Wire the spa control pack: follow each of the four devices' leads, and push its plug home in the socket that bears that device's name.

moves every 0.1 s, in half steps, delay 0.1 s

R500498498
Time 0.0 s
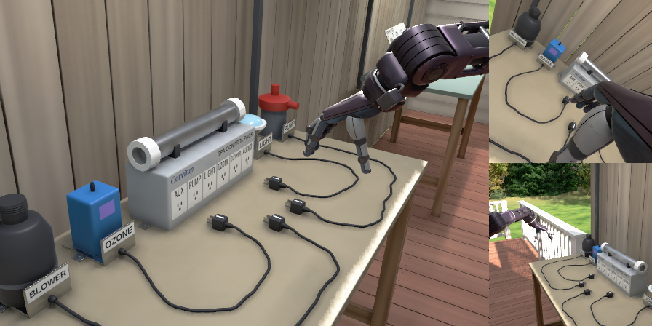C525 R538575417500600500420500561080t513490603i518589604m503590605r489590602l476588586e623532422

B504499504
B513497516
B526494532
B538492548
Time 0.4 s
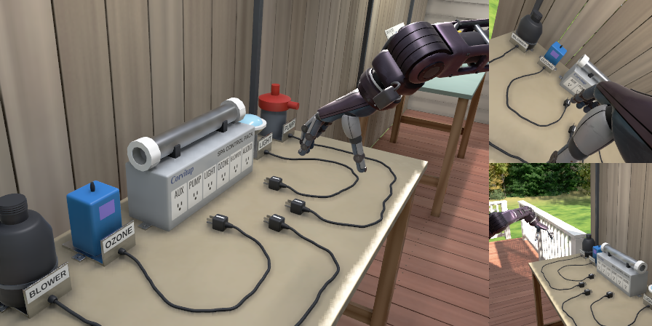C525 R532575416499600500418500557080t513490603i518589604m503590605r489590602l476588586e615532425

R490506504 B549490561
B557489570
B561489574
B560489574
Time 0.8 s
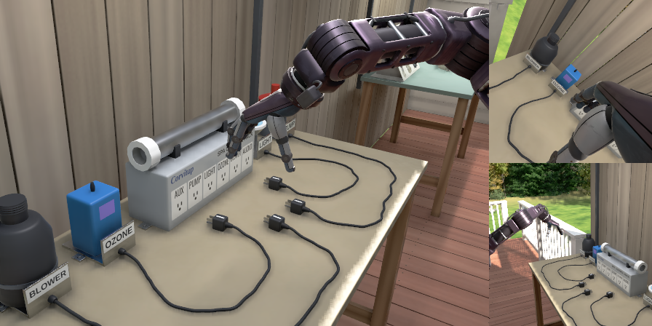C525 R499576412500600500409500541080t513490603i518589604m503590605r489590602l476588586e580532436

R501498494 B558490571
B551490563
B543492553
B531493539
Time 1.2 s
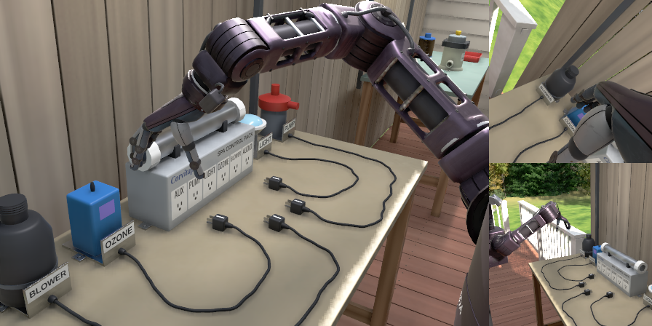C525 R468576401500600500403500523080t513490603i518589604m503590605r489590602l476588586e544532440

B518496522
hold
hold
hold
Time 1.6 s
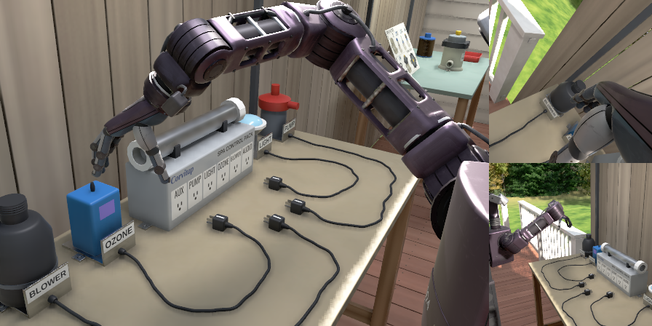C525 R463575398500600500402500519080t513490603i518589604m503590605r489590602l476588586e536532440

hold
hold
hold
hold
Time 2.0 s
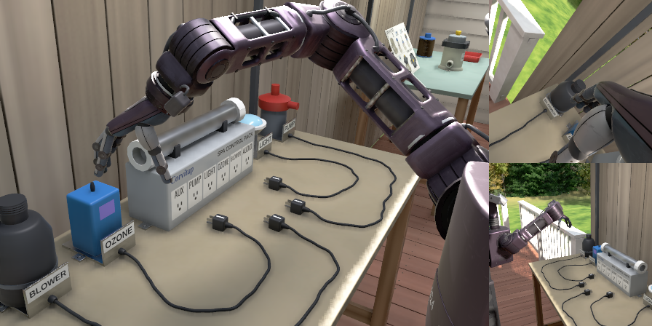C525 R462576398500600500402500519080t513490603i518589604m503590605r489590602l476588586e536532440

hold
R502496498
R502488498e500490500
R502476498e500476500
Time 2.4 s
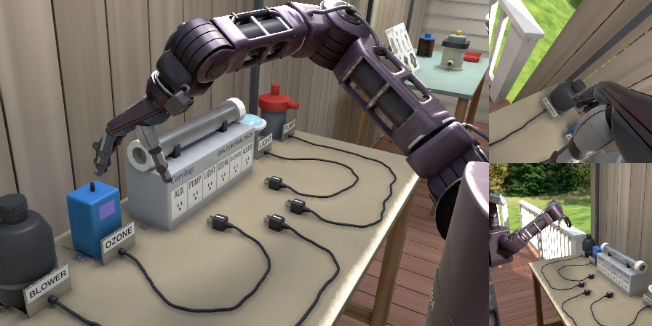C525 R463575398500600500402500519080t513490603i518589604m503590605r489590602l476588586e536531440

R502462498e500462500
R502452498e500456500
R501444496e500452500
R501446496e500452500
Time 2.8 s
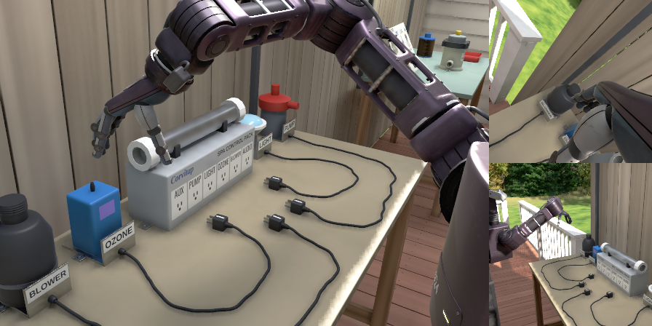C525 R463565398500600500402500519080t513490603i518589604m503590605r489590602l476588586e536523440

R502448498e500452500
R502452498e500454500
R502454498e500456500
R502456498e500456500
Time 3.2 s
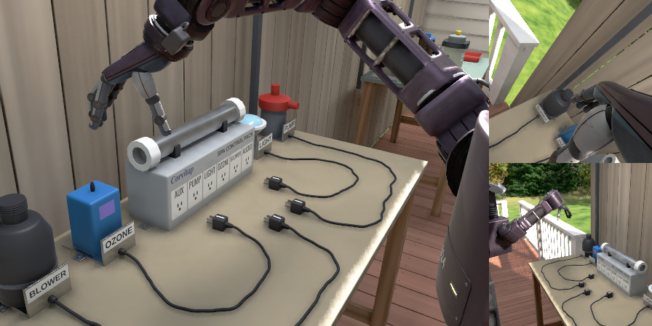C525 R463555398500600500402500519080t513490603i518589604m503590605r489590602l476588586e536513440

R502456498e500456500
R502458498e500456502
R502454498e500454500
R502452498e500454500
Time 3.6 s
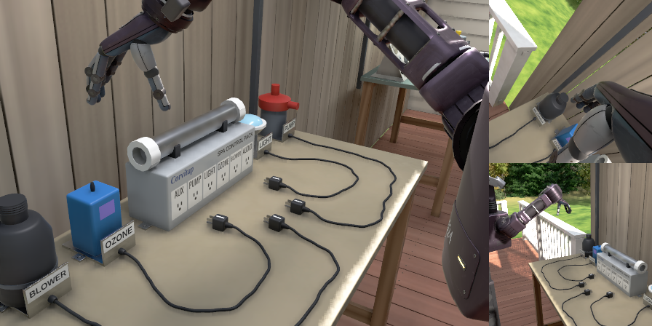C525 R463546398500600500402500519080t513490603i518589604m503590605r489590602l476588586e536504440

R501454496e500456500
R501460496e500458502
R502466498e498460502
R502476498e498470502
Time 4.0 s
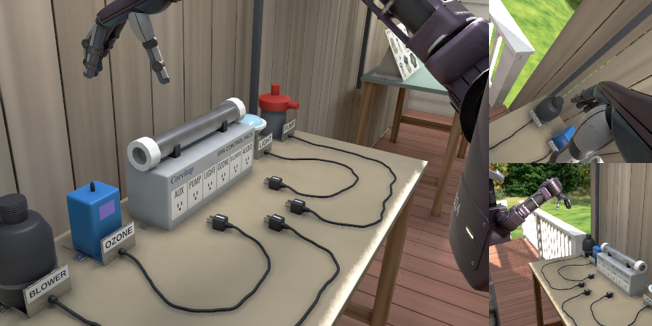C525 R463538398500600500402500519080t513490603i518589604m503590605r489590602l476588586e536495440

hold
hold
hold
hold
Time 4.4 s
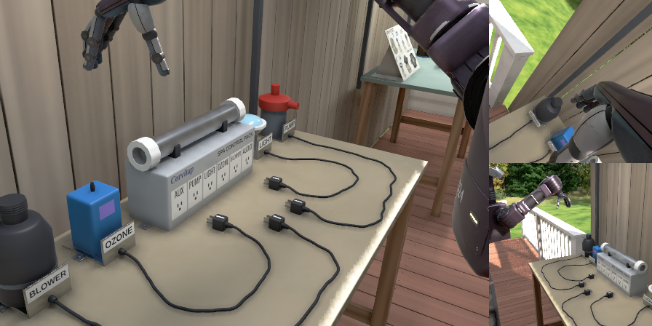C525 R463537398500600500402500519080t513490603i518589604m503590605r489590602l476588586e536493440

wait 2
Rr500497501
Ri501500500m501500500r500480500l501490505
Ri502500500r501451484l504464503
Rm502500500r502449462l506447484
Rr502466457l505457462
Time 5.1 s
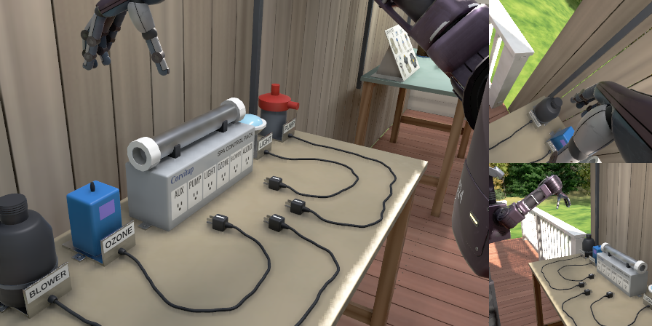C525 R463537398500600500402500519080t513490603i519589604m504590605r490554596l479564592e536493440

Rr501490469l502480462
hold
Rr500500496
Rt500508501i500490501m500492500r500500498l500501497
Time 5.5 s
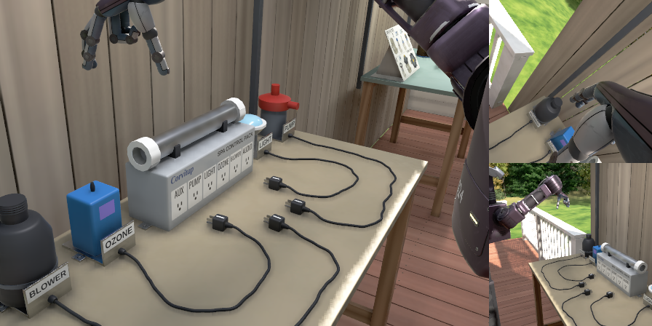C525 R463537398500600500402500519080t513489603i520589604m505590605r491534557l482532552e536493440

R502496498t500512501i500485501m500488500
Rt500514501m500488500
R502496498t500505500i500496500m500495500
Rt500504500i500499500m500495500
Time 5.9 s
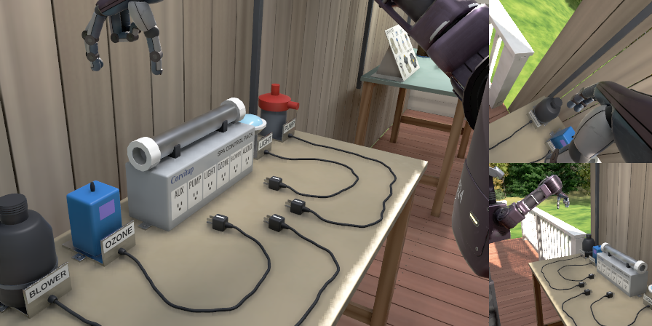C525 R463537398500600500402500519062t513502605i520575605m505578605r491533556l482533550e536493440

Rt500507500i500496500m500496500r500500499
Rt500502500i500499500m500499500
Rm500499500
hold
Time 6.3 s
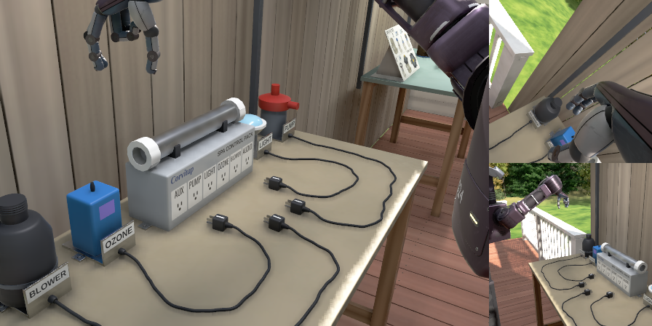C525 R463536398500600500402500519057t513505605i520574605m505574605r491533555l482533550e536493440

R501498496
R503498493
hold
R503498495
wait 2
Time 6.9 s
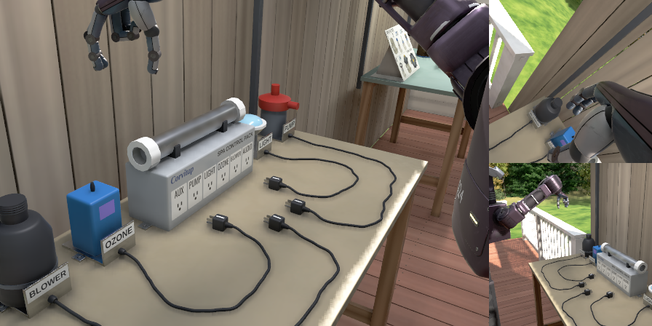C525 R463536398500600500402500519057t513505605i520574605m505574605r491533555l482533550e536493440

hold
R501502494500498500500
R500506486500496500500
R500512476500492500500e487512498
R500518465500488498500e479522497
R501524455500484498500e473530498
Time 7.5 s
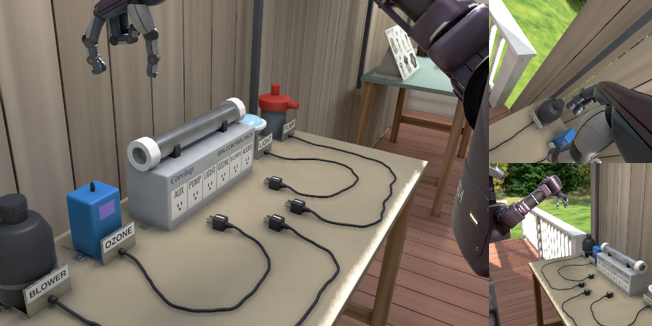C525 R463538395500600500401500515057t513505605i520574605m505574605r491533555l482533550e534495439

R501528447498480498500e469536495
R501532437496476499500e465544496
R504534430494474499500e461554495
R507534424492472501500e460560493
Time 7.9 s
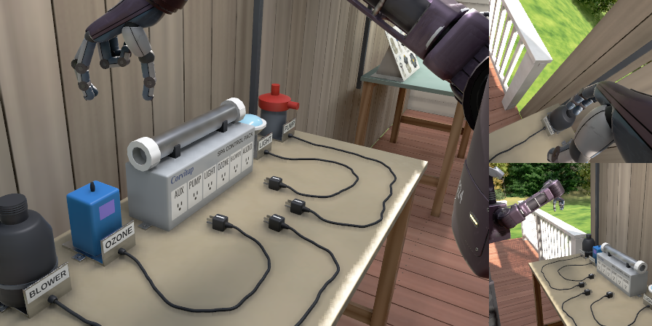C525 R463544384502600498400502500057t513505605i520574605m505574605r491533555l482533550e527504438

R511536419488472502500e460572493
R514532416484470503500e460584491
R515528418481472505500e464592490
R515522422477474506500e470600489
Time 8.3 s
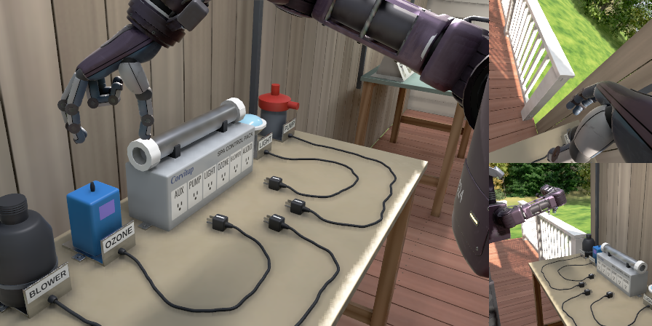C525 R465551368502599490402500480057t513505605i520574605m505574605r491533555l482533550e518520436

R517514430473478507500e475606484
R512508439467484510500
R506504452463492510500
R495500470459504511500e499642470
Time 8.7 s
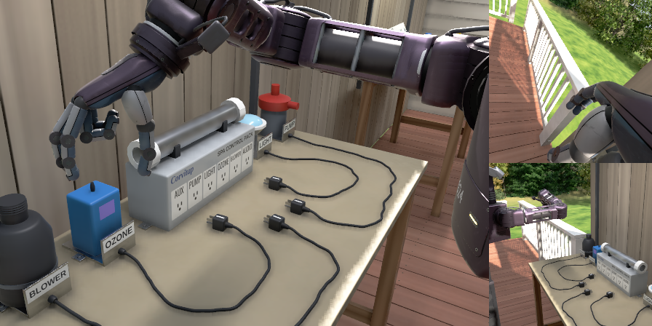C525 R467553354498595470406488468057t513505605i520574605m505574605r491533555l482533550e516537434

R484500491455518510500e506676454
R470508515450534504500e525668455
R462510539448546503500e541632465
R460520566445558499500e554632460
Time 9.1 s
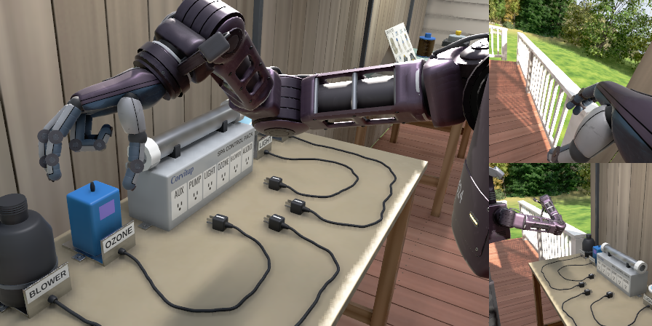C525 R462553353487581443404476488057t513505605i520574605m505574605r491533555l482533550e519569426

R461534594446568495500e566624456
R468556619448576491500e577618454
R479576639453582488500e588606455
R501598658459586485500e596596453
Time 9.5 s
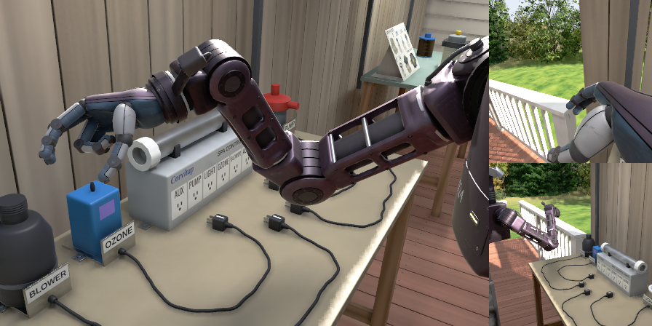C525 R454561374458557430410486542057t513505605i520574605m505574605r491533555l482533550e534593418

R525616670464588482500e603586452
R554630675470590479500e607574451
R582636675478590477500e609560451
R609636666485586474500e607546451
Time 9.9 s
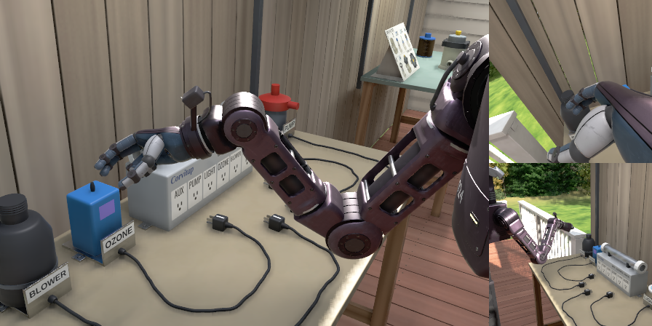C525 R459584410427550452451511586057t513505605i520574605m505574605r491533555l482533550e556608409

R631628652491582473500
R649616637497578472500
R658598617504572473500
R661582602508566474500
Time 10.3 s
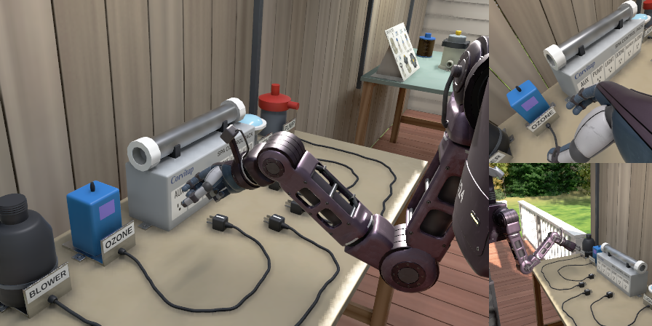C525 R487610442422562492507520598057t513505605i520574605m505574605r491533555l482533550e577613401

R656564585510558476500
R643548567510550478500
R629534553511544480500
R606522537509534482500e542496483
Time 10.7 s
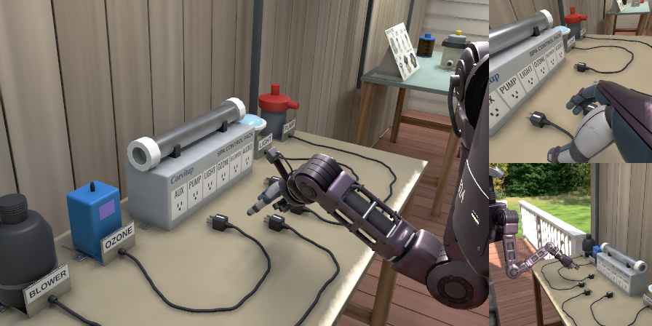C525 R518622460436573525545510589057t513505605i520574605m505574605r491533555l482533550e591613394

R584512526508526485500e535496490
R558506517506518489500e523496494
R532504509505510495500
R510502500502504498500
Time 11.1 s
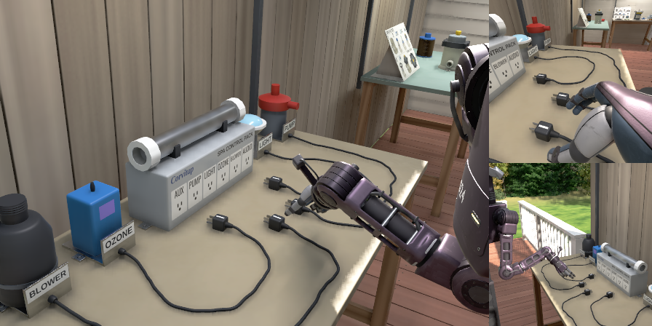C525 R535625466448576538560501580057t513505605i520574605m505574605r491533555l482533550e597612392

R500500498
hold
hold
hold
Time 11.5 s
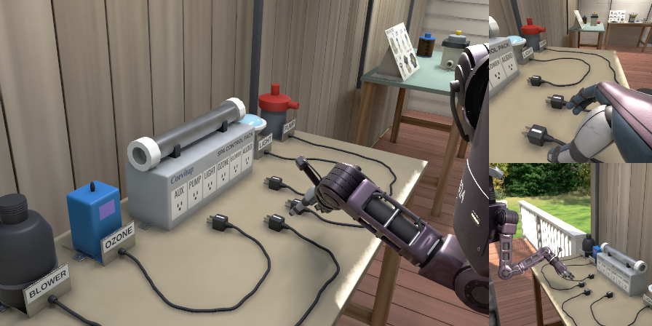C525 R535625466449577539561500580057t513505605i520574605m505574605r491533555l482533550e597612392

hold
hold
R496500499
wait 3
R491510508t500505500i500496500m500495500
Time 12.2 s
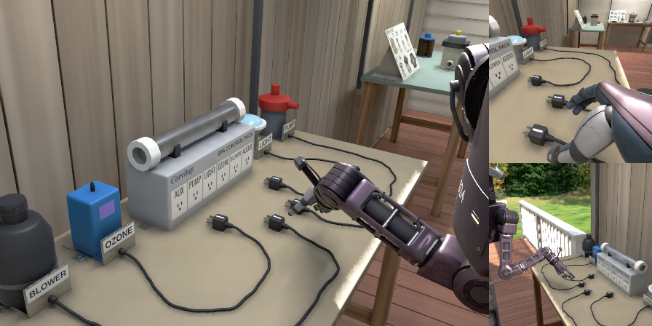C525 R535625466449577539561500580057t513505605i520574605m505574605r491533555l482533550e596612392

R481522519502498500500
R474532527502496500500i500496500m500495500
R472536529500496500500t500504500i500496500m500495500
R471536529500496500500t500504500i500495500m500495500
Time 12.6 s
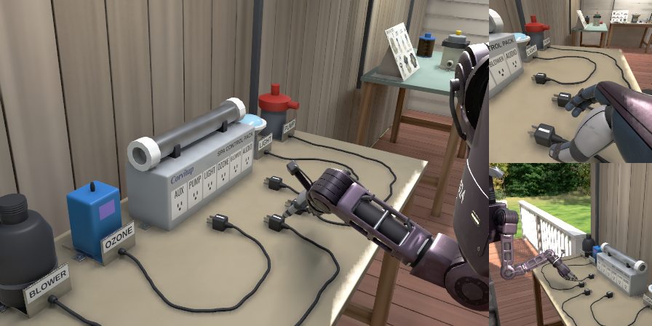C525 R530631471448577538559500581047t513509605i520570605m505568605r491533555l482533550e593613396

R472536527500496500500t500504500i500495500m500495500
R479538522t500504500i500495500m500495500
R486540515500498500500t500504500i500495500m500495500e495500519
R491536506t500504500i500495500m500495500e508498523
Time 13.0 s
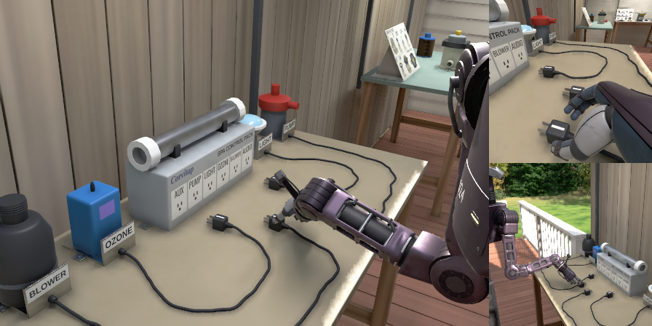C525 R526639476447577537557500582036t513514605i520563605m505562605r491533555l482533550e590613400

R496530503t500504500i500495500m500495500e515496526
R500518498t500504500i500495500m500495500e511496516
R500506498t500504500i500495500m500495500
Rt500505500i500494500m500495500
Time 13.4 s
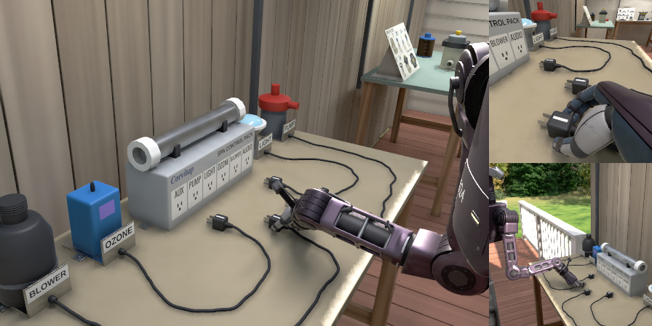C525 R526643476447577537557500582025t513519605i520557606m505556606r491533555l482533550e592612403

Rt500505500i500494500m500497500
Rt499500500i500496500m500500499
R502488498t501513497i499494498m500494497
R502468498500498500500t502525492i498489496m499488495r500500498l501500498
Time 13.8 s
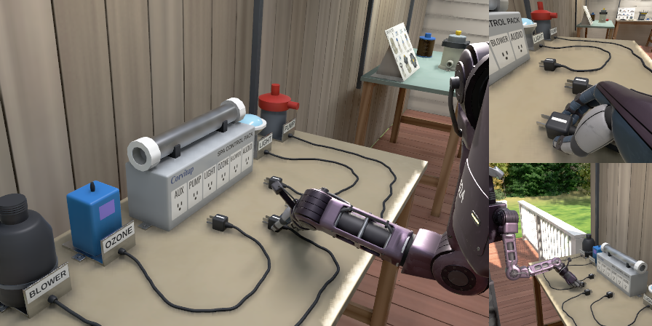C525 R526643476447577537557500582023t513519605i520554606m505555605r491533555l482533550e592612403

R511446506t504533486i498486494m499485493
R524434520500496500500t504531487r500500497
R540442544t503531487i498484494m500484493l501500498e536488543
R556468566500496500500r500500498e548480553
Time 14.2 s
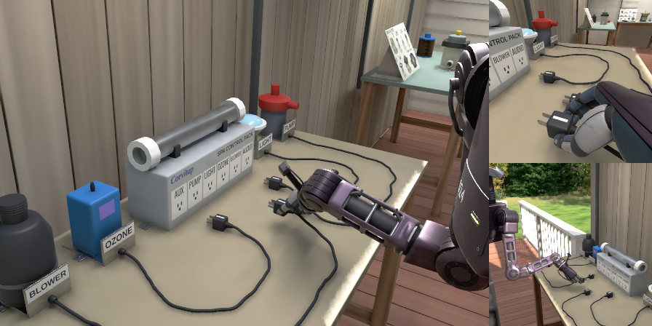C525 R530631480446577535555500583020t514522604i520554605m505554605r491533552l482533547e596611408

R561488583r500500498l500500498e548476557
R554500588500496500500e538474556
R529502588r500500498l500500498e514478560
R498504585502498500500e484482562
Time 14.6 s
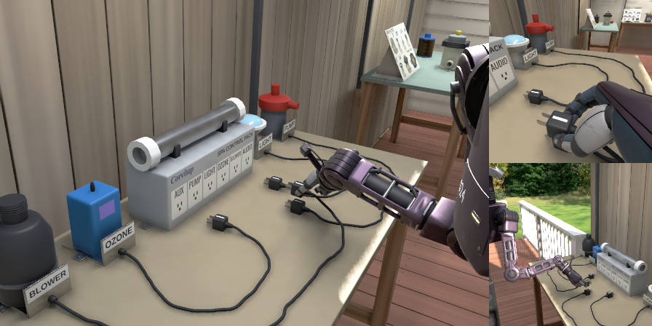C525 R540630498445577534553500585020t513521604i519554605m507554605r492533550l482533545e604606420

R466508573r500501498l500501498e457488558
R445508556
R434508544
R429506538
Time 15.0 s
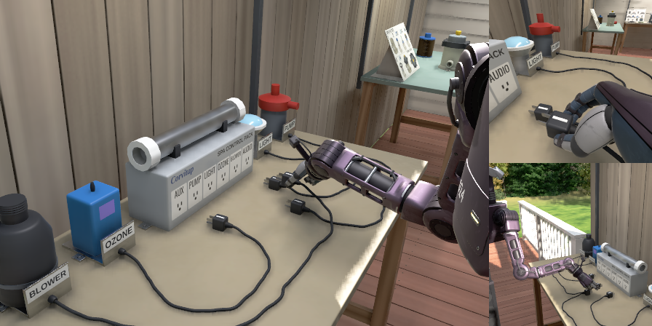C525 R531632511445576534553500585020t513521604i519554605m507554605r492534549l482534544e593604430

R431508536r500501499l500501499
R431506536
R439506533
R450504527
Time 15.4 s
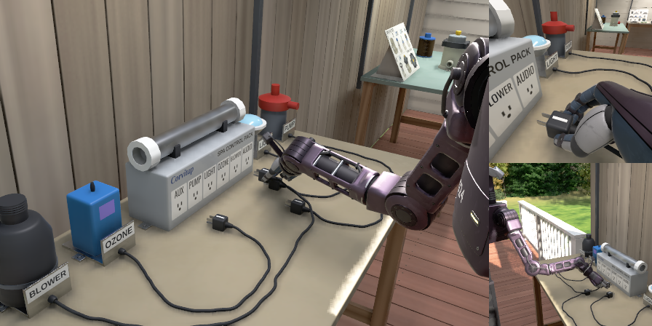C525 R518634519445576534553500585020t513521604i519554605m507554605r492535548l481535543e577602436

R466502516r500501499
R485500507e486490513
hold
hold
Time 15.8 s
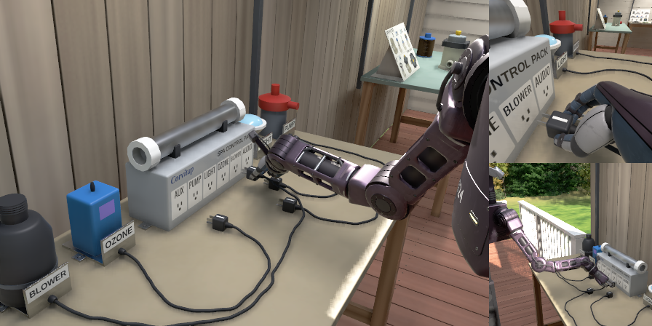C525 R513635522445576534553500585020t513521604i519554605m507554605r492536547l481535543e573600438

hold
R489498504498500498500
R479498508497500496500
R477498510
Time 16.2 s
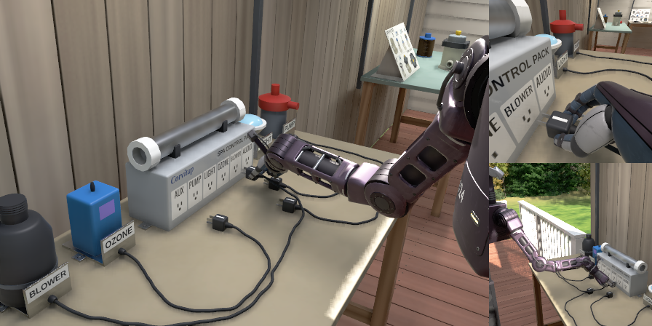C525 R511635523446577533553500585020t513521604i519554605m507554605r492536547l481535543e570598439

R483498507
R487498506
R489498506
R485496507
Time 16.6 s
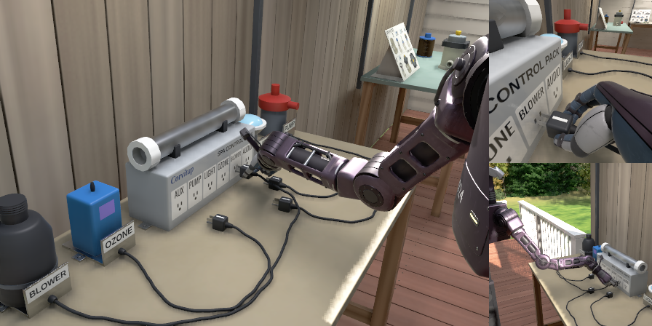C525 R508635525447578533553500585020t513521604i519554605m507554605r492536547l481535543e566596441

R479498510
R476498512
R474498513
R472498513t506531487
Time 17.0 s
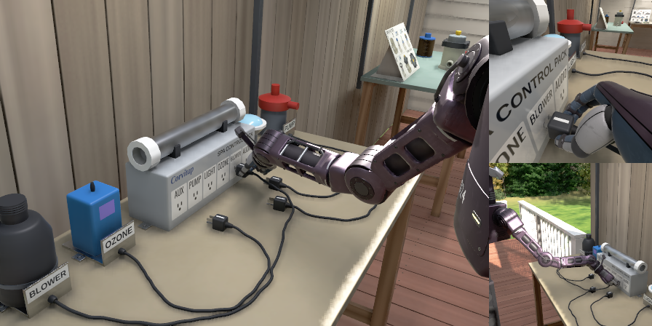C525 R506635527447578533553500585020t511521604i519553605m507554605r492536547l481535543e562594442

R468498516
R472500513t506531487
R481500507
R492502501
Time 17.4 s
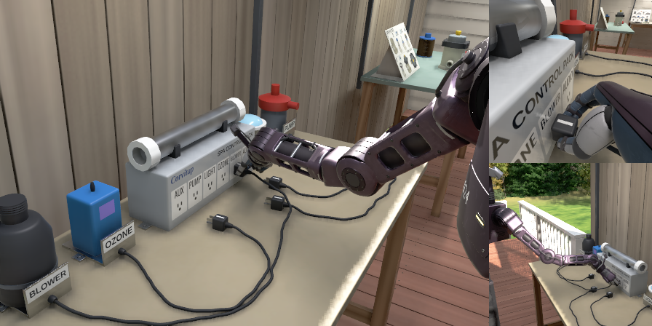C525 R503634528447578533553500585020t507520604i518553605m507553605r492536547l481535543e558591444

R499502496
R505502491
R507500491
hold
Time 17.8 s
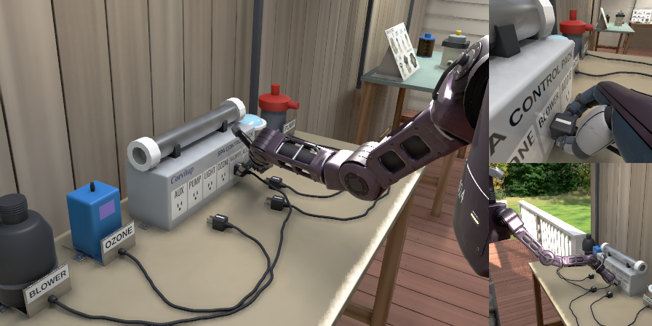C525 R504634527446578533553500585020t510521604i519553605m507554605r492536547l481535543e561593442

R503500493t505531488
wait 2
R503498493t502516496i499492498m498492497
Rt500499500i500499500m500499500
R505496493t500498500i500502500m500502500
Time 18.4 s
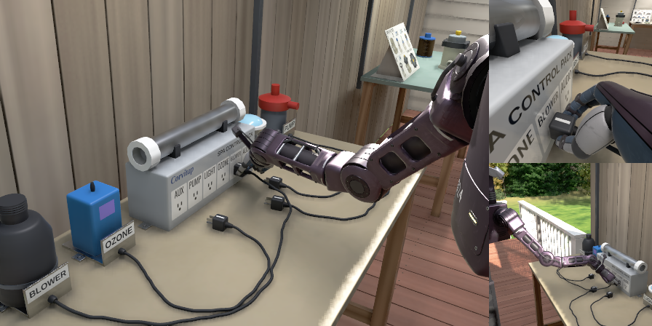C525 R504634527446578533553500585021t510520604i519555606m507555606r492536547l481535543e561594442

R507492493t500496500i500504500m501504500
R511476492t500491500i500511499m500511499r500500501l500500501
R516458487t501486500i500518499m500518499r500497503l501497503
R532452472500496500500t502490500i500513499m498513499r500498505l500499503
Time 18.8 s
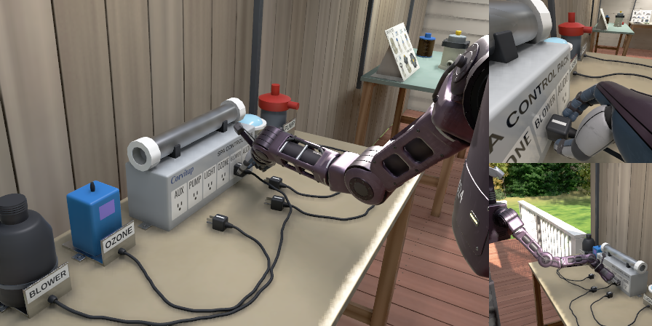C525 R506630526447578533553500585041t510512604i519565605m508565605r492535548l482535544e565595442

R547456455500490500500r500499503l501498505e579526487
R564474436500486500500i500501500r500500502e602530477
R572492425500484502500r500501503e611530463
R575504416500482502500m500499500e614526452
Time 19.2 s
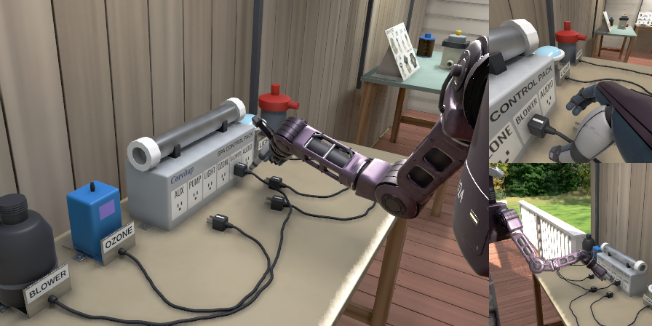C525 R518624514444577529546500589053t512507604i519572605m506572605r492534552l482533548e583601436

R573506419500482502500r500501503l500500501e611516449
R568518423500482502500r500500502l500500501e601508448
R560530435500484502500l500500501
R541538456
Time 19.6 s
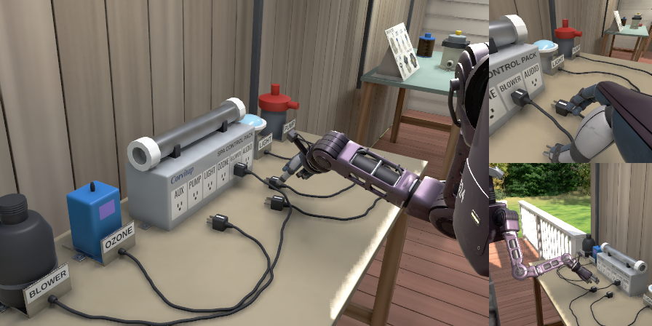C525 R531627499439576522535500594053t512506604i519572605m506571605r492534555l482533549e603604426

R523538478500496500500
R507526493
hold
hold
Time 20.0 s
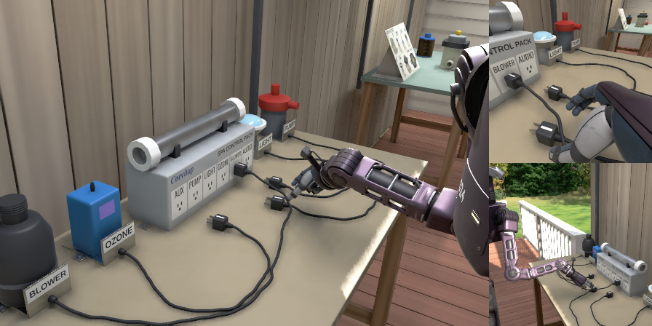C525 R534633496439576521533500594053t512506604i519572605m506571605r492534555l482533550e606604422

hold
R479500508t500506500i500495500m500495500
R456504518
R437514523t500506500i500495500
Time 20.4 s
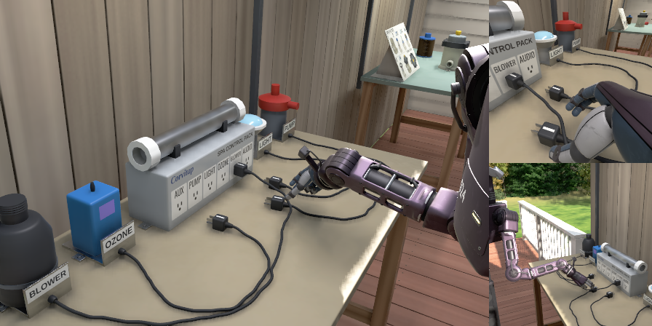C525 R532633498439576521533500594048t512509604i519570605m506569605r492534555l482533550e605605422

R437526523t500505500i500495500m500495500e439504525
R460540513i500498500m500499500e458504513
R492546501t501513498i500494499m499494499r500500499l500501499
R523532490t501505500i500497500m499498500r500499500l500501500
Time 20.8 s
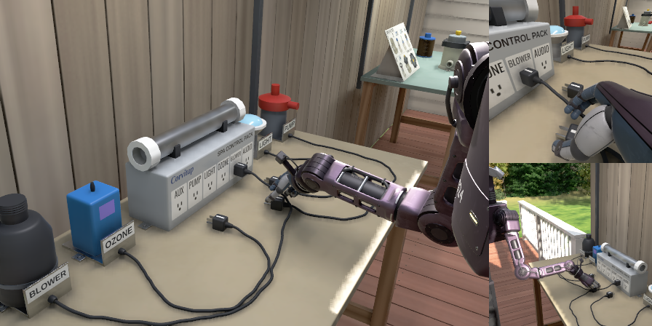C525 R522641501439576521533500594035t512516604i519564605m506565605r492534555l482533549e594606426

R542514485t501515497i500492499m499491498r500500498l500500499
R548504482t500495501i500501501m499500501r500500501l500500501
R542504483
R523502490t499490502
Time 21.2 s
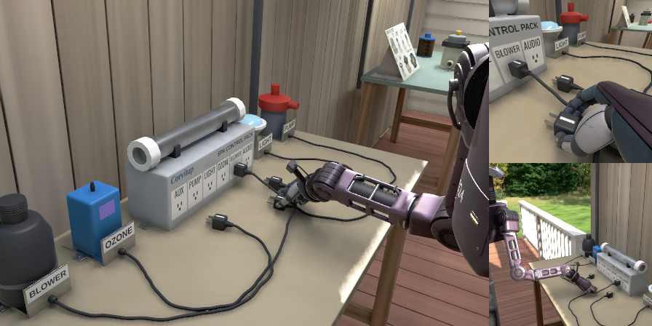C525 R530642499439576521532500595031t513520604i520562605m507565606r492534555l482533550e600606422

R502500498t500495501
R488500502t500498500
R484500503
Rm499499500
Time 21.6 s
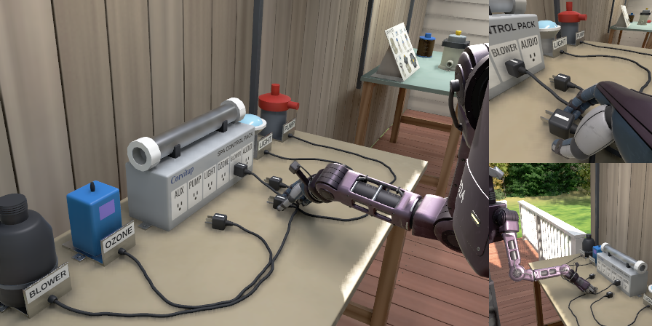C525 R529642499439576521533500594035t513515604i519563606m505563605r492534556l482533550e599606423

hold
hold
R500500500500508500500t500505500i500494500m500494500
R502502502500516500500
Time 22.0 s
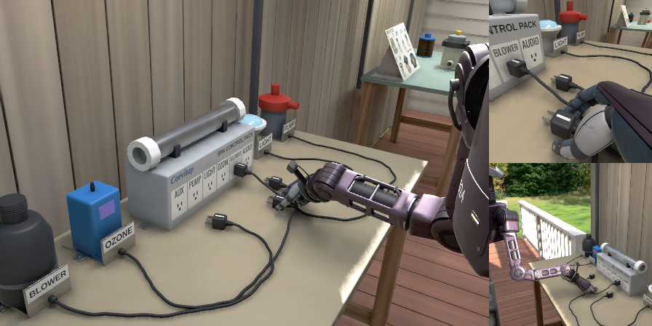C525 R528642500439576522535500594034t513516604i519562606m505562606r492534556l482533550e598607422

R502504502500514500500i500494499
Rt500504500i500494499m500494499
R502500498t500504500i500494500m500494500
Rt500499500i500501500
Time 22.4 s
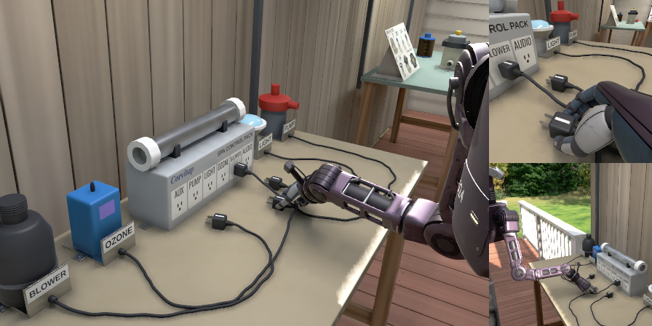C525 R529643500441576526540500592024t513519605i520555605m505556606r492534556l482533550e595608421

Rt500501500i500499500m500499500
R498492498t501515497i499493498m499493497r500500499l500500499e503496508
R494474501500502500500t502526492i499487496m499487494r500500497l500500498e500494514
R484452501500504498500t503533487i498483494m499483492l501500498
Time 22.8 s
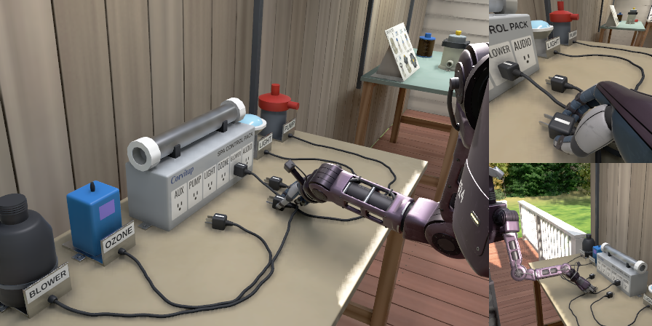C525 R529641500441577526541500591021t513521605i520555605m505555606r492534555l482533549e596607422

R471436495500506498500l501500498
R454442479500506498500r500500498l501501498
R438458460498506498500r500500498
R427478443498506498500r500500498l500500498e438512480
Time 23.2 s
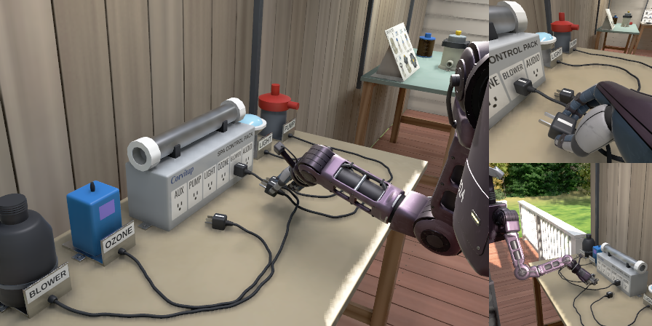C525 R521630497443578528545500590020t512521605i520554605m506554606r492534552l483534547e588608422

R422490434500506498500e434512473
R422500434500506498500r500500498l500500498e433510467
R421504438500506500500e430504467
R419510455498506500500e429498478
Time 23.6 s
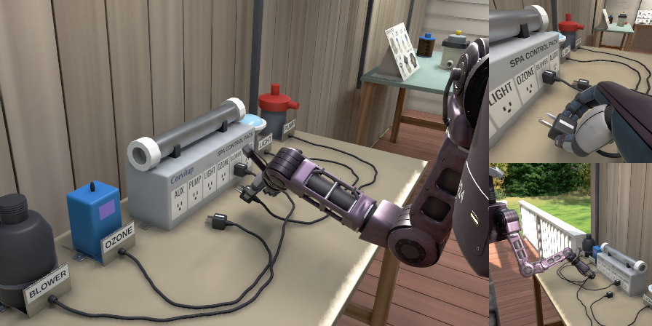C525 R505630484445578530548500587020t512521605i520554605m506554606r492534550l482534545e574610416

R421516477r499501498l500501498
R433520499
R453518508500500500500
R473510509
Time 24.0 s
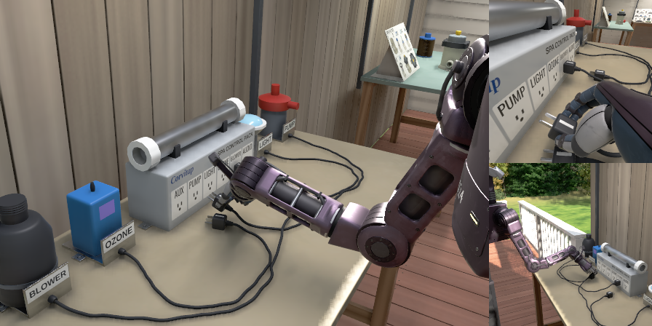C525 R491633483446579530550501587020t512521605i520554605m506554606r491535548l482535543e562608415

R489504504r500501499
hold
hold
hold
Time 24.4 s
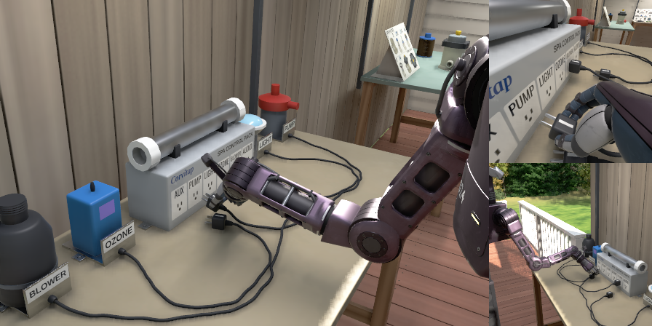C525 R489634483446578530550501587020t512522605i520554605m506554605r491536547l482535543e560607416

R498502500497500496500
R496500501497502492500
R496500501496502489500
R494500501496502489500
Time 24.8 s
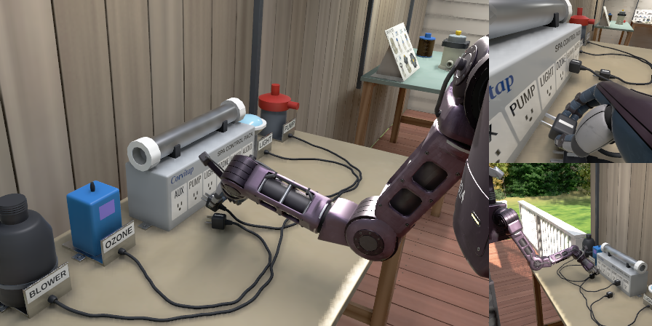C525 R489634484450581529551500586020t512521605i520554605m506554605r491536547l482535543e558606417

R494498501494502489500
R494498503494504489500
R496498503494502489500
R494496501496502490500
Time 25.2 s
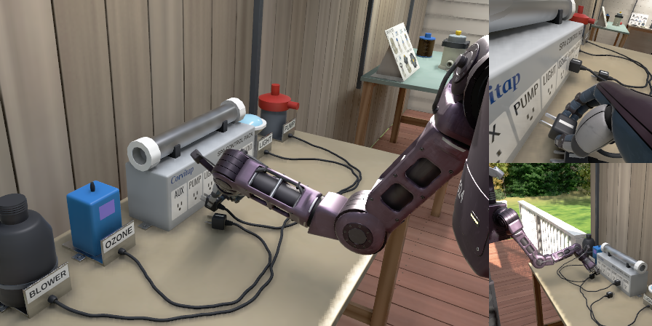C525 R488634484457586527552500585020t512521605i520554605m506554605r491536547l482535543e554604418

R494496501496502490500
R494496501496504490500
R496496503496504489500
R496496503494502489500e471486497
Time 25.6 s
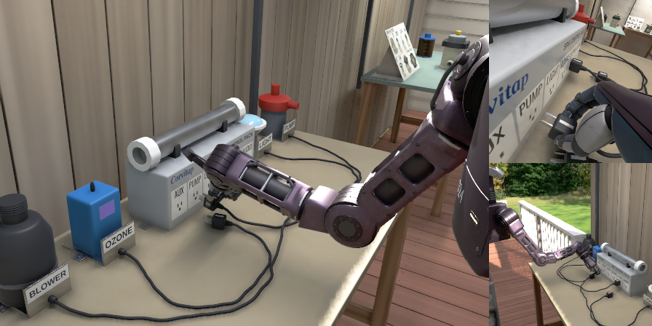C525 R487633485464590525554499584020t512521605i520554605m506554605r491536547l482535543e549602419

R496496503494502491500e468486489
R494498499497502492500
R495498497499500494500e481492493
R500498498499500496500
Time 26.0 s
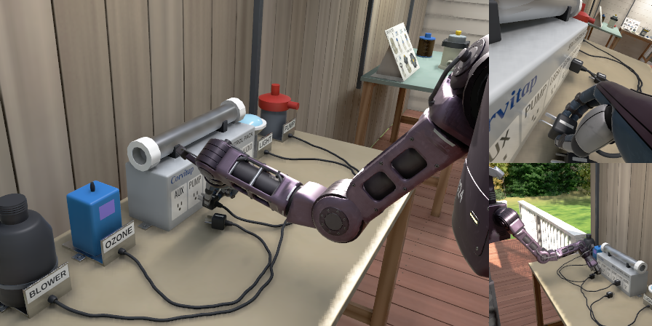C525 R486633485470593522555498584020t512521605i520554605m506554605r491536547l482535543e544599418

hold
hold
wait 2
R504498497
hold
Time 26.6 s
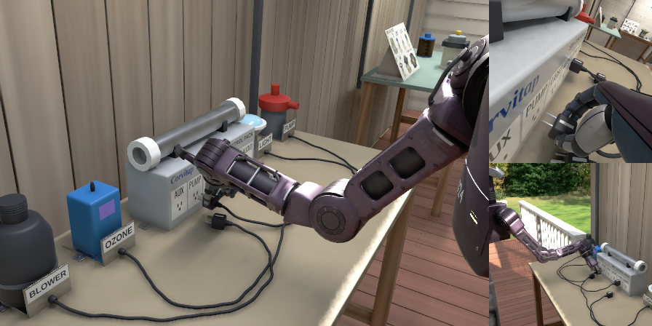C525 R486633485470593522555498584020t512521605i520554605m506554605r491536547l482535543e544599417

hold
R502498498
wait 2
R498496500498502498500
R496496501495502495500e477486496
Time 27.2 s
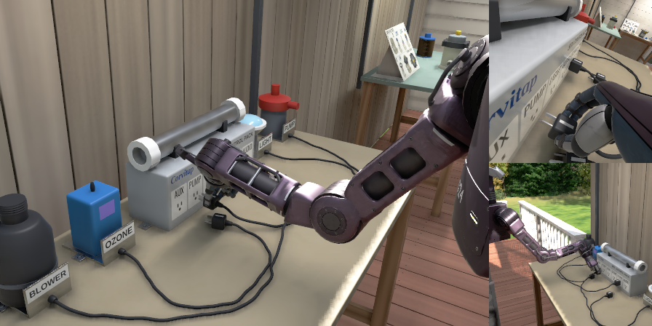C525 R487633485470593522555498584020t512521605i520554605m506554605r491536547l482535543e543599418

R494496501495502493500
R492498499495502495500t505532487e471482495
R490496504495502497500e473482498
R489498504e478484500
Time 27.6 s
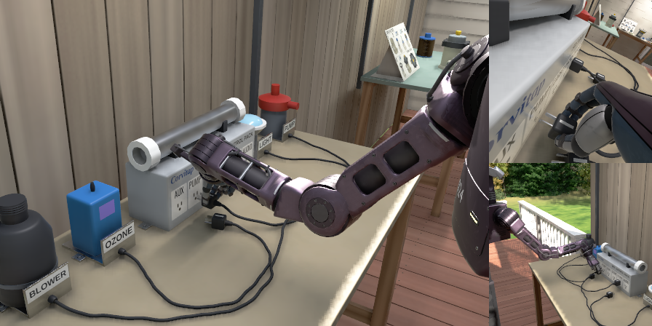C525 R485633486474595518556499583020t512521605i520554605m506554605r491536547l482535543e538596417

R489498506500500500500e482486501
R487498506502500502500e484488501
R483496507505500505500e489488504
R481498509505500507500
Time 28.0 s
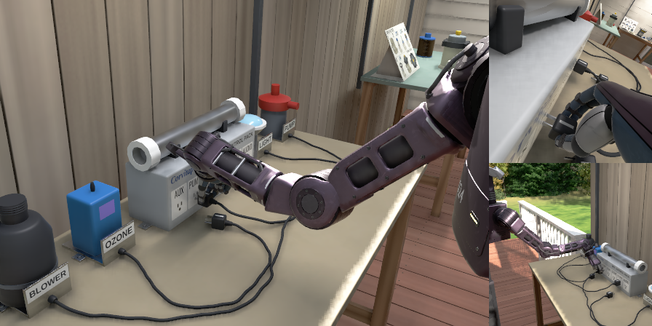C525 R482633488473594519556499583020t511522605i520554605m506554605r491536547l482535543e535593417

R479496510506500509500
R479496510506500509500
R487498504t509531487
R494498501
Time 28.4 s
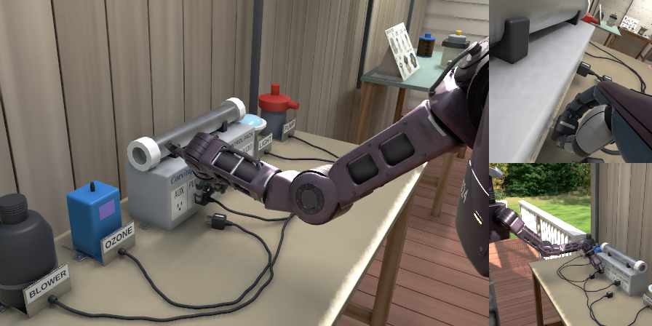C525 R481632489469593522556499583020t509522604i519554605m505555605r491536547l482535543e534592418

R500500498
R503498495
hold
hold
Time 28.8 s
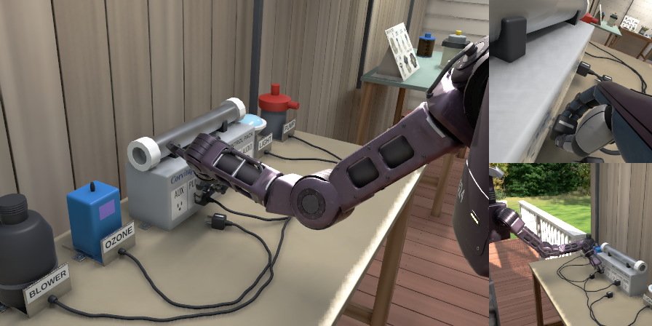C525 R481633489469592522556499583020t511522604i520554605m506554605r491536547l482535543e535594416

hold
R500498498t504517495i499492498m499492497
Rt499500500i500499500m500499500
Rt500498500i500502500m500502500
Rt500496500i500504500m500504500
Rt501494499i500508499m500508499r500500501l500500501
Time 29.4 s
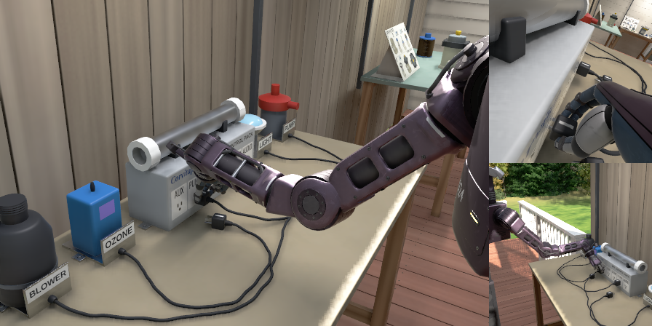C525 R481633489469592522556499583025t510519605i520556606m506557606r491536547l482535543e535594416

Rt502495500i500508500r500497503l501498502
Rt502498500i500505500m500504500r500499505l500498504
Ri500501500r500499503l500499503
Rr500500502l500500502
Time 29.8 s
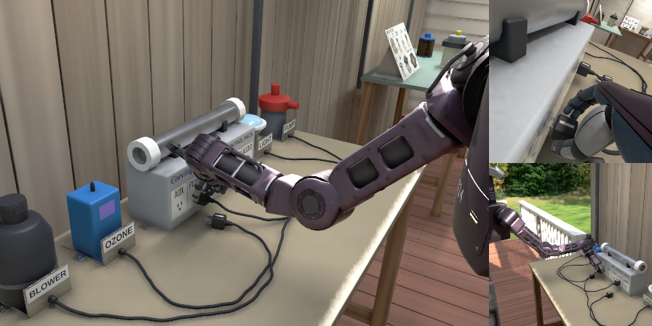C525 R481633489469592522556499583036t512515604i520563605m506563605r492534551l482533546e535594416

Rt500501500r500501503l500501503
R501498496500500502500
R503500495503498506500l500500502
R503500495505498507500r500500501
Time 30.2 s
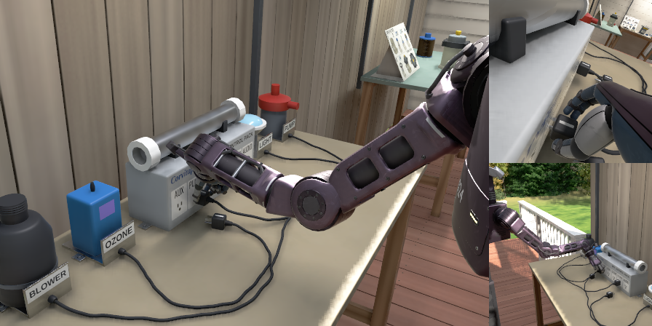C525 R481633488467592523556500583035t512516604i520563605m506563605r492535554l482534549e536595416

R504500497506498509500
R504500497506498509500r500499501l501500501
R504502497506498509500
R503502495505498507500
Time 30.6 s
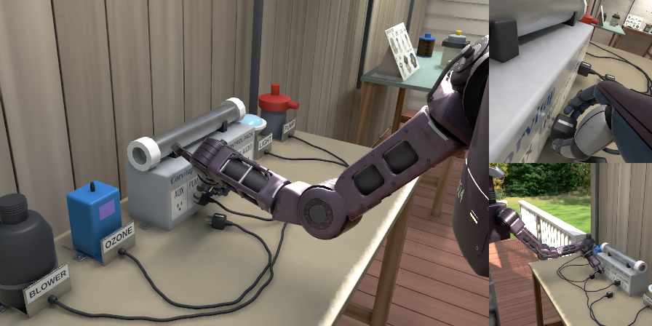C525 R481633488461589526555500584035t512516604i520563605m506563605r492534555l482533550e539597414

R503500495505498507500l500499500
R503500495505498507500
R503502495506498509500
R503502495506498509500
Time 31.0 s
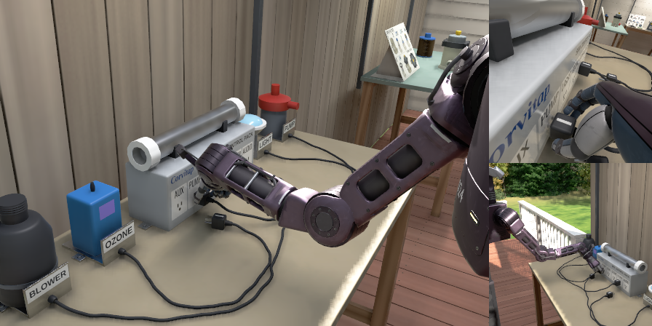C525 R482633488457586528554500584035t512516604i520563605m506563605r492534555l482533550e541599413

R503500495504500510500
R504500497505500507500
R504500497505498507500
R504500497506498509500
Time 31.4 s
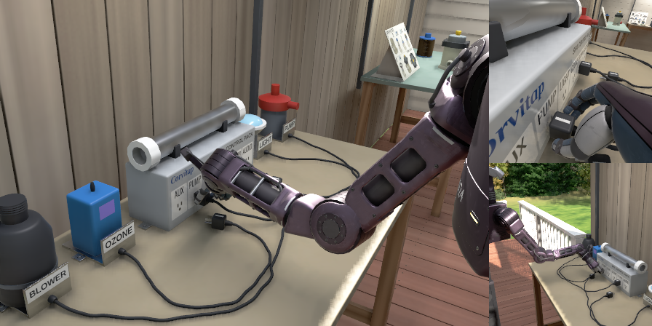C525 R482634488451582530553500585035t512516604i520563605m506563605r492534555l482532550e544602411

R505500495506498509500e520512499
R503502495505498507500
R503502495505498507500e522510508
R502500498503498508500
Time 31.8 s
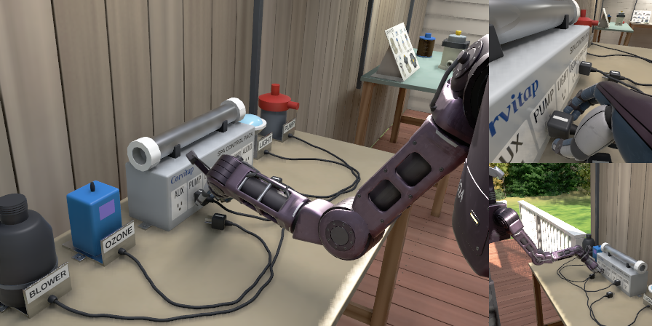C525 R482634487446578533552500586035t512516604i520563605m506563605r492534555l482532550e548604411

hold
hold
hold
Rt500505500i500496500m500495500
hold
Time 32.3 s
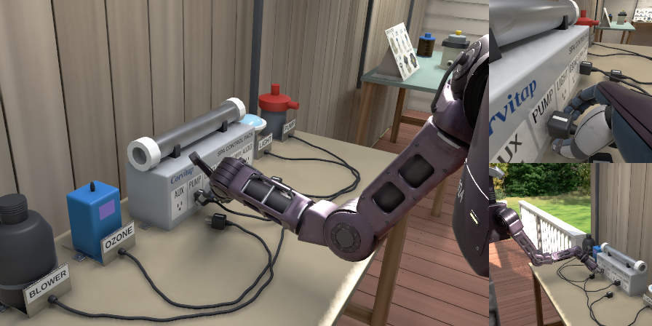C525 R482634487445577533551500586033t512516604i520562605m506562605r492534555l482532550e549604411

Rt500505500i500496500m500495500
Rt500504500i500496500m500494500
Rt500504500i500496500m500494500
Rt500499500i500495500m500499500
Rt501508498i499497499m499495498
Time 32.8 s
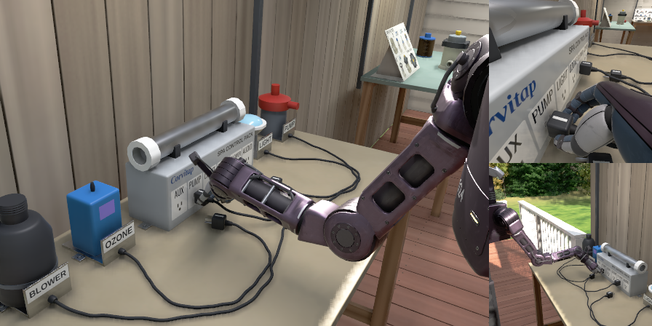C525 R483634487445577533551500586023t513521605i520556606m506557606r492534555l482532550e549604411

Rt502524492i498490497m499488495r500500498l500501498
Rt504537483i498484494m499482491l501500498
Rt505538481i498482493m499480490r500500497
Ri498480492m499479489l501500498
Rt505537481r500500498
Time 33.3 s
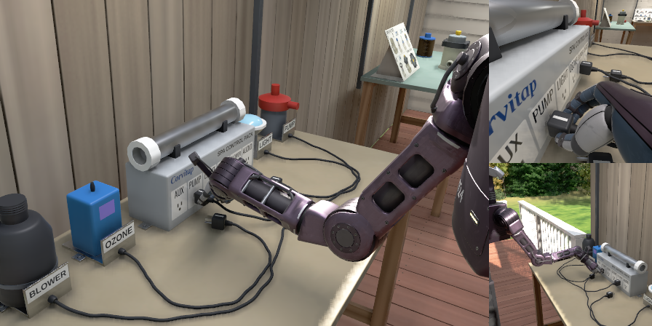C525 R482634487445577533551500586020t512524604i520556605m504556605r492534552l483533548e549604411

Rr500500498l500500498
Rt505537480m501479490r500500498l500500498
hold
R500498498r500500498l500501498
R492496501
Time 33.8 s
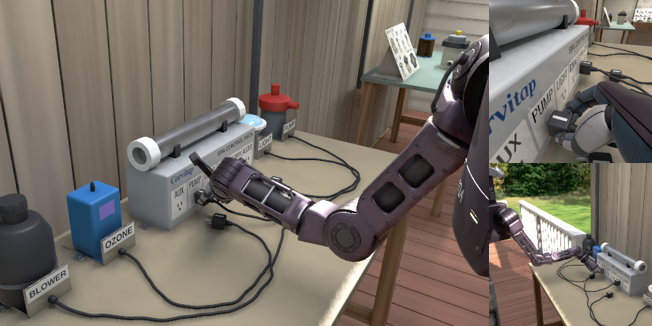C525 R483634487445577533551500586019t513523604i522555605m509556605r492534550l482533545e549604411

R485496507e493492519
R479496510r500501499l500501499e493490528
R474496513e491488528
R470498513e486484527
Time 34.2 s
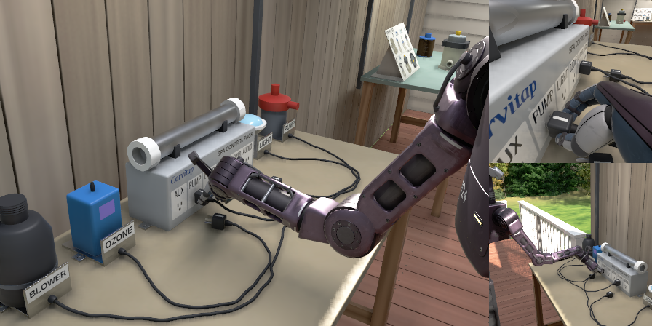C525 R482634488445577533552501585019t511523604i521555605m509555605r492534548l482534544e549603415

R468498516e486484525
R472498513i496482493m495481490r500501499e489488518
R477500510e492492512
R489500504e508500511
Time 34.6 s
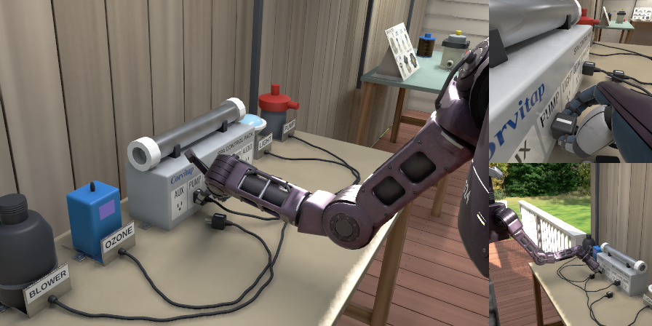C525 R480634489445577533552501585019t506523603i519555604m503555605r492535548l482535543e548602417

R503504495e526508510
R509504492e528512509
R510504490e523508506
R509502490e513504504
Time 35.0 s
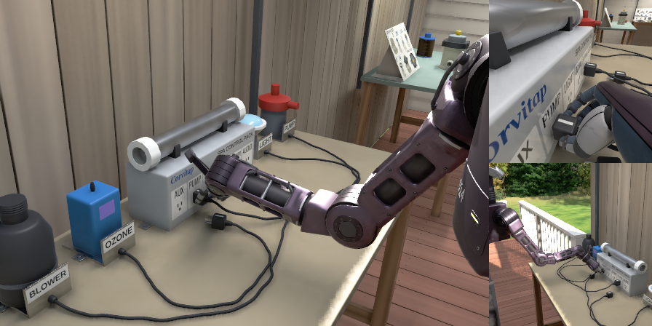C525 R480634489444576533551500586020t507523603i518555605m499555604r492535547l482535543e552603419

Rt508538481i499481493m505481491r499501499
R507502493
hold
hold
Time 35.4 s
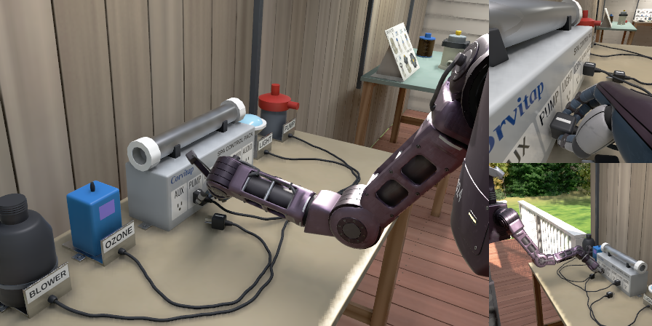C525 R481634488444576533551500586020t510523604i521556605m506556605r491536547l482535543e553603419

R503496495t502520493i497490497m498489496
R505496495t499500500i499500500m499500500
R505494495t499498500i500502500m499502500
R507490495t500496500i500504500m500504500
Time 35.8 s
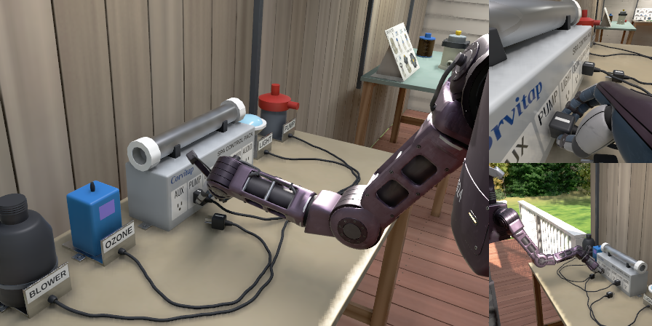C525 R481634488445577533551500586023t510521604i521558605m506558606r491536547l482535543e553603419

R509478492t500490500i500510500m500510500r500500501l500500501
R514466489t502483500i499516500m500516500r501497503l500499503
R525458480500498500500t502487500i499511500m500511499r500498505
R537456467500496500500t502494500m500505499r500499503l501499504
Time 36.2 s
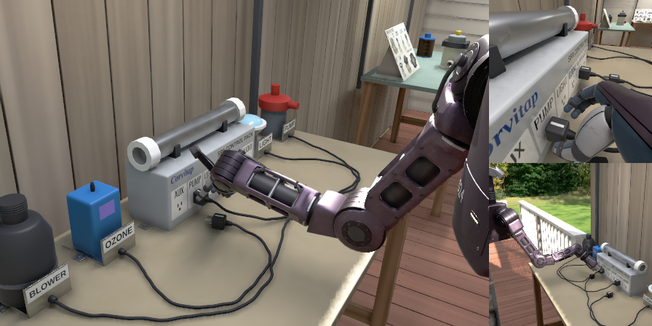C525 R484628486444577532551501586051t511508604i521571606m505571606r492534550l482534545e556605418

R550472451502492500500r500500502l500500503
R559494441502488500500r500501503e576530471
R557520442500488500500t501500500e578526470
R549534453500490500500r500500503l500500501
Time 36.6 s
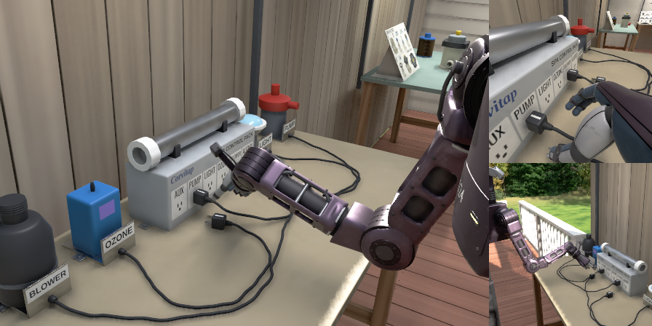C525 R495626475442576529545500589052t512507604i520572605m505572605r492535553l481534548e569610412

R531540470
R516534485
R505522493l501500501
Rr500500501
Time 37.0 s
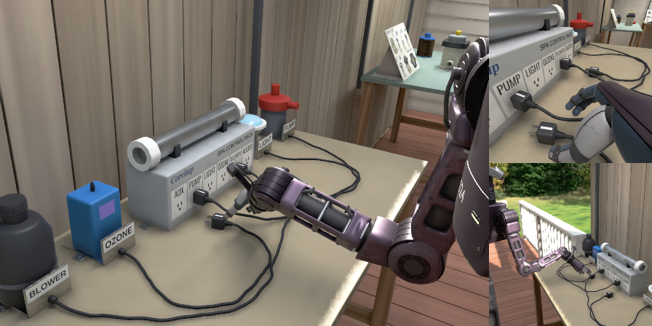C525 R499633471442576527542500591052t513507604i520572605m505572605r492534555l482534549e575612408

hold
Rl500499500
Rl500499500
R496500503500496500500t500506500i500495500m500495500
R489500508500492500500
R480502516500486500500t500506500i500495500m500495500
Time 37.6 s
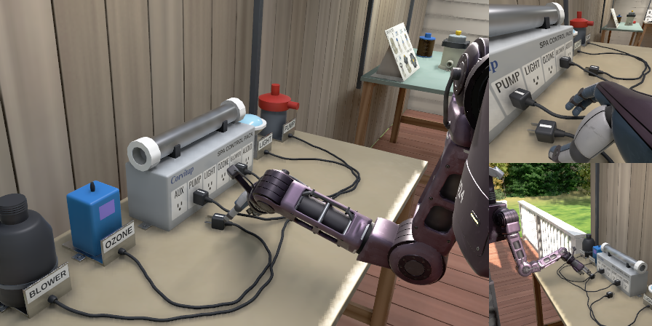C525 R499633472441576526541500591048t513509604i520570605m505569605r492534556l482533550e576612410

R473504523500480500500t500505500i500495500m500495500
R475514522500478500500t500504500i499497500m500498500
R482526515500484500500t501517497i499491498m500492498r500500498l500500499
R489534506500492500500t500506499i499496499m500497499r500500499l501500500
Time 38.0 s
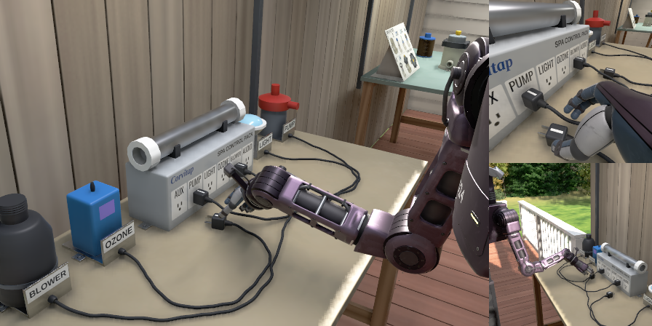C525 R494635476438577518529500596036t513515604i520564605m505564605r492534556l482533550e575610415

R496534501t501518496i499489498m499490498r500500498l500500499
R499526496t499492502i500503501m500503502r500500501l500500501
R501518496t498489502i500504501
Rt496486502i500505501e505500505
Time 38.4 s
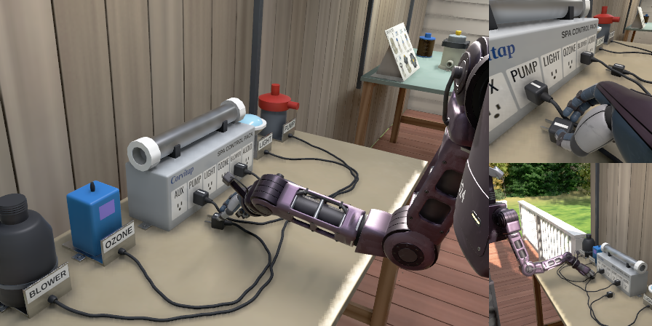C525 R493639476437576518527500596025t515524603i520561605m505561605r492534555l482533549e575610415

Rt498493501
Rt500499500m499501500
Rt500507500i500496501m499495500
R500506500500504500500i500495500m500494500
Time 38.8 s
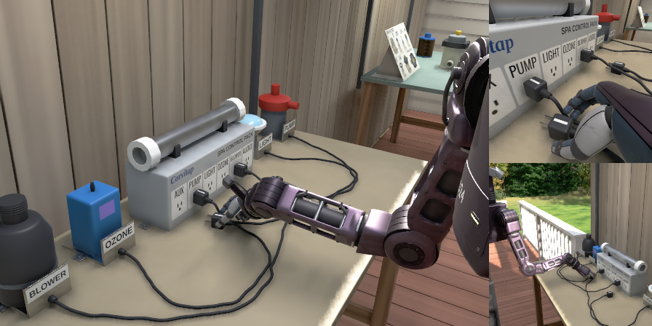C525 R493641476438576518527500596038t512514605i520564605m505564606r492534555l482533550e575610416

R498510500500508500500t500506500i499494500
R498510500498506498500t500505500i499493500m500494500
Rt500505500i499494500m500494500
Rt500500499i499493500m499493500
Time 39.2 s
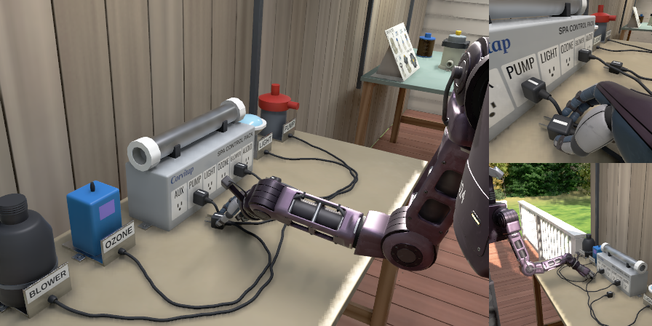C525 R493641477438576520530499595025t512520605i521558606m506558606r492534555l482533550e574610415

Rt500500499i499492499m499492499
Ri499491499m499491498
Rt500501500i499493499m500491498
Rt500501500i499497499m500492498
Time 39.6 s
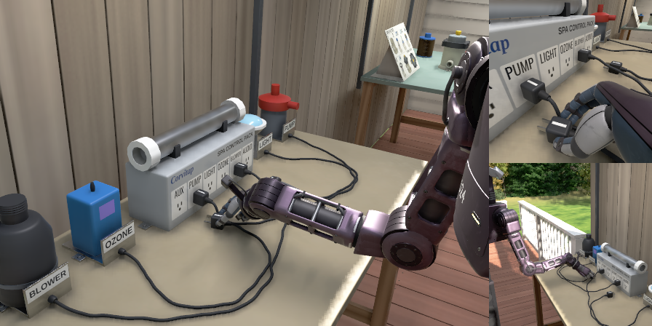C525 R493641477438576520530500595024t512517605i521554606m506554607r492534555l482533550e574610415

Rt500503500i499496499m500496498
R499496494498502498500t501517497i498490497m499491496r500500499l500500499
R499476494500504498500t502528492i497484495m498486493r500500497l501500498
R499450494500506500500t503534487i496481492m498482490
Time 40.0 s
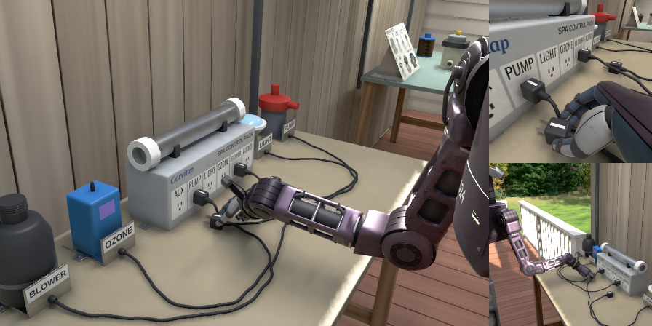C525 R493640477439576520531500595023t513517605i521553606m506553607r492534555l482533550e574610415

R499428496500508500500t503533487i497481492m499482491l501501498
R510422510500512500500r500500498l501500498
R528430532502514500500i498482493r500500498e487494508
R546454555502516500500r500500498l500500498e495496509
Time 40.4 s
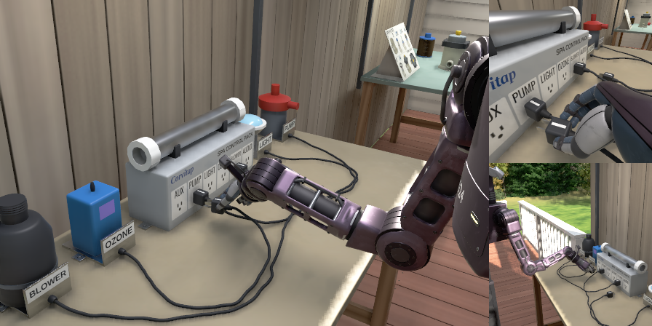C525 R495627479440577524537500593020t512518605i522550605m505551606r492534552l483533547e571610416

R561480571502516500500
R564498580504516499500r500500498l500500498
R561506583504516499500
R542518580502516500500
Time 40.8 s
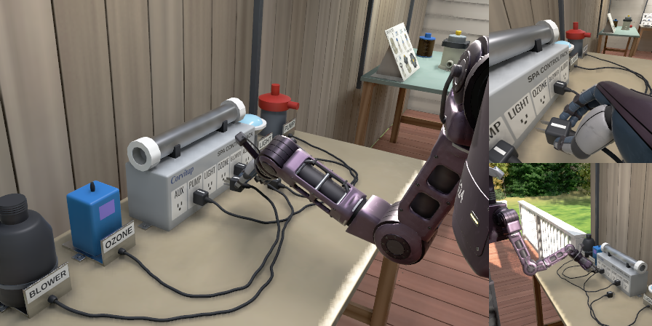C525 R507623494444576532547498588020t511518605i521550606m506551606r492534550l482533545e574609420

R512534571502512500500r500501498l500501499
R487542555
R475536535502504500500
R476522516
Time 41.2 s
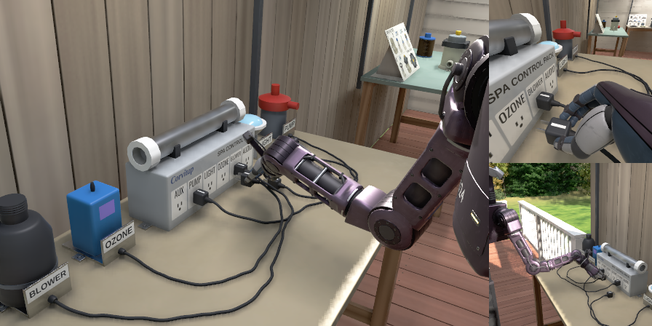C525 R509630508446576536553497585020t511518605i521550606m506551606r492535548l482534544e569606426

R487508504500500500500
Rr499501499l500501499
hold
hold
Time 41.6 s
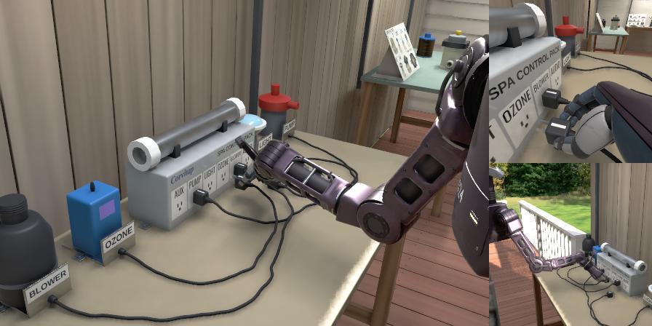C525 R506632509446576536554497584020t511518605i521550606m506551606r492535548l482535543e567605426

R490498504498502502500e492492512
R481498509495506505500
R478498512
R481498509
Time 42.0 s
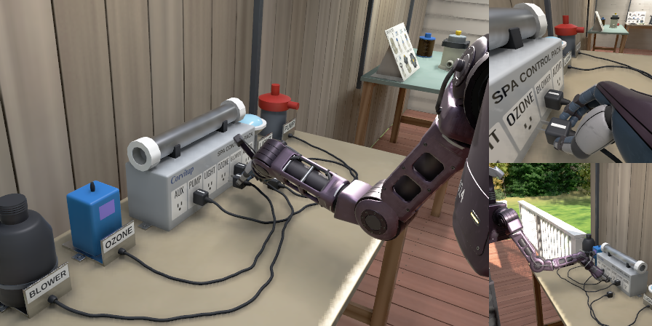C525 R504632511445576536556500583020t511518605i521550606m506551606r491535547l482535543e564603428

R485498507
R487498506
R485498509
R477496510
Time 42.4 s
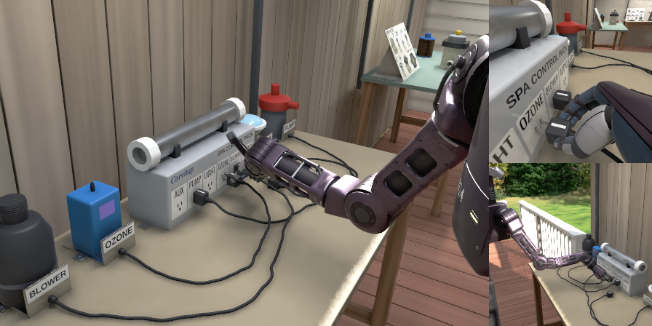C525 R501632513446576536556501583020t511518605i521550606m506551606r491535547l482535543e560601430

R474498513
R473498511
R485500505
R490502502
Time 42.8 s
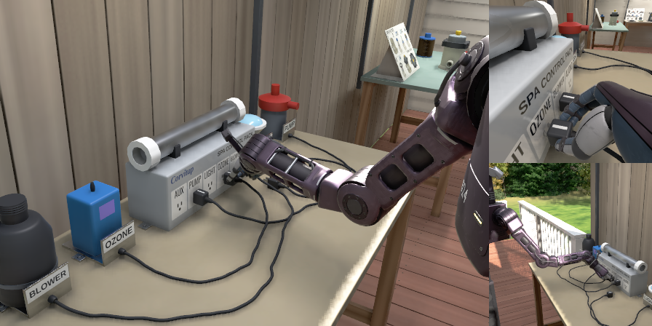C525 R499632514446576536556501583019t508518604i520549606m505551605r491535547l482535543e557599432

R498502498
R499502496
R499502496
R497500496500500500500
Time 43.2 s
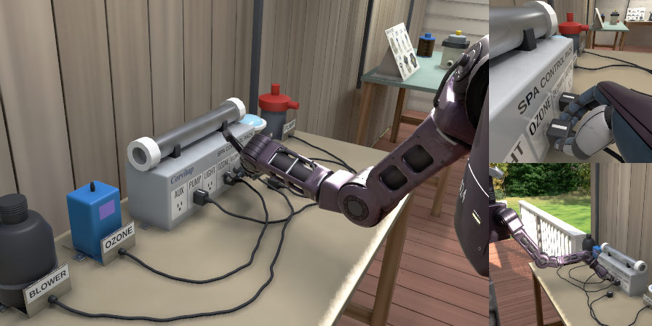C525 R499632514446576536556501583020t510518604i520550606m505551606r491535547l482535543e558600431

R497500496
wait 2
Rt502518496i498492497m499491496
Rt499500500i500499500m500499500
Rt500498500i500502500m500502500
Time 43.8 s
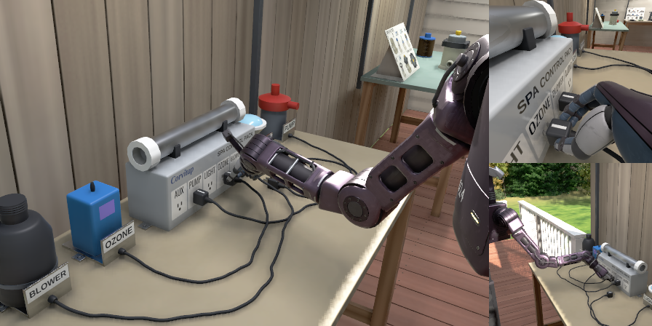C525 R499632514446576536556501583020t510517605i520550606m505551606r491535547l482535543e558600431

Rt500496500i500504500m500504500
Rt501493499i501513499m500512499r500500501l500500501
Rt502495499i500514499m500512499r501498503l500499503
Rt502501500i499509500m500508500r500499505
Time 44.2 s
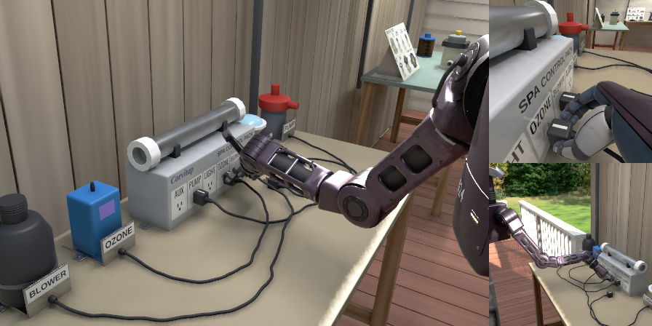C525 R499632514446576536556501583034t510512604i521558606m505559605r491535548l482535543e558600431

Rt502504500i499502500m500502500r500499503l501498504
Rt501505500r500500502l500500503
Rt501503500m500499500r500500502
R499502496500498500500l500500501
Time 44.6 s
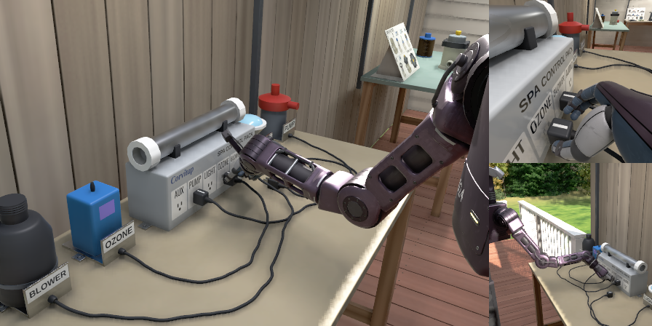C525 R499632514446576536556501583036t512515604i520563605m505563605r492534552l482534548e558600431

R499504494500496498500r500500502l500500501
R499508492500494498500r500500502
R501508494502492498500l500500501
R501506494r500500502
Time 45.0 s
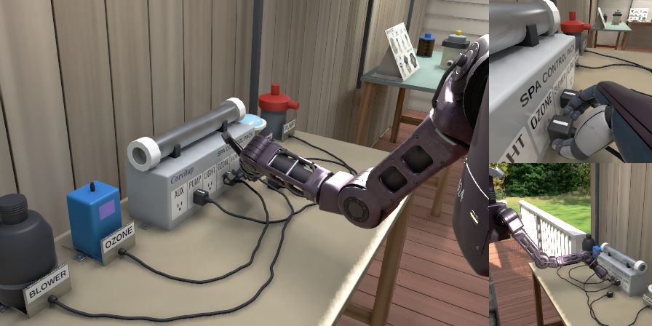C525 R498633513445576534553500585035t512516604i520563605m505563605r492534554l481534549e559601431

R499500496500496500500r500500501l501499501
hold
hold
hold
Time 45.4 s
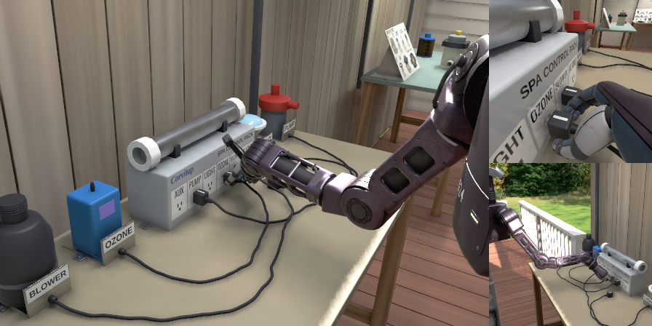C525 R498634513445577533551500586035t512516604i520563605m505563605r492534555l482533550e560601431

Rt500504500i500495500m500495500
hold
Rt500504500i500495500m500495500
R502500498t500504500i500495500m500495500
Ri500495500m500495500
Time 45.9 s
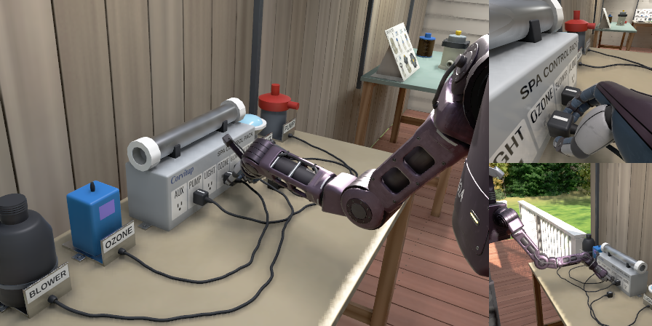C525 R498634513445577533551500586026t512519604i520558605m505558606r492534555l482533550e560601431

Rt500503500i500499500m500499500
Rt501507499i499496499m500496498
Rt502522493i498489496m499489495r500500498l500500498
R500498498t504534484i497481493m499482491
Rt504537481i497480492m499481490r500500497l501500498
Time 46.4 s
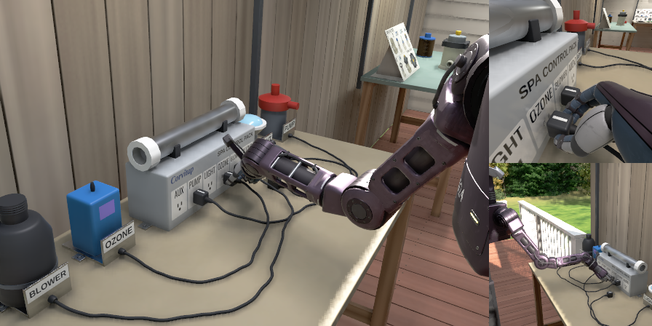C525 R498634513445577533551500586021t513522604i520556605m505556605r492534555l482533549e560601431

Ri498479492m499480490l501500498
Rt505536482r500500498
Rr500500498l500500498
Rr500500498l500500498
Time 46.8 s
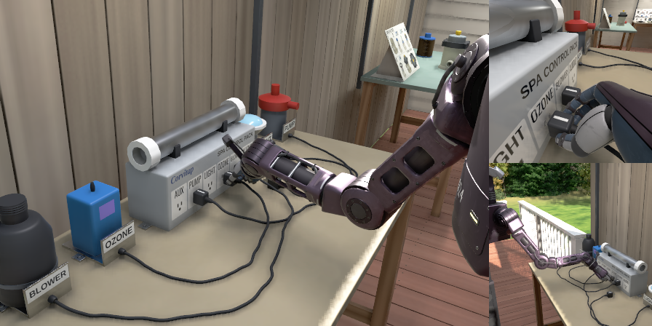C525 R498634513445577533551500586019t512523604i521555605m500555605r492534552l483533547e560601431

hold
R500498498t504537480r500500498l500500498
R492498501
R485496507
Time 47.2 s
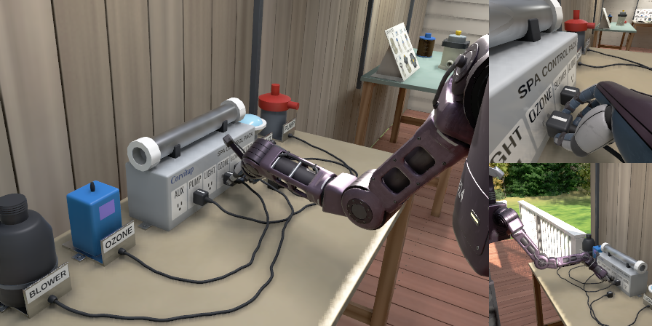C525 R499634513445577533551500586019t513523604i522555605m499554604r492533550l482533545e560601431

R477496510t503537481m505481491r500501498l500501499
R471496511
R470496513
R466496516t506537481m506482491r500501499l500501499
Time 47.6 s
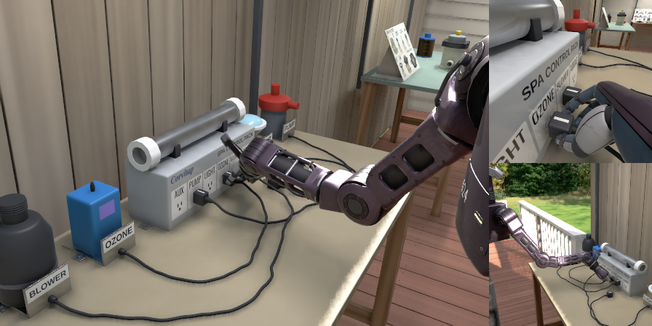C525 R497634514446577533552500586019t511522604i521554605m498554604r492534548l482534543e556598432

hold
R479500508
R490500502
R499500496r499501500
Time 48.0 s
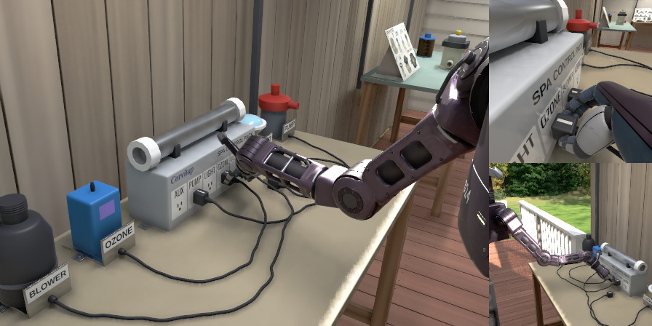C525 R496634515445577532552501585019t507522603i521554605m507555604r492535547l482535542e556598433

R503500493
R505498491
R505498491
hold
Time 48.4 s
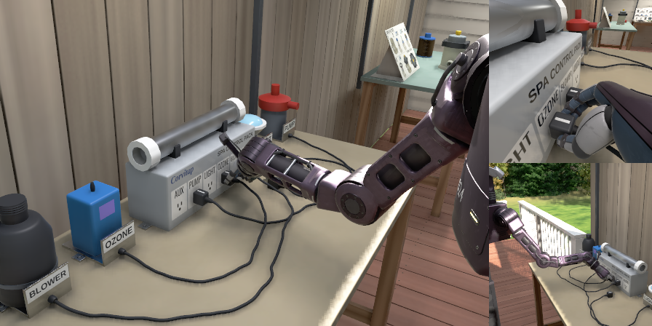C525 R496634514445577533551501586019t510523604i522555605m508555605r491536547l482535542e558600431

hold
Rt504529488i496485494m497485493
R503494493t501510497i498495498m499495498
Rt500499500i500501500m500501500
R505490493t500497500i501503500m501503500
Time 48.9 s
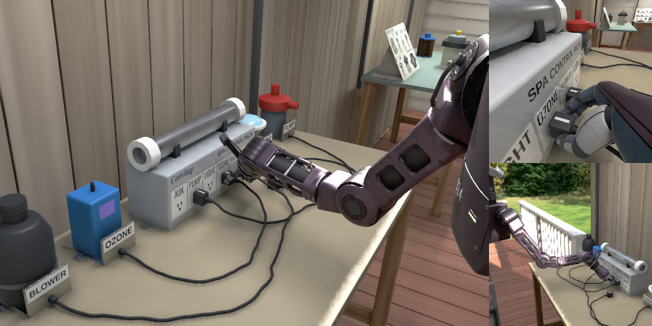C525 R496634514445577533551500586021t510522603i522556605m508556605r491536547l482535542e558600431

R510474490t500495500i501504500m501504500
R517460491t501484500i501515499m500516499r500500501l500499501e523506502
R534454496t502486500i498515499m498515499r500498505l500499504
R553456503t502490501i497510500m497510500r500499504
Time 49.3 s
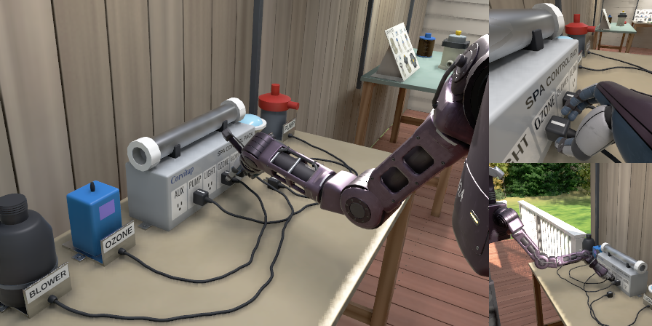C525 R499629513445576533551500586041t511513604i523566605m509566605r491536548l482534543e562601431

R576472516l501499505
R590492525m498499500r500500502
R596502530t500501500m499499500l501499503
R596506528r500500502e575500512
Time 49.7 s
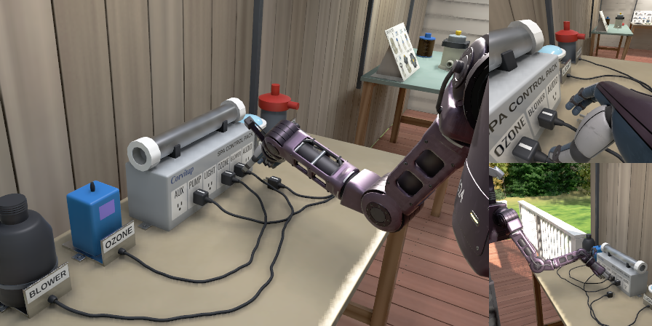C525 R515624516445577533551500586053t512506605i520572605m506572605r491534552l482533548e575603433

R587518524r500500502e568500507
R572530518e555500501
R548538508
R522534500r500500501
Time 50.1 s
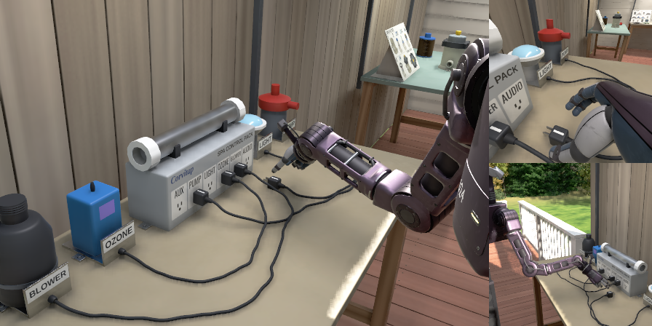C525 R531629521444576533551500586052t512507604i520572605m505572605r491534554l482532550e587603433

R506524497
hold
R500500498
hold
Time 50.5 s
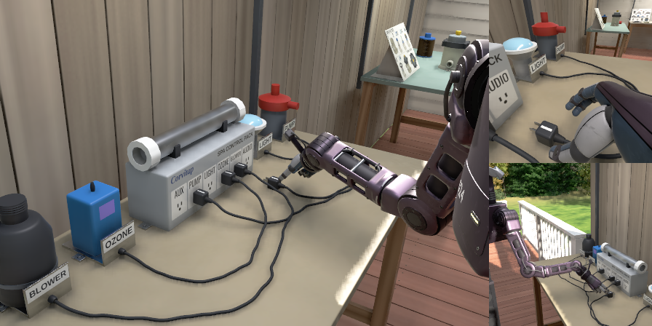C525 R533633521445577533551500586052t512507604i520572605m505572605r491534555l482532550e587604432

hold
R489506504500504500500t500505500i500495500m500495500
R480512512500508500500
R476518514500508500500t500505500i500495500m500495500
R478522512500506500500t500504500i500495500m500495500
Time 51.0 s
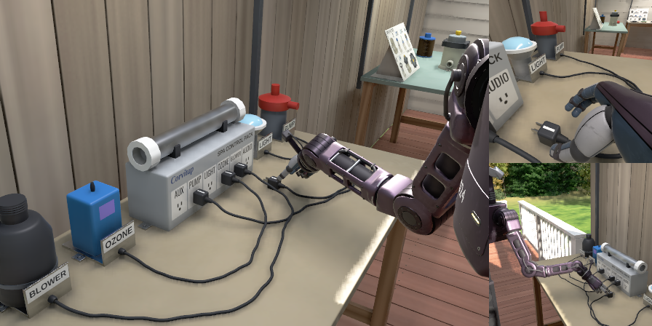C525 R531635523446577534554500584044t512511604i520568605m505568605r491534555l482532550e582603433

R483524509502506500500t500504500i500495500m500495500
R489526506t500504500i500495500m500495500
R494526501500502500500t500504500i500495500m500495500
R498526498t500504500i500495500m500495500
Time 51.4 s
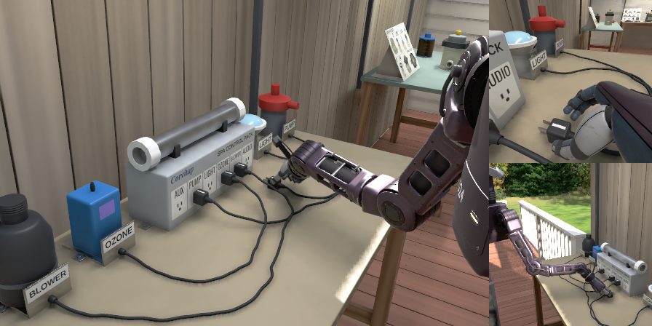C525 R528640525447576537557500582034t512515604i520562605m505562605r491534555l482532550e576603434

R500516498t500504500i500495500m500495500
Rt500504500i500494500m500495500
Rt500504500i500494500m500495500
Rt500502500i500494500m500495500
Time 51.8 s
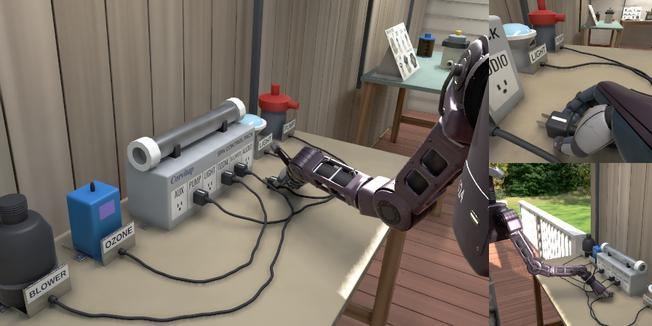C525 R527643525447576536557500582024t512519605i520556606m505556605r491534555l482532550e576603434

Rt501506499i499497499m500497499
Rt502518495i498493498m500493497r500500499l500501499
Rt503530489i498488495m499488494r500500498l500500498
Rt503532487i498485494m499487493l501500498
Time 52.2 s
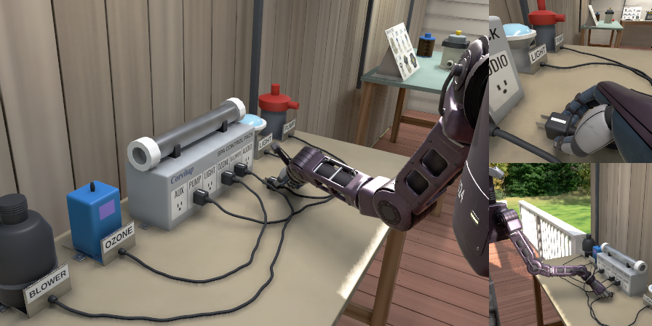C525 R527643525447576536557500582021t513520604i520554606m505554605r491534555l482533549e576603434

Rt503531487i498483494m499485493r500500498l501500498
Ri498484494r500500498l501500498
R500488498r500500498
R500466498r500500498l500500498
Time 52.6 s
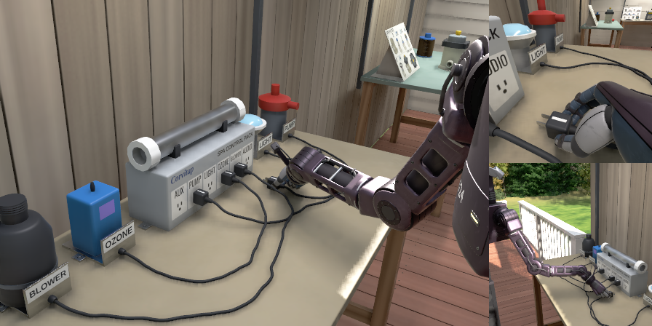C525 R527643525447577536557500582020t512522604i520554605m505554605r492534552l483533547e576603434

R499442496
R497424492502498500500r500500498l500500498e518496509
R485424474
R469440447
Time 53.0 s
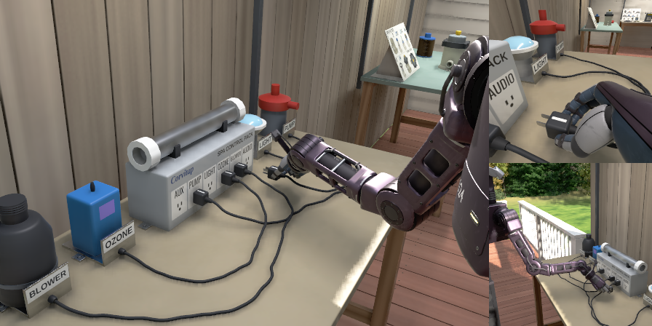C525 R527631524447576537556499583020t512522604i520554605m505555605r492534550l482533545e579603434

R454464421500496500500r500501498l500501499
R445486406
R440500401500496500500e479522447
R437508403e475518447
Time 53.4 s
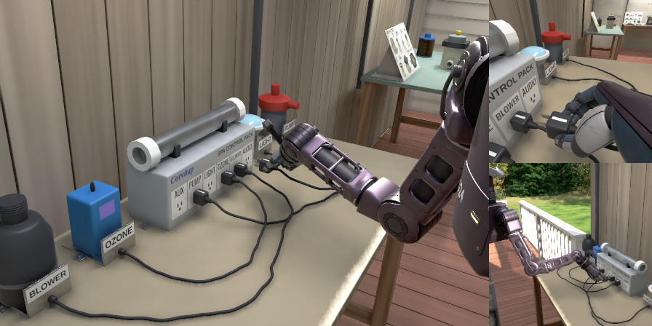C525 R518625508446576536555499584020t512522604i520554605m505555605r492535548l482534544e575608424

R433516418502498500500
R428532449502498500500
R431542477
R449540501
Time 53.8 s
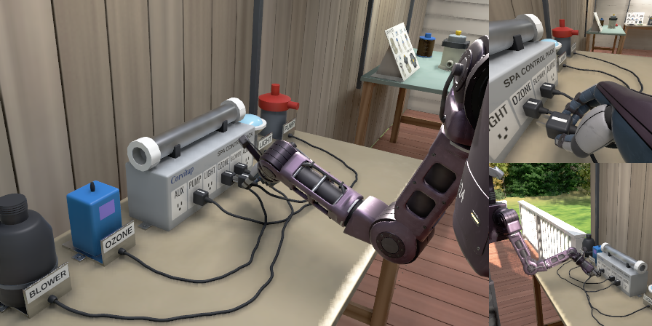C525 R504629495446576536554498584020t512522604i520554605m505555605r492535548l482534543e567609417

R469526507
R487510504
hold
hold
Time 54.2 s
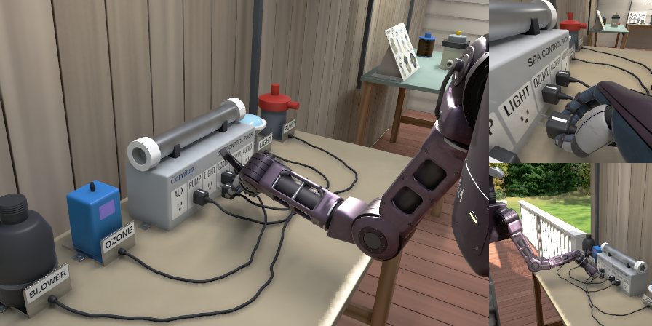C525 R498634496446576536553499584020t512522604i520554605m505555605r492535548l482534543e563607418

R490498504498500500500
R481498509498502498500
R478498512
R483500509500502500500
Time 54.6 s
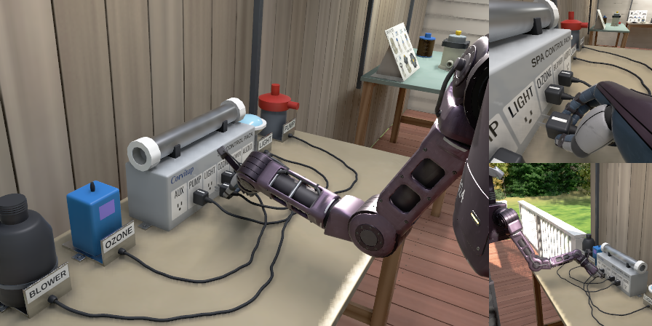C525 R496634497447577535554499584020t512522604i520554605m505555605r492535548l482534543e559606419

R487498506
R489496506
R485498507
R481498509
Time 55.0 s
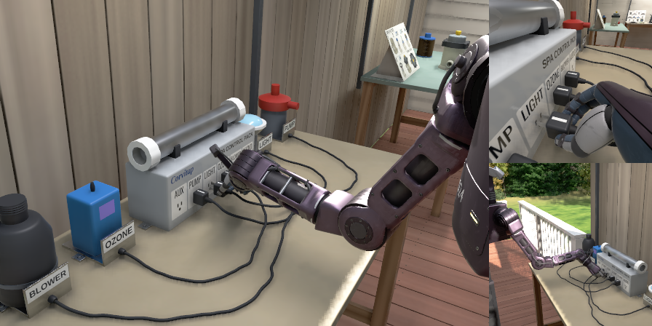C525 R493634499447577535555499584020t512522604i520554605m505555605r492535548l482534543e556604421

R476498512
R474498513
R472498513t507530488i497484494m500484493r500501499l500501499
R468500516
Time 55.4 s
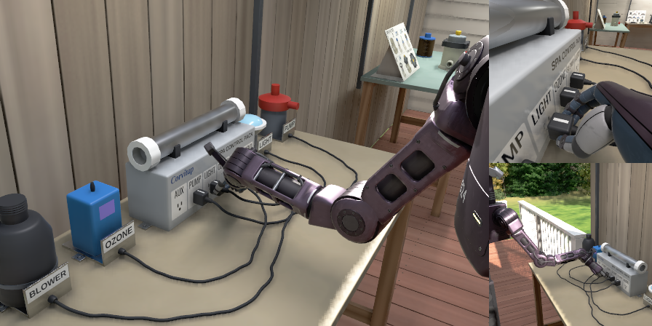C525 R490634501447577535555499584020t509522604i520554605m504555605r492535548l482534543e552602423

Rt506531488m500485493
hold
R492500503
R500500498
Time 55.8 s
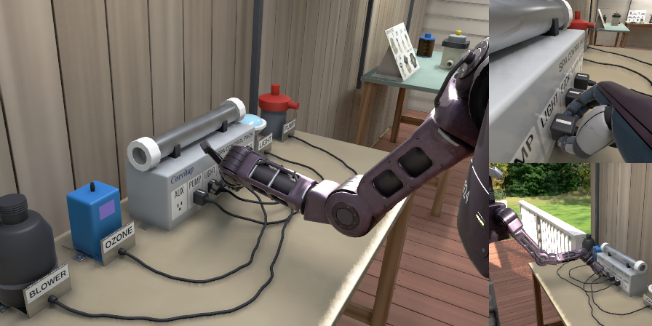C525 R488634502447577535555500584020t507522604i518554605m505554605r492536547l482535542e551601424

R503502495
R507500493
R505500493
hold
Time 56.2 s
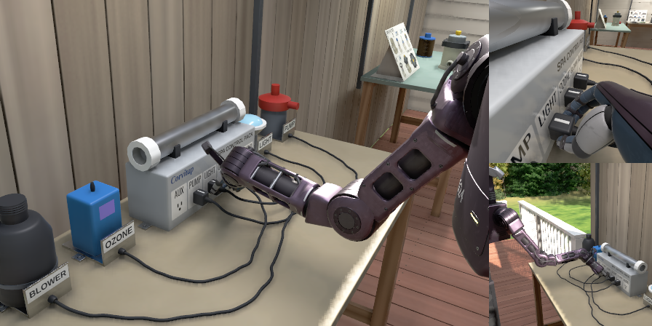C525 R489634501446577535554499584020t510522604i519554605m505554605r492536547l482535542e553602423

hold
R503498495t502516496i499491498m500492497
R503496495t499500500i500499500m500499500
R505496495t500498500i500502500m500502500
R505492495t500496500i500504500m499504500
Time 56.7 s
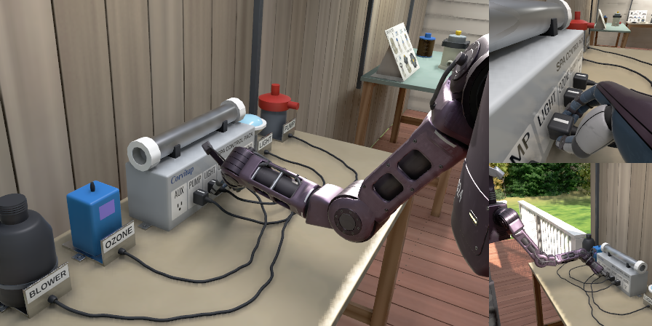C525 R489634501446577535554499584023t510520604i519556606m506556606r492536547l482535542e553602422

R511478492t501491499i500510499m500510499r500500501l500500501e511504502
R514460489t502485499i500516499m500516499r500497503l500499502e516506501
R528446487500496500500t502489500i500513500m500513500r500498505l500498505
R542440483500490500500t502494501m500507500r500499503l500499503
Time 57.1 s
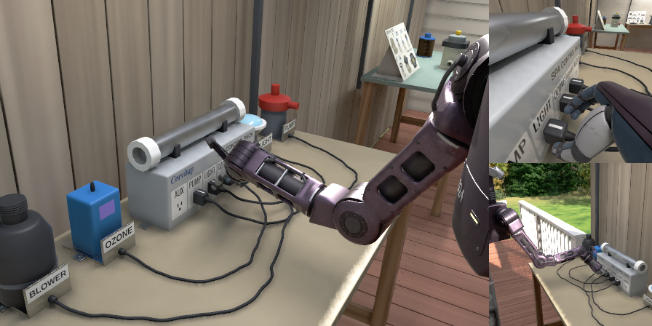C525 R492627499446577535554499584050t511507604i519570605m505570605r492534550l482534545e557604422

R563444479500482500500t501499501r500500502l500500502
R579450474500474500500t501501500r500500502l501500501
R587454473500470500500e607516508
R589454473500470500500l500500501e614508513
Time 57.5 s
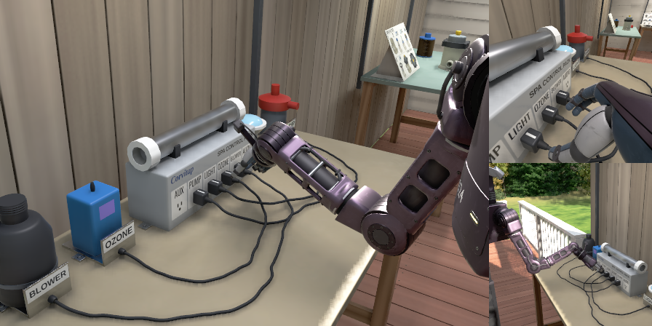C525 R507617494441577526540499592052t513507604i519572606m505572605r492534553l482533547e574608422

R585456475498470500500r500500502l500500501
R577458477498472500500l500500501
R559466480500478500500r500500502l501499502
R540476485500484500500l500500501
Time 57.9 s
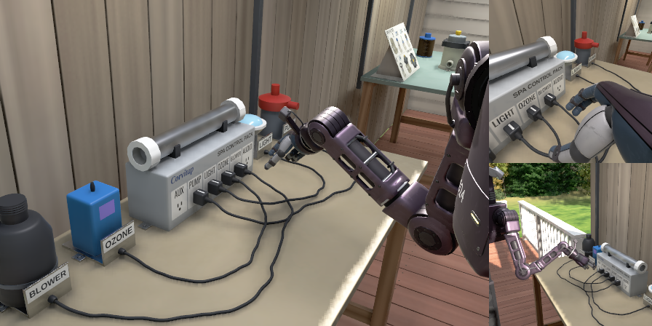C525 R522608490437577514522500598052t513507604i519572606m505572605r492534555l482533548e593607423

R519490493l500500502
hold
hold
hold
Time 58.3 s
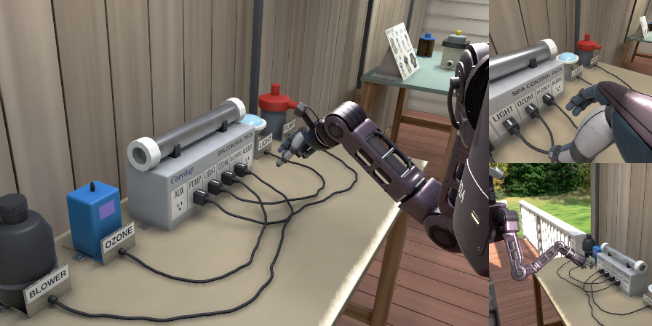C525 R525607489437577512519500598052t513507604i519572606m505572605r492534555l482533550e596607424

R500498498
hold
hold
hold
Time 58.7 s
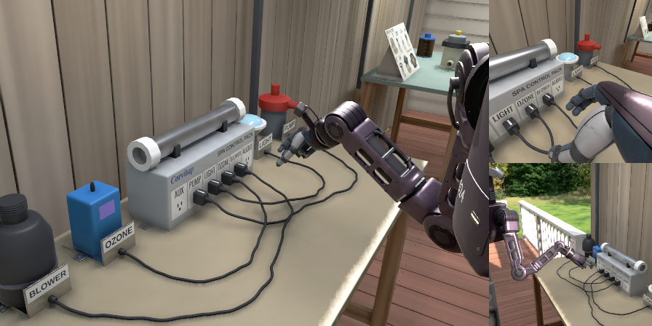C525 R525607489437577512519500598052t513507604i519572606m505572605r492534555l482533550e596607424

hold
hold
hold
hold
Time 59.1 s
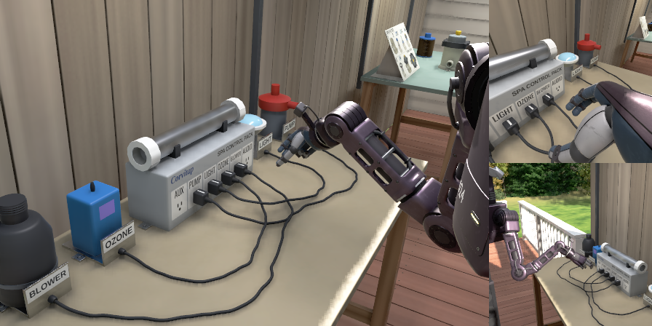C525 R525607489437577512519500598052t513507604i519572606m505572605r492534555l482533550e596607424

done
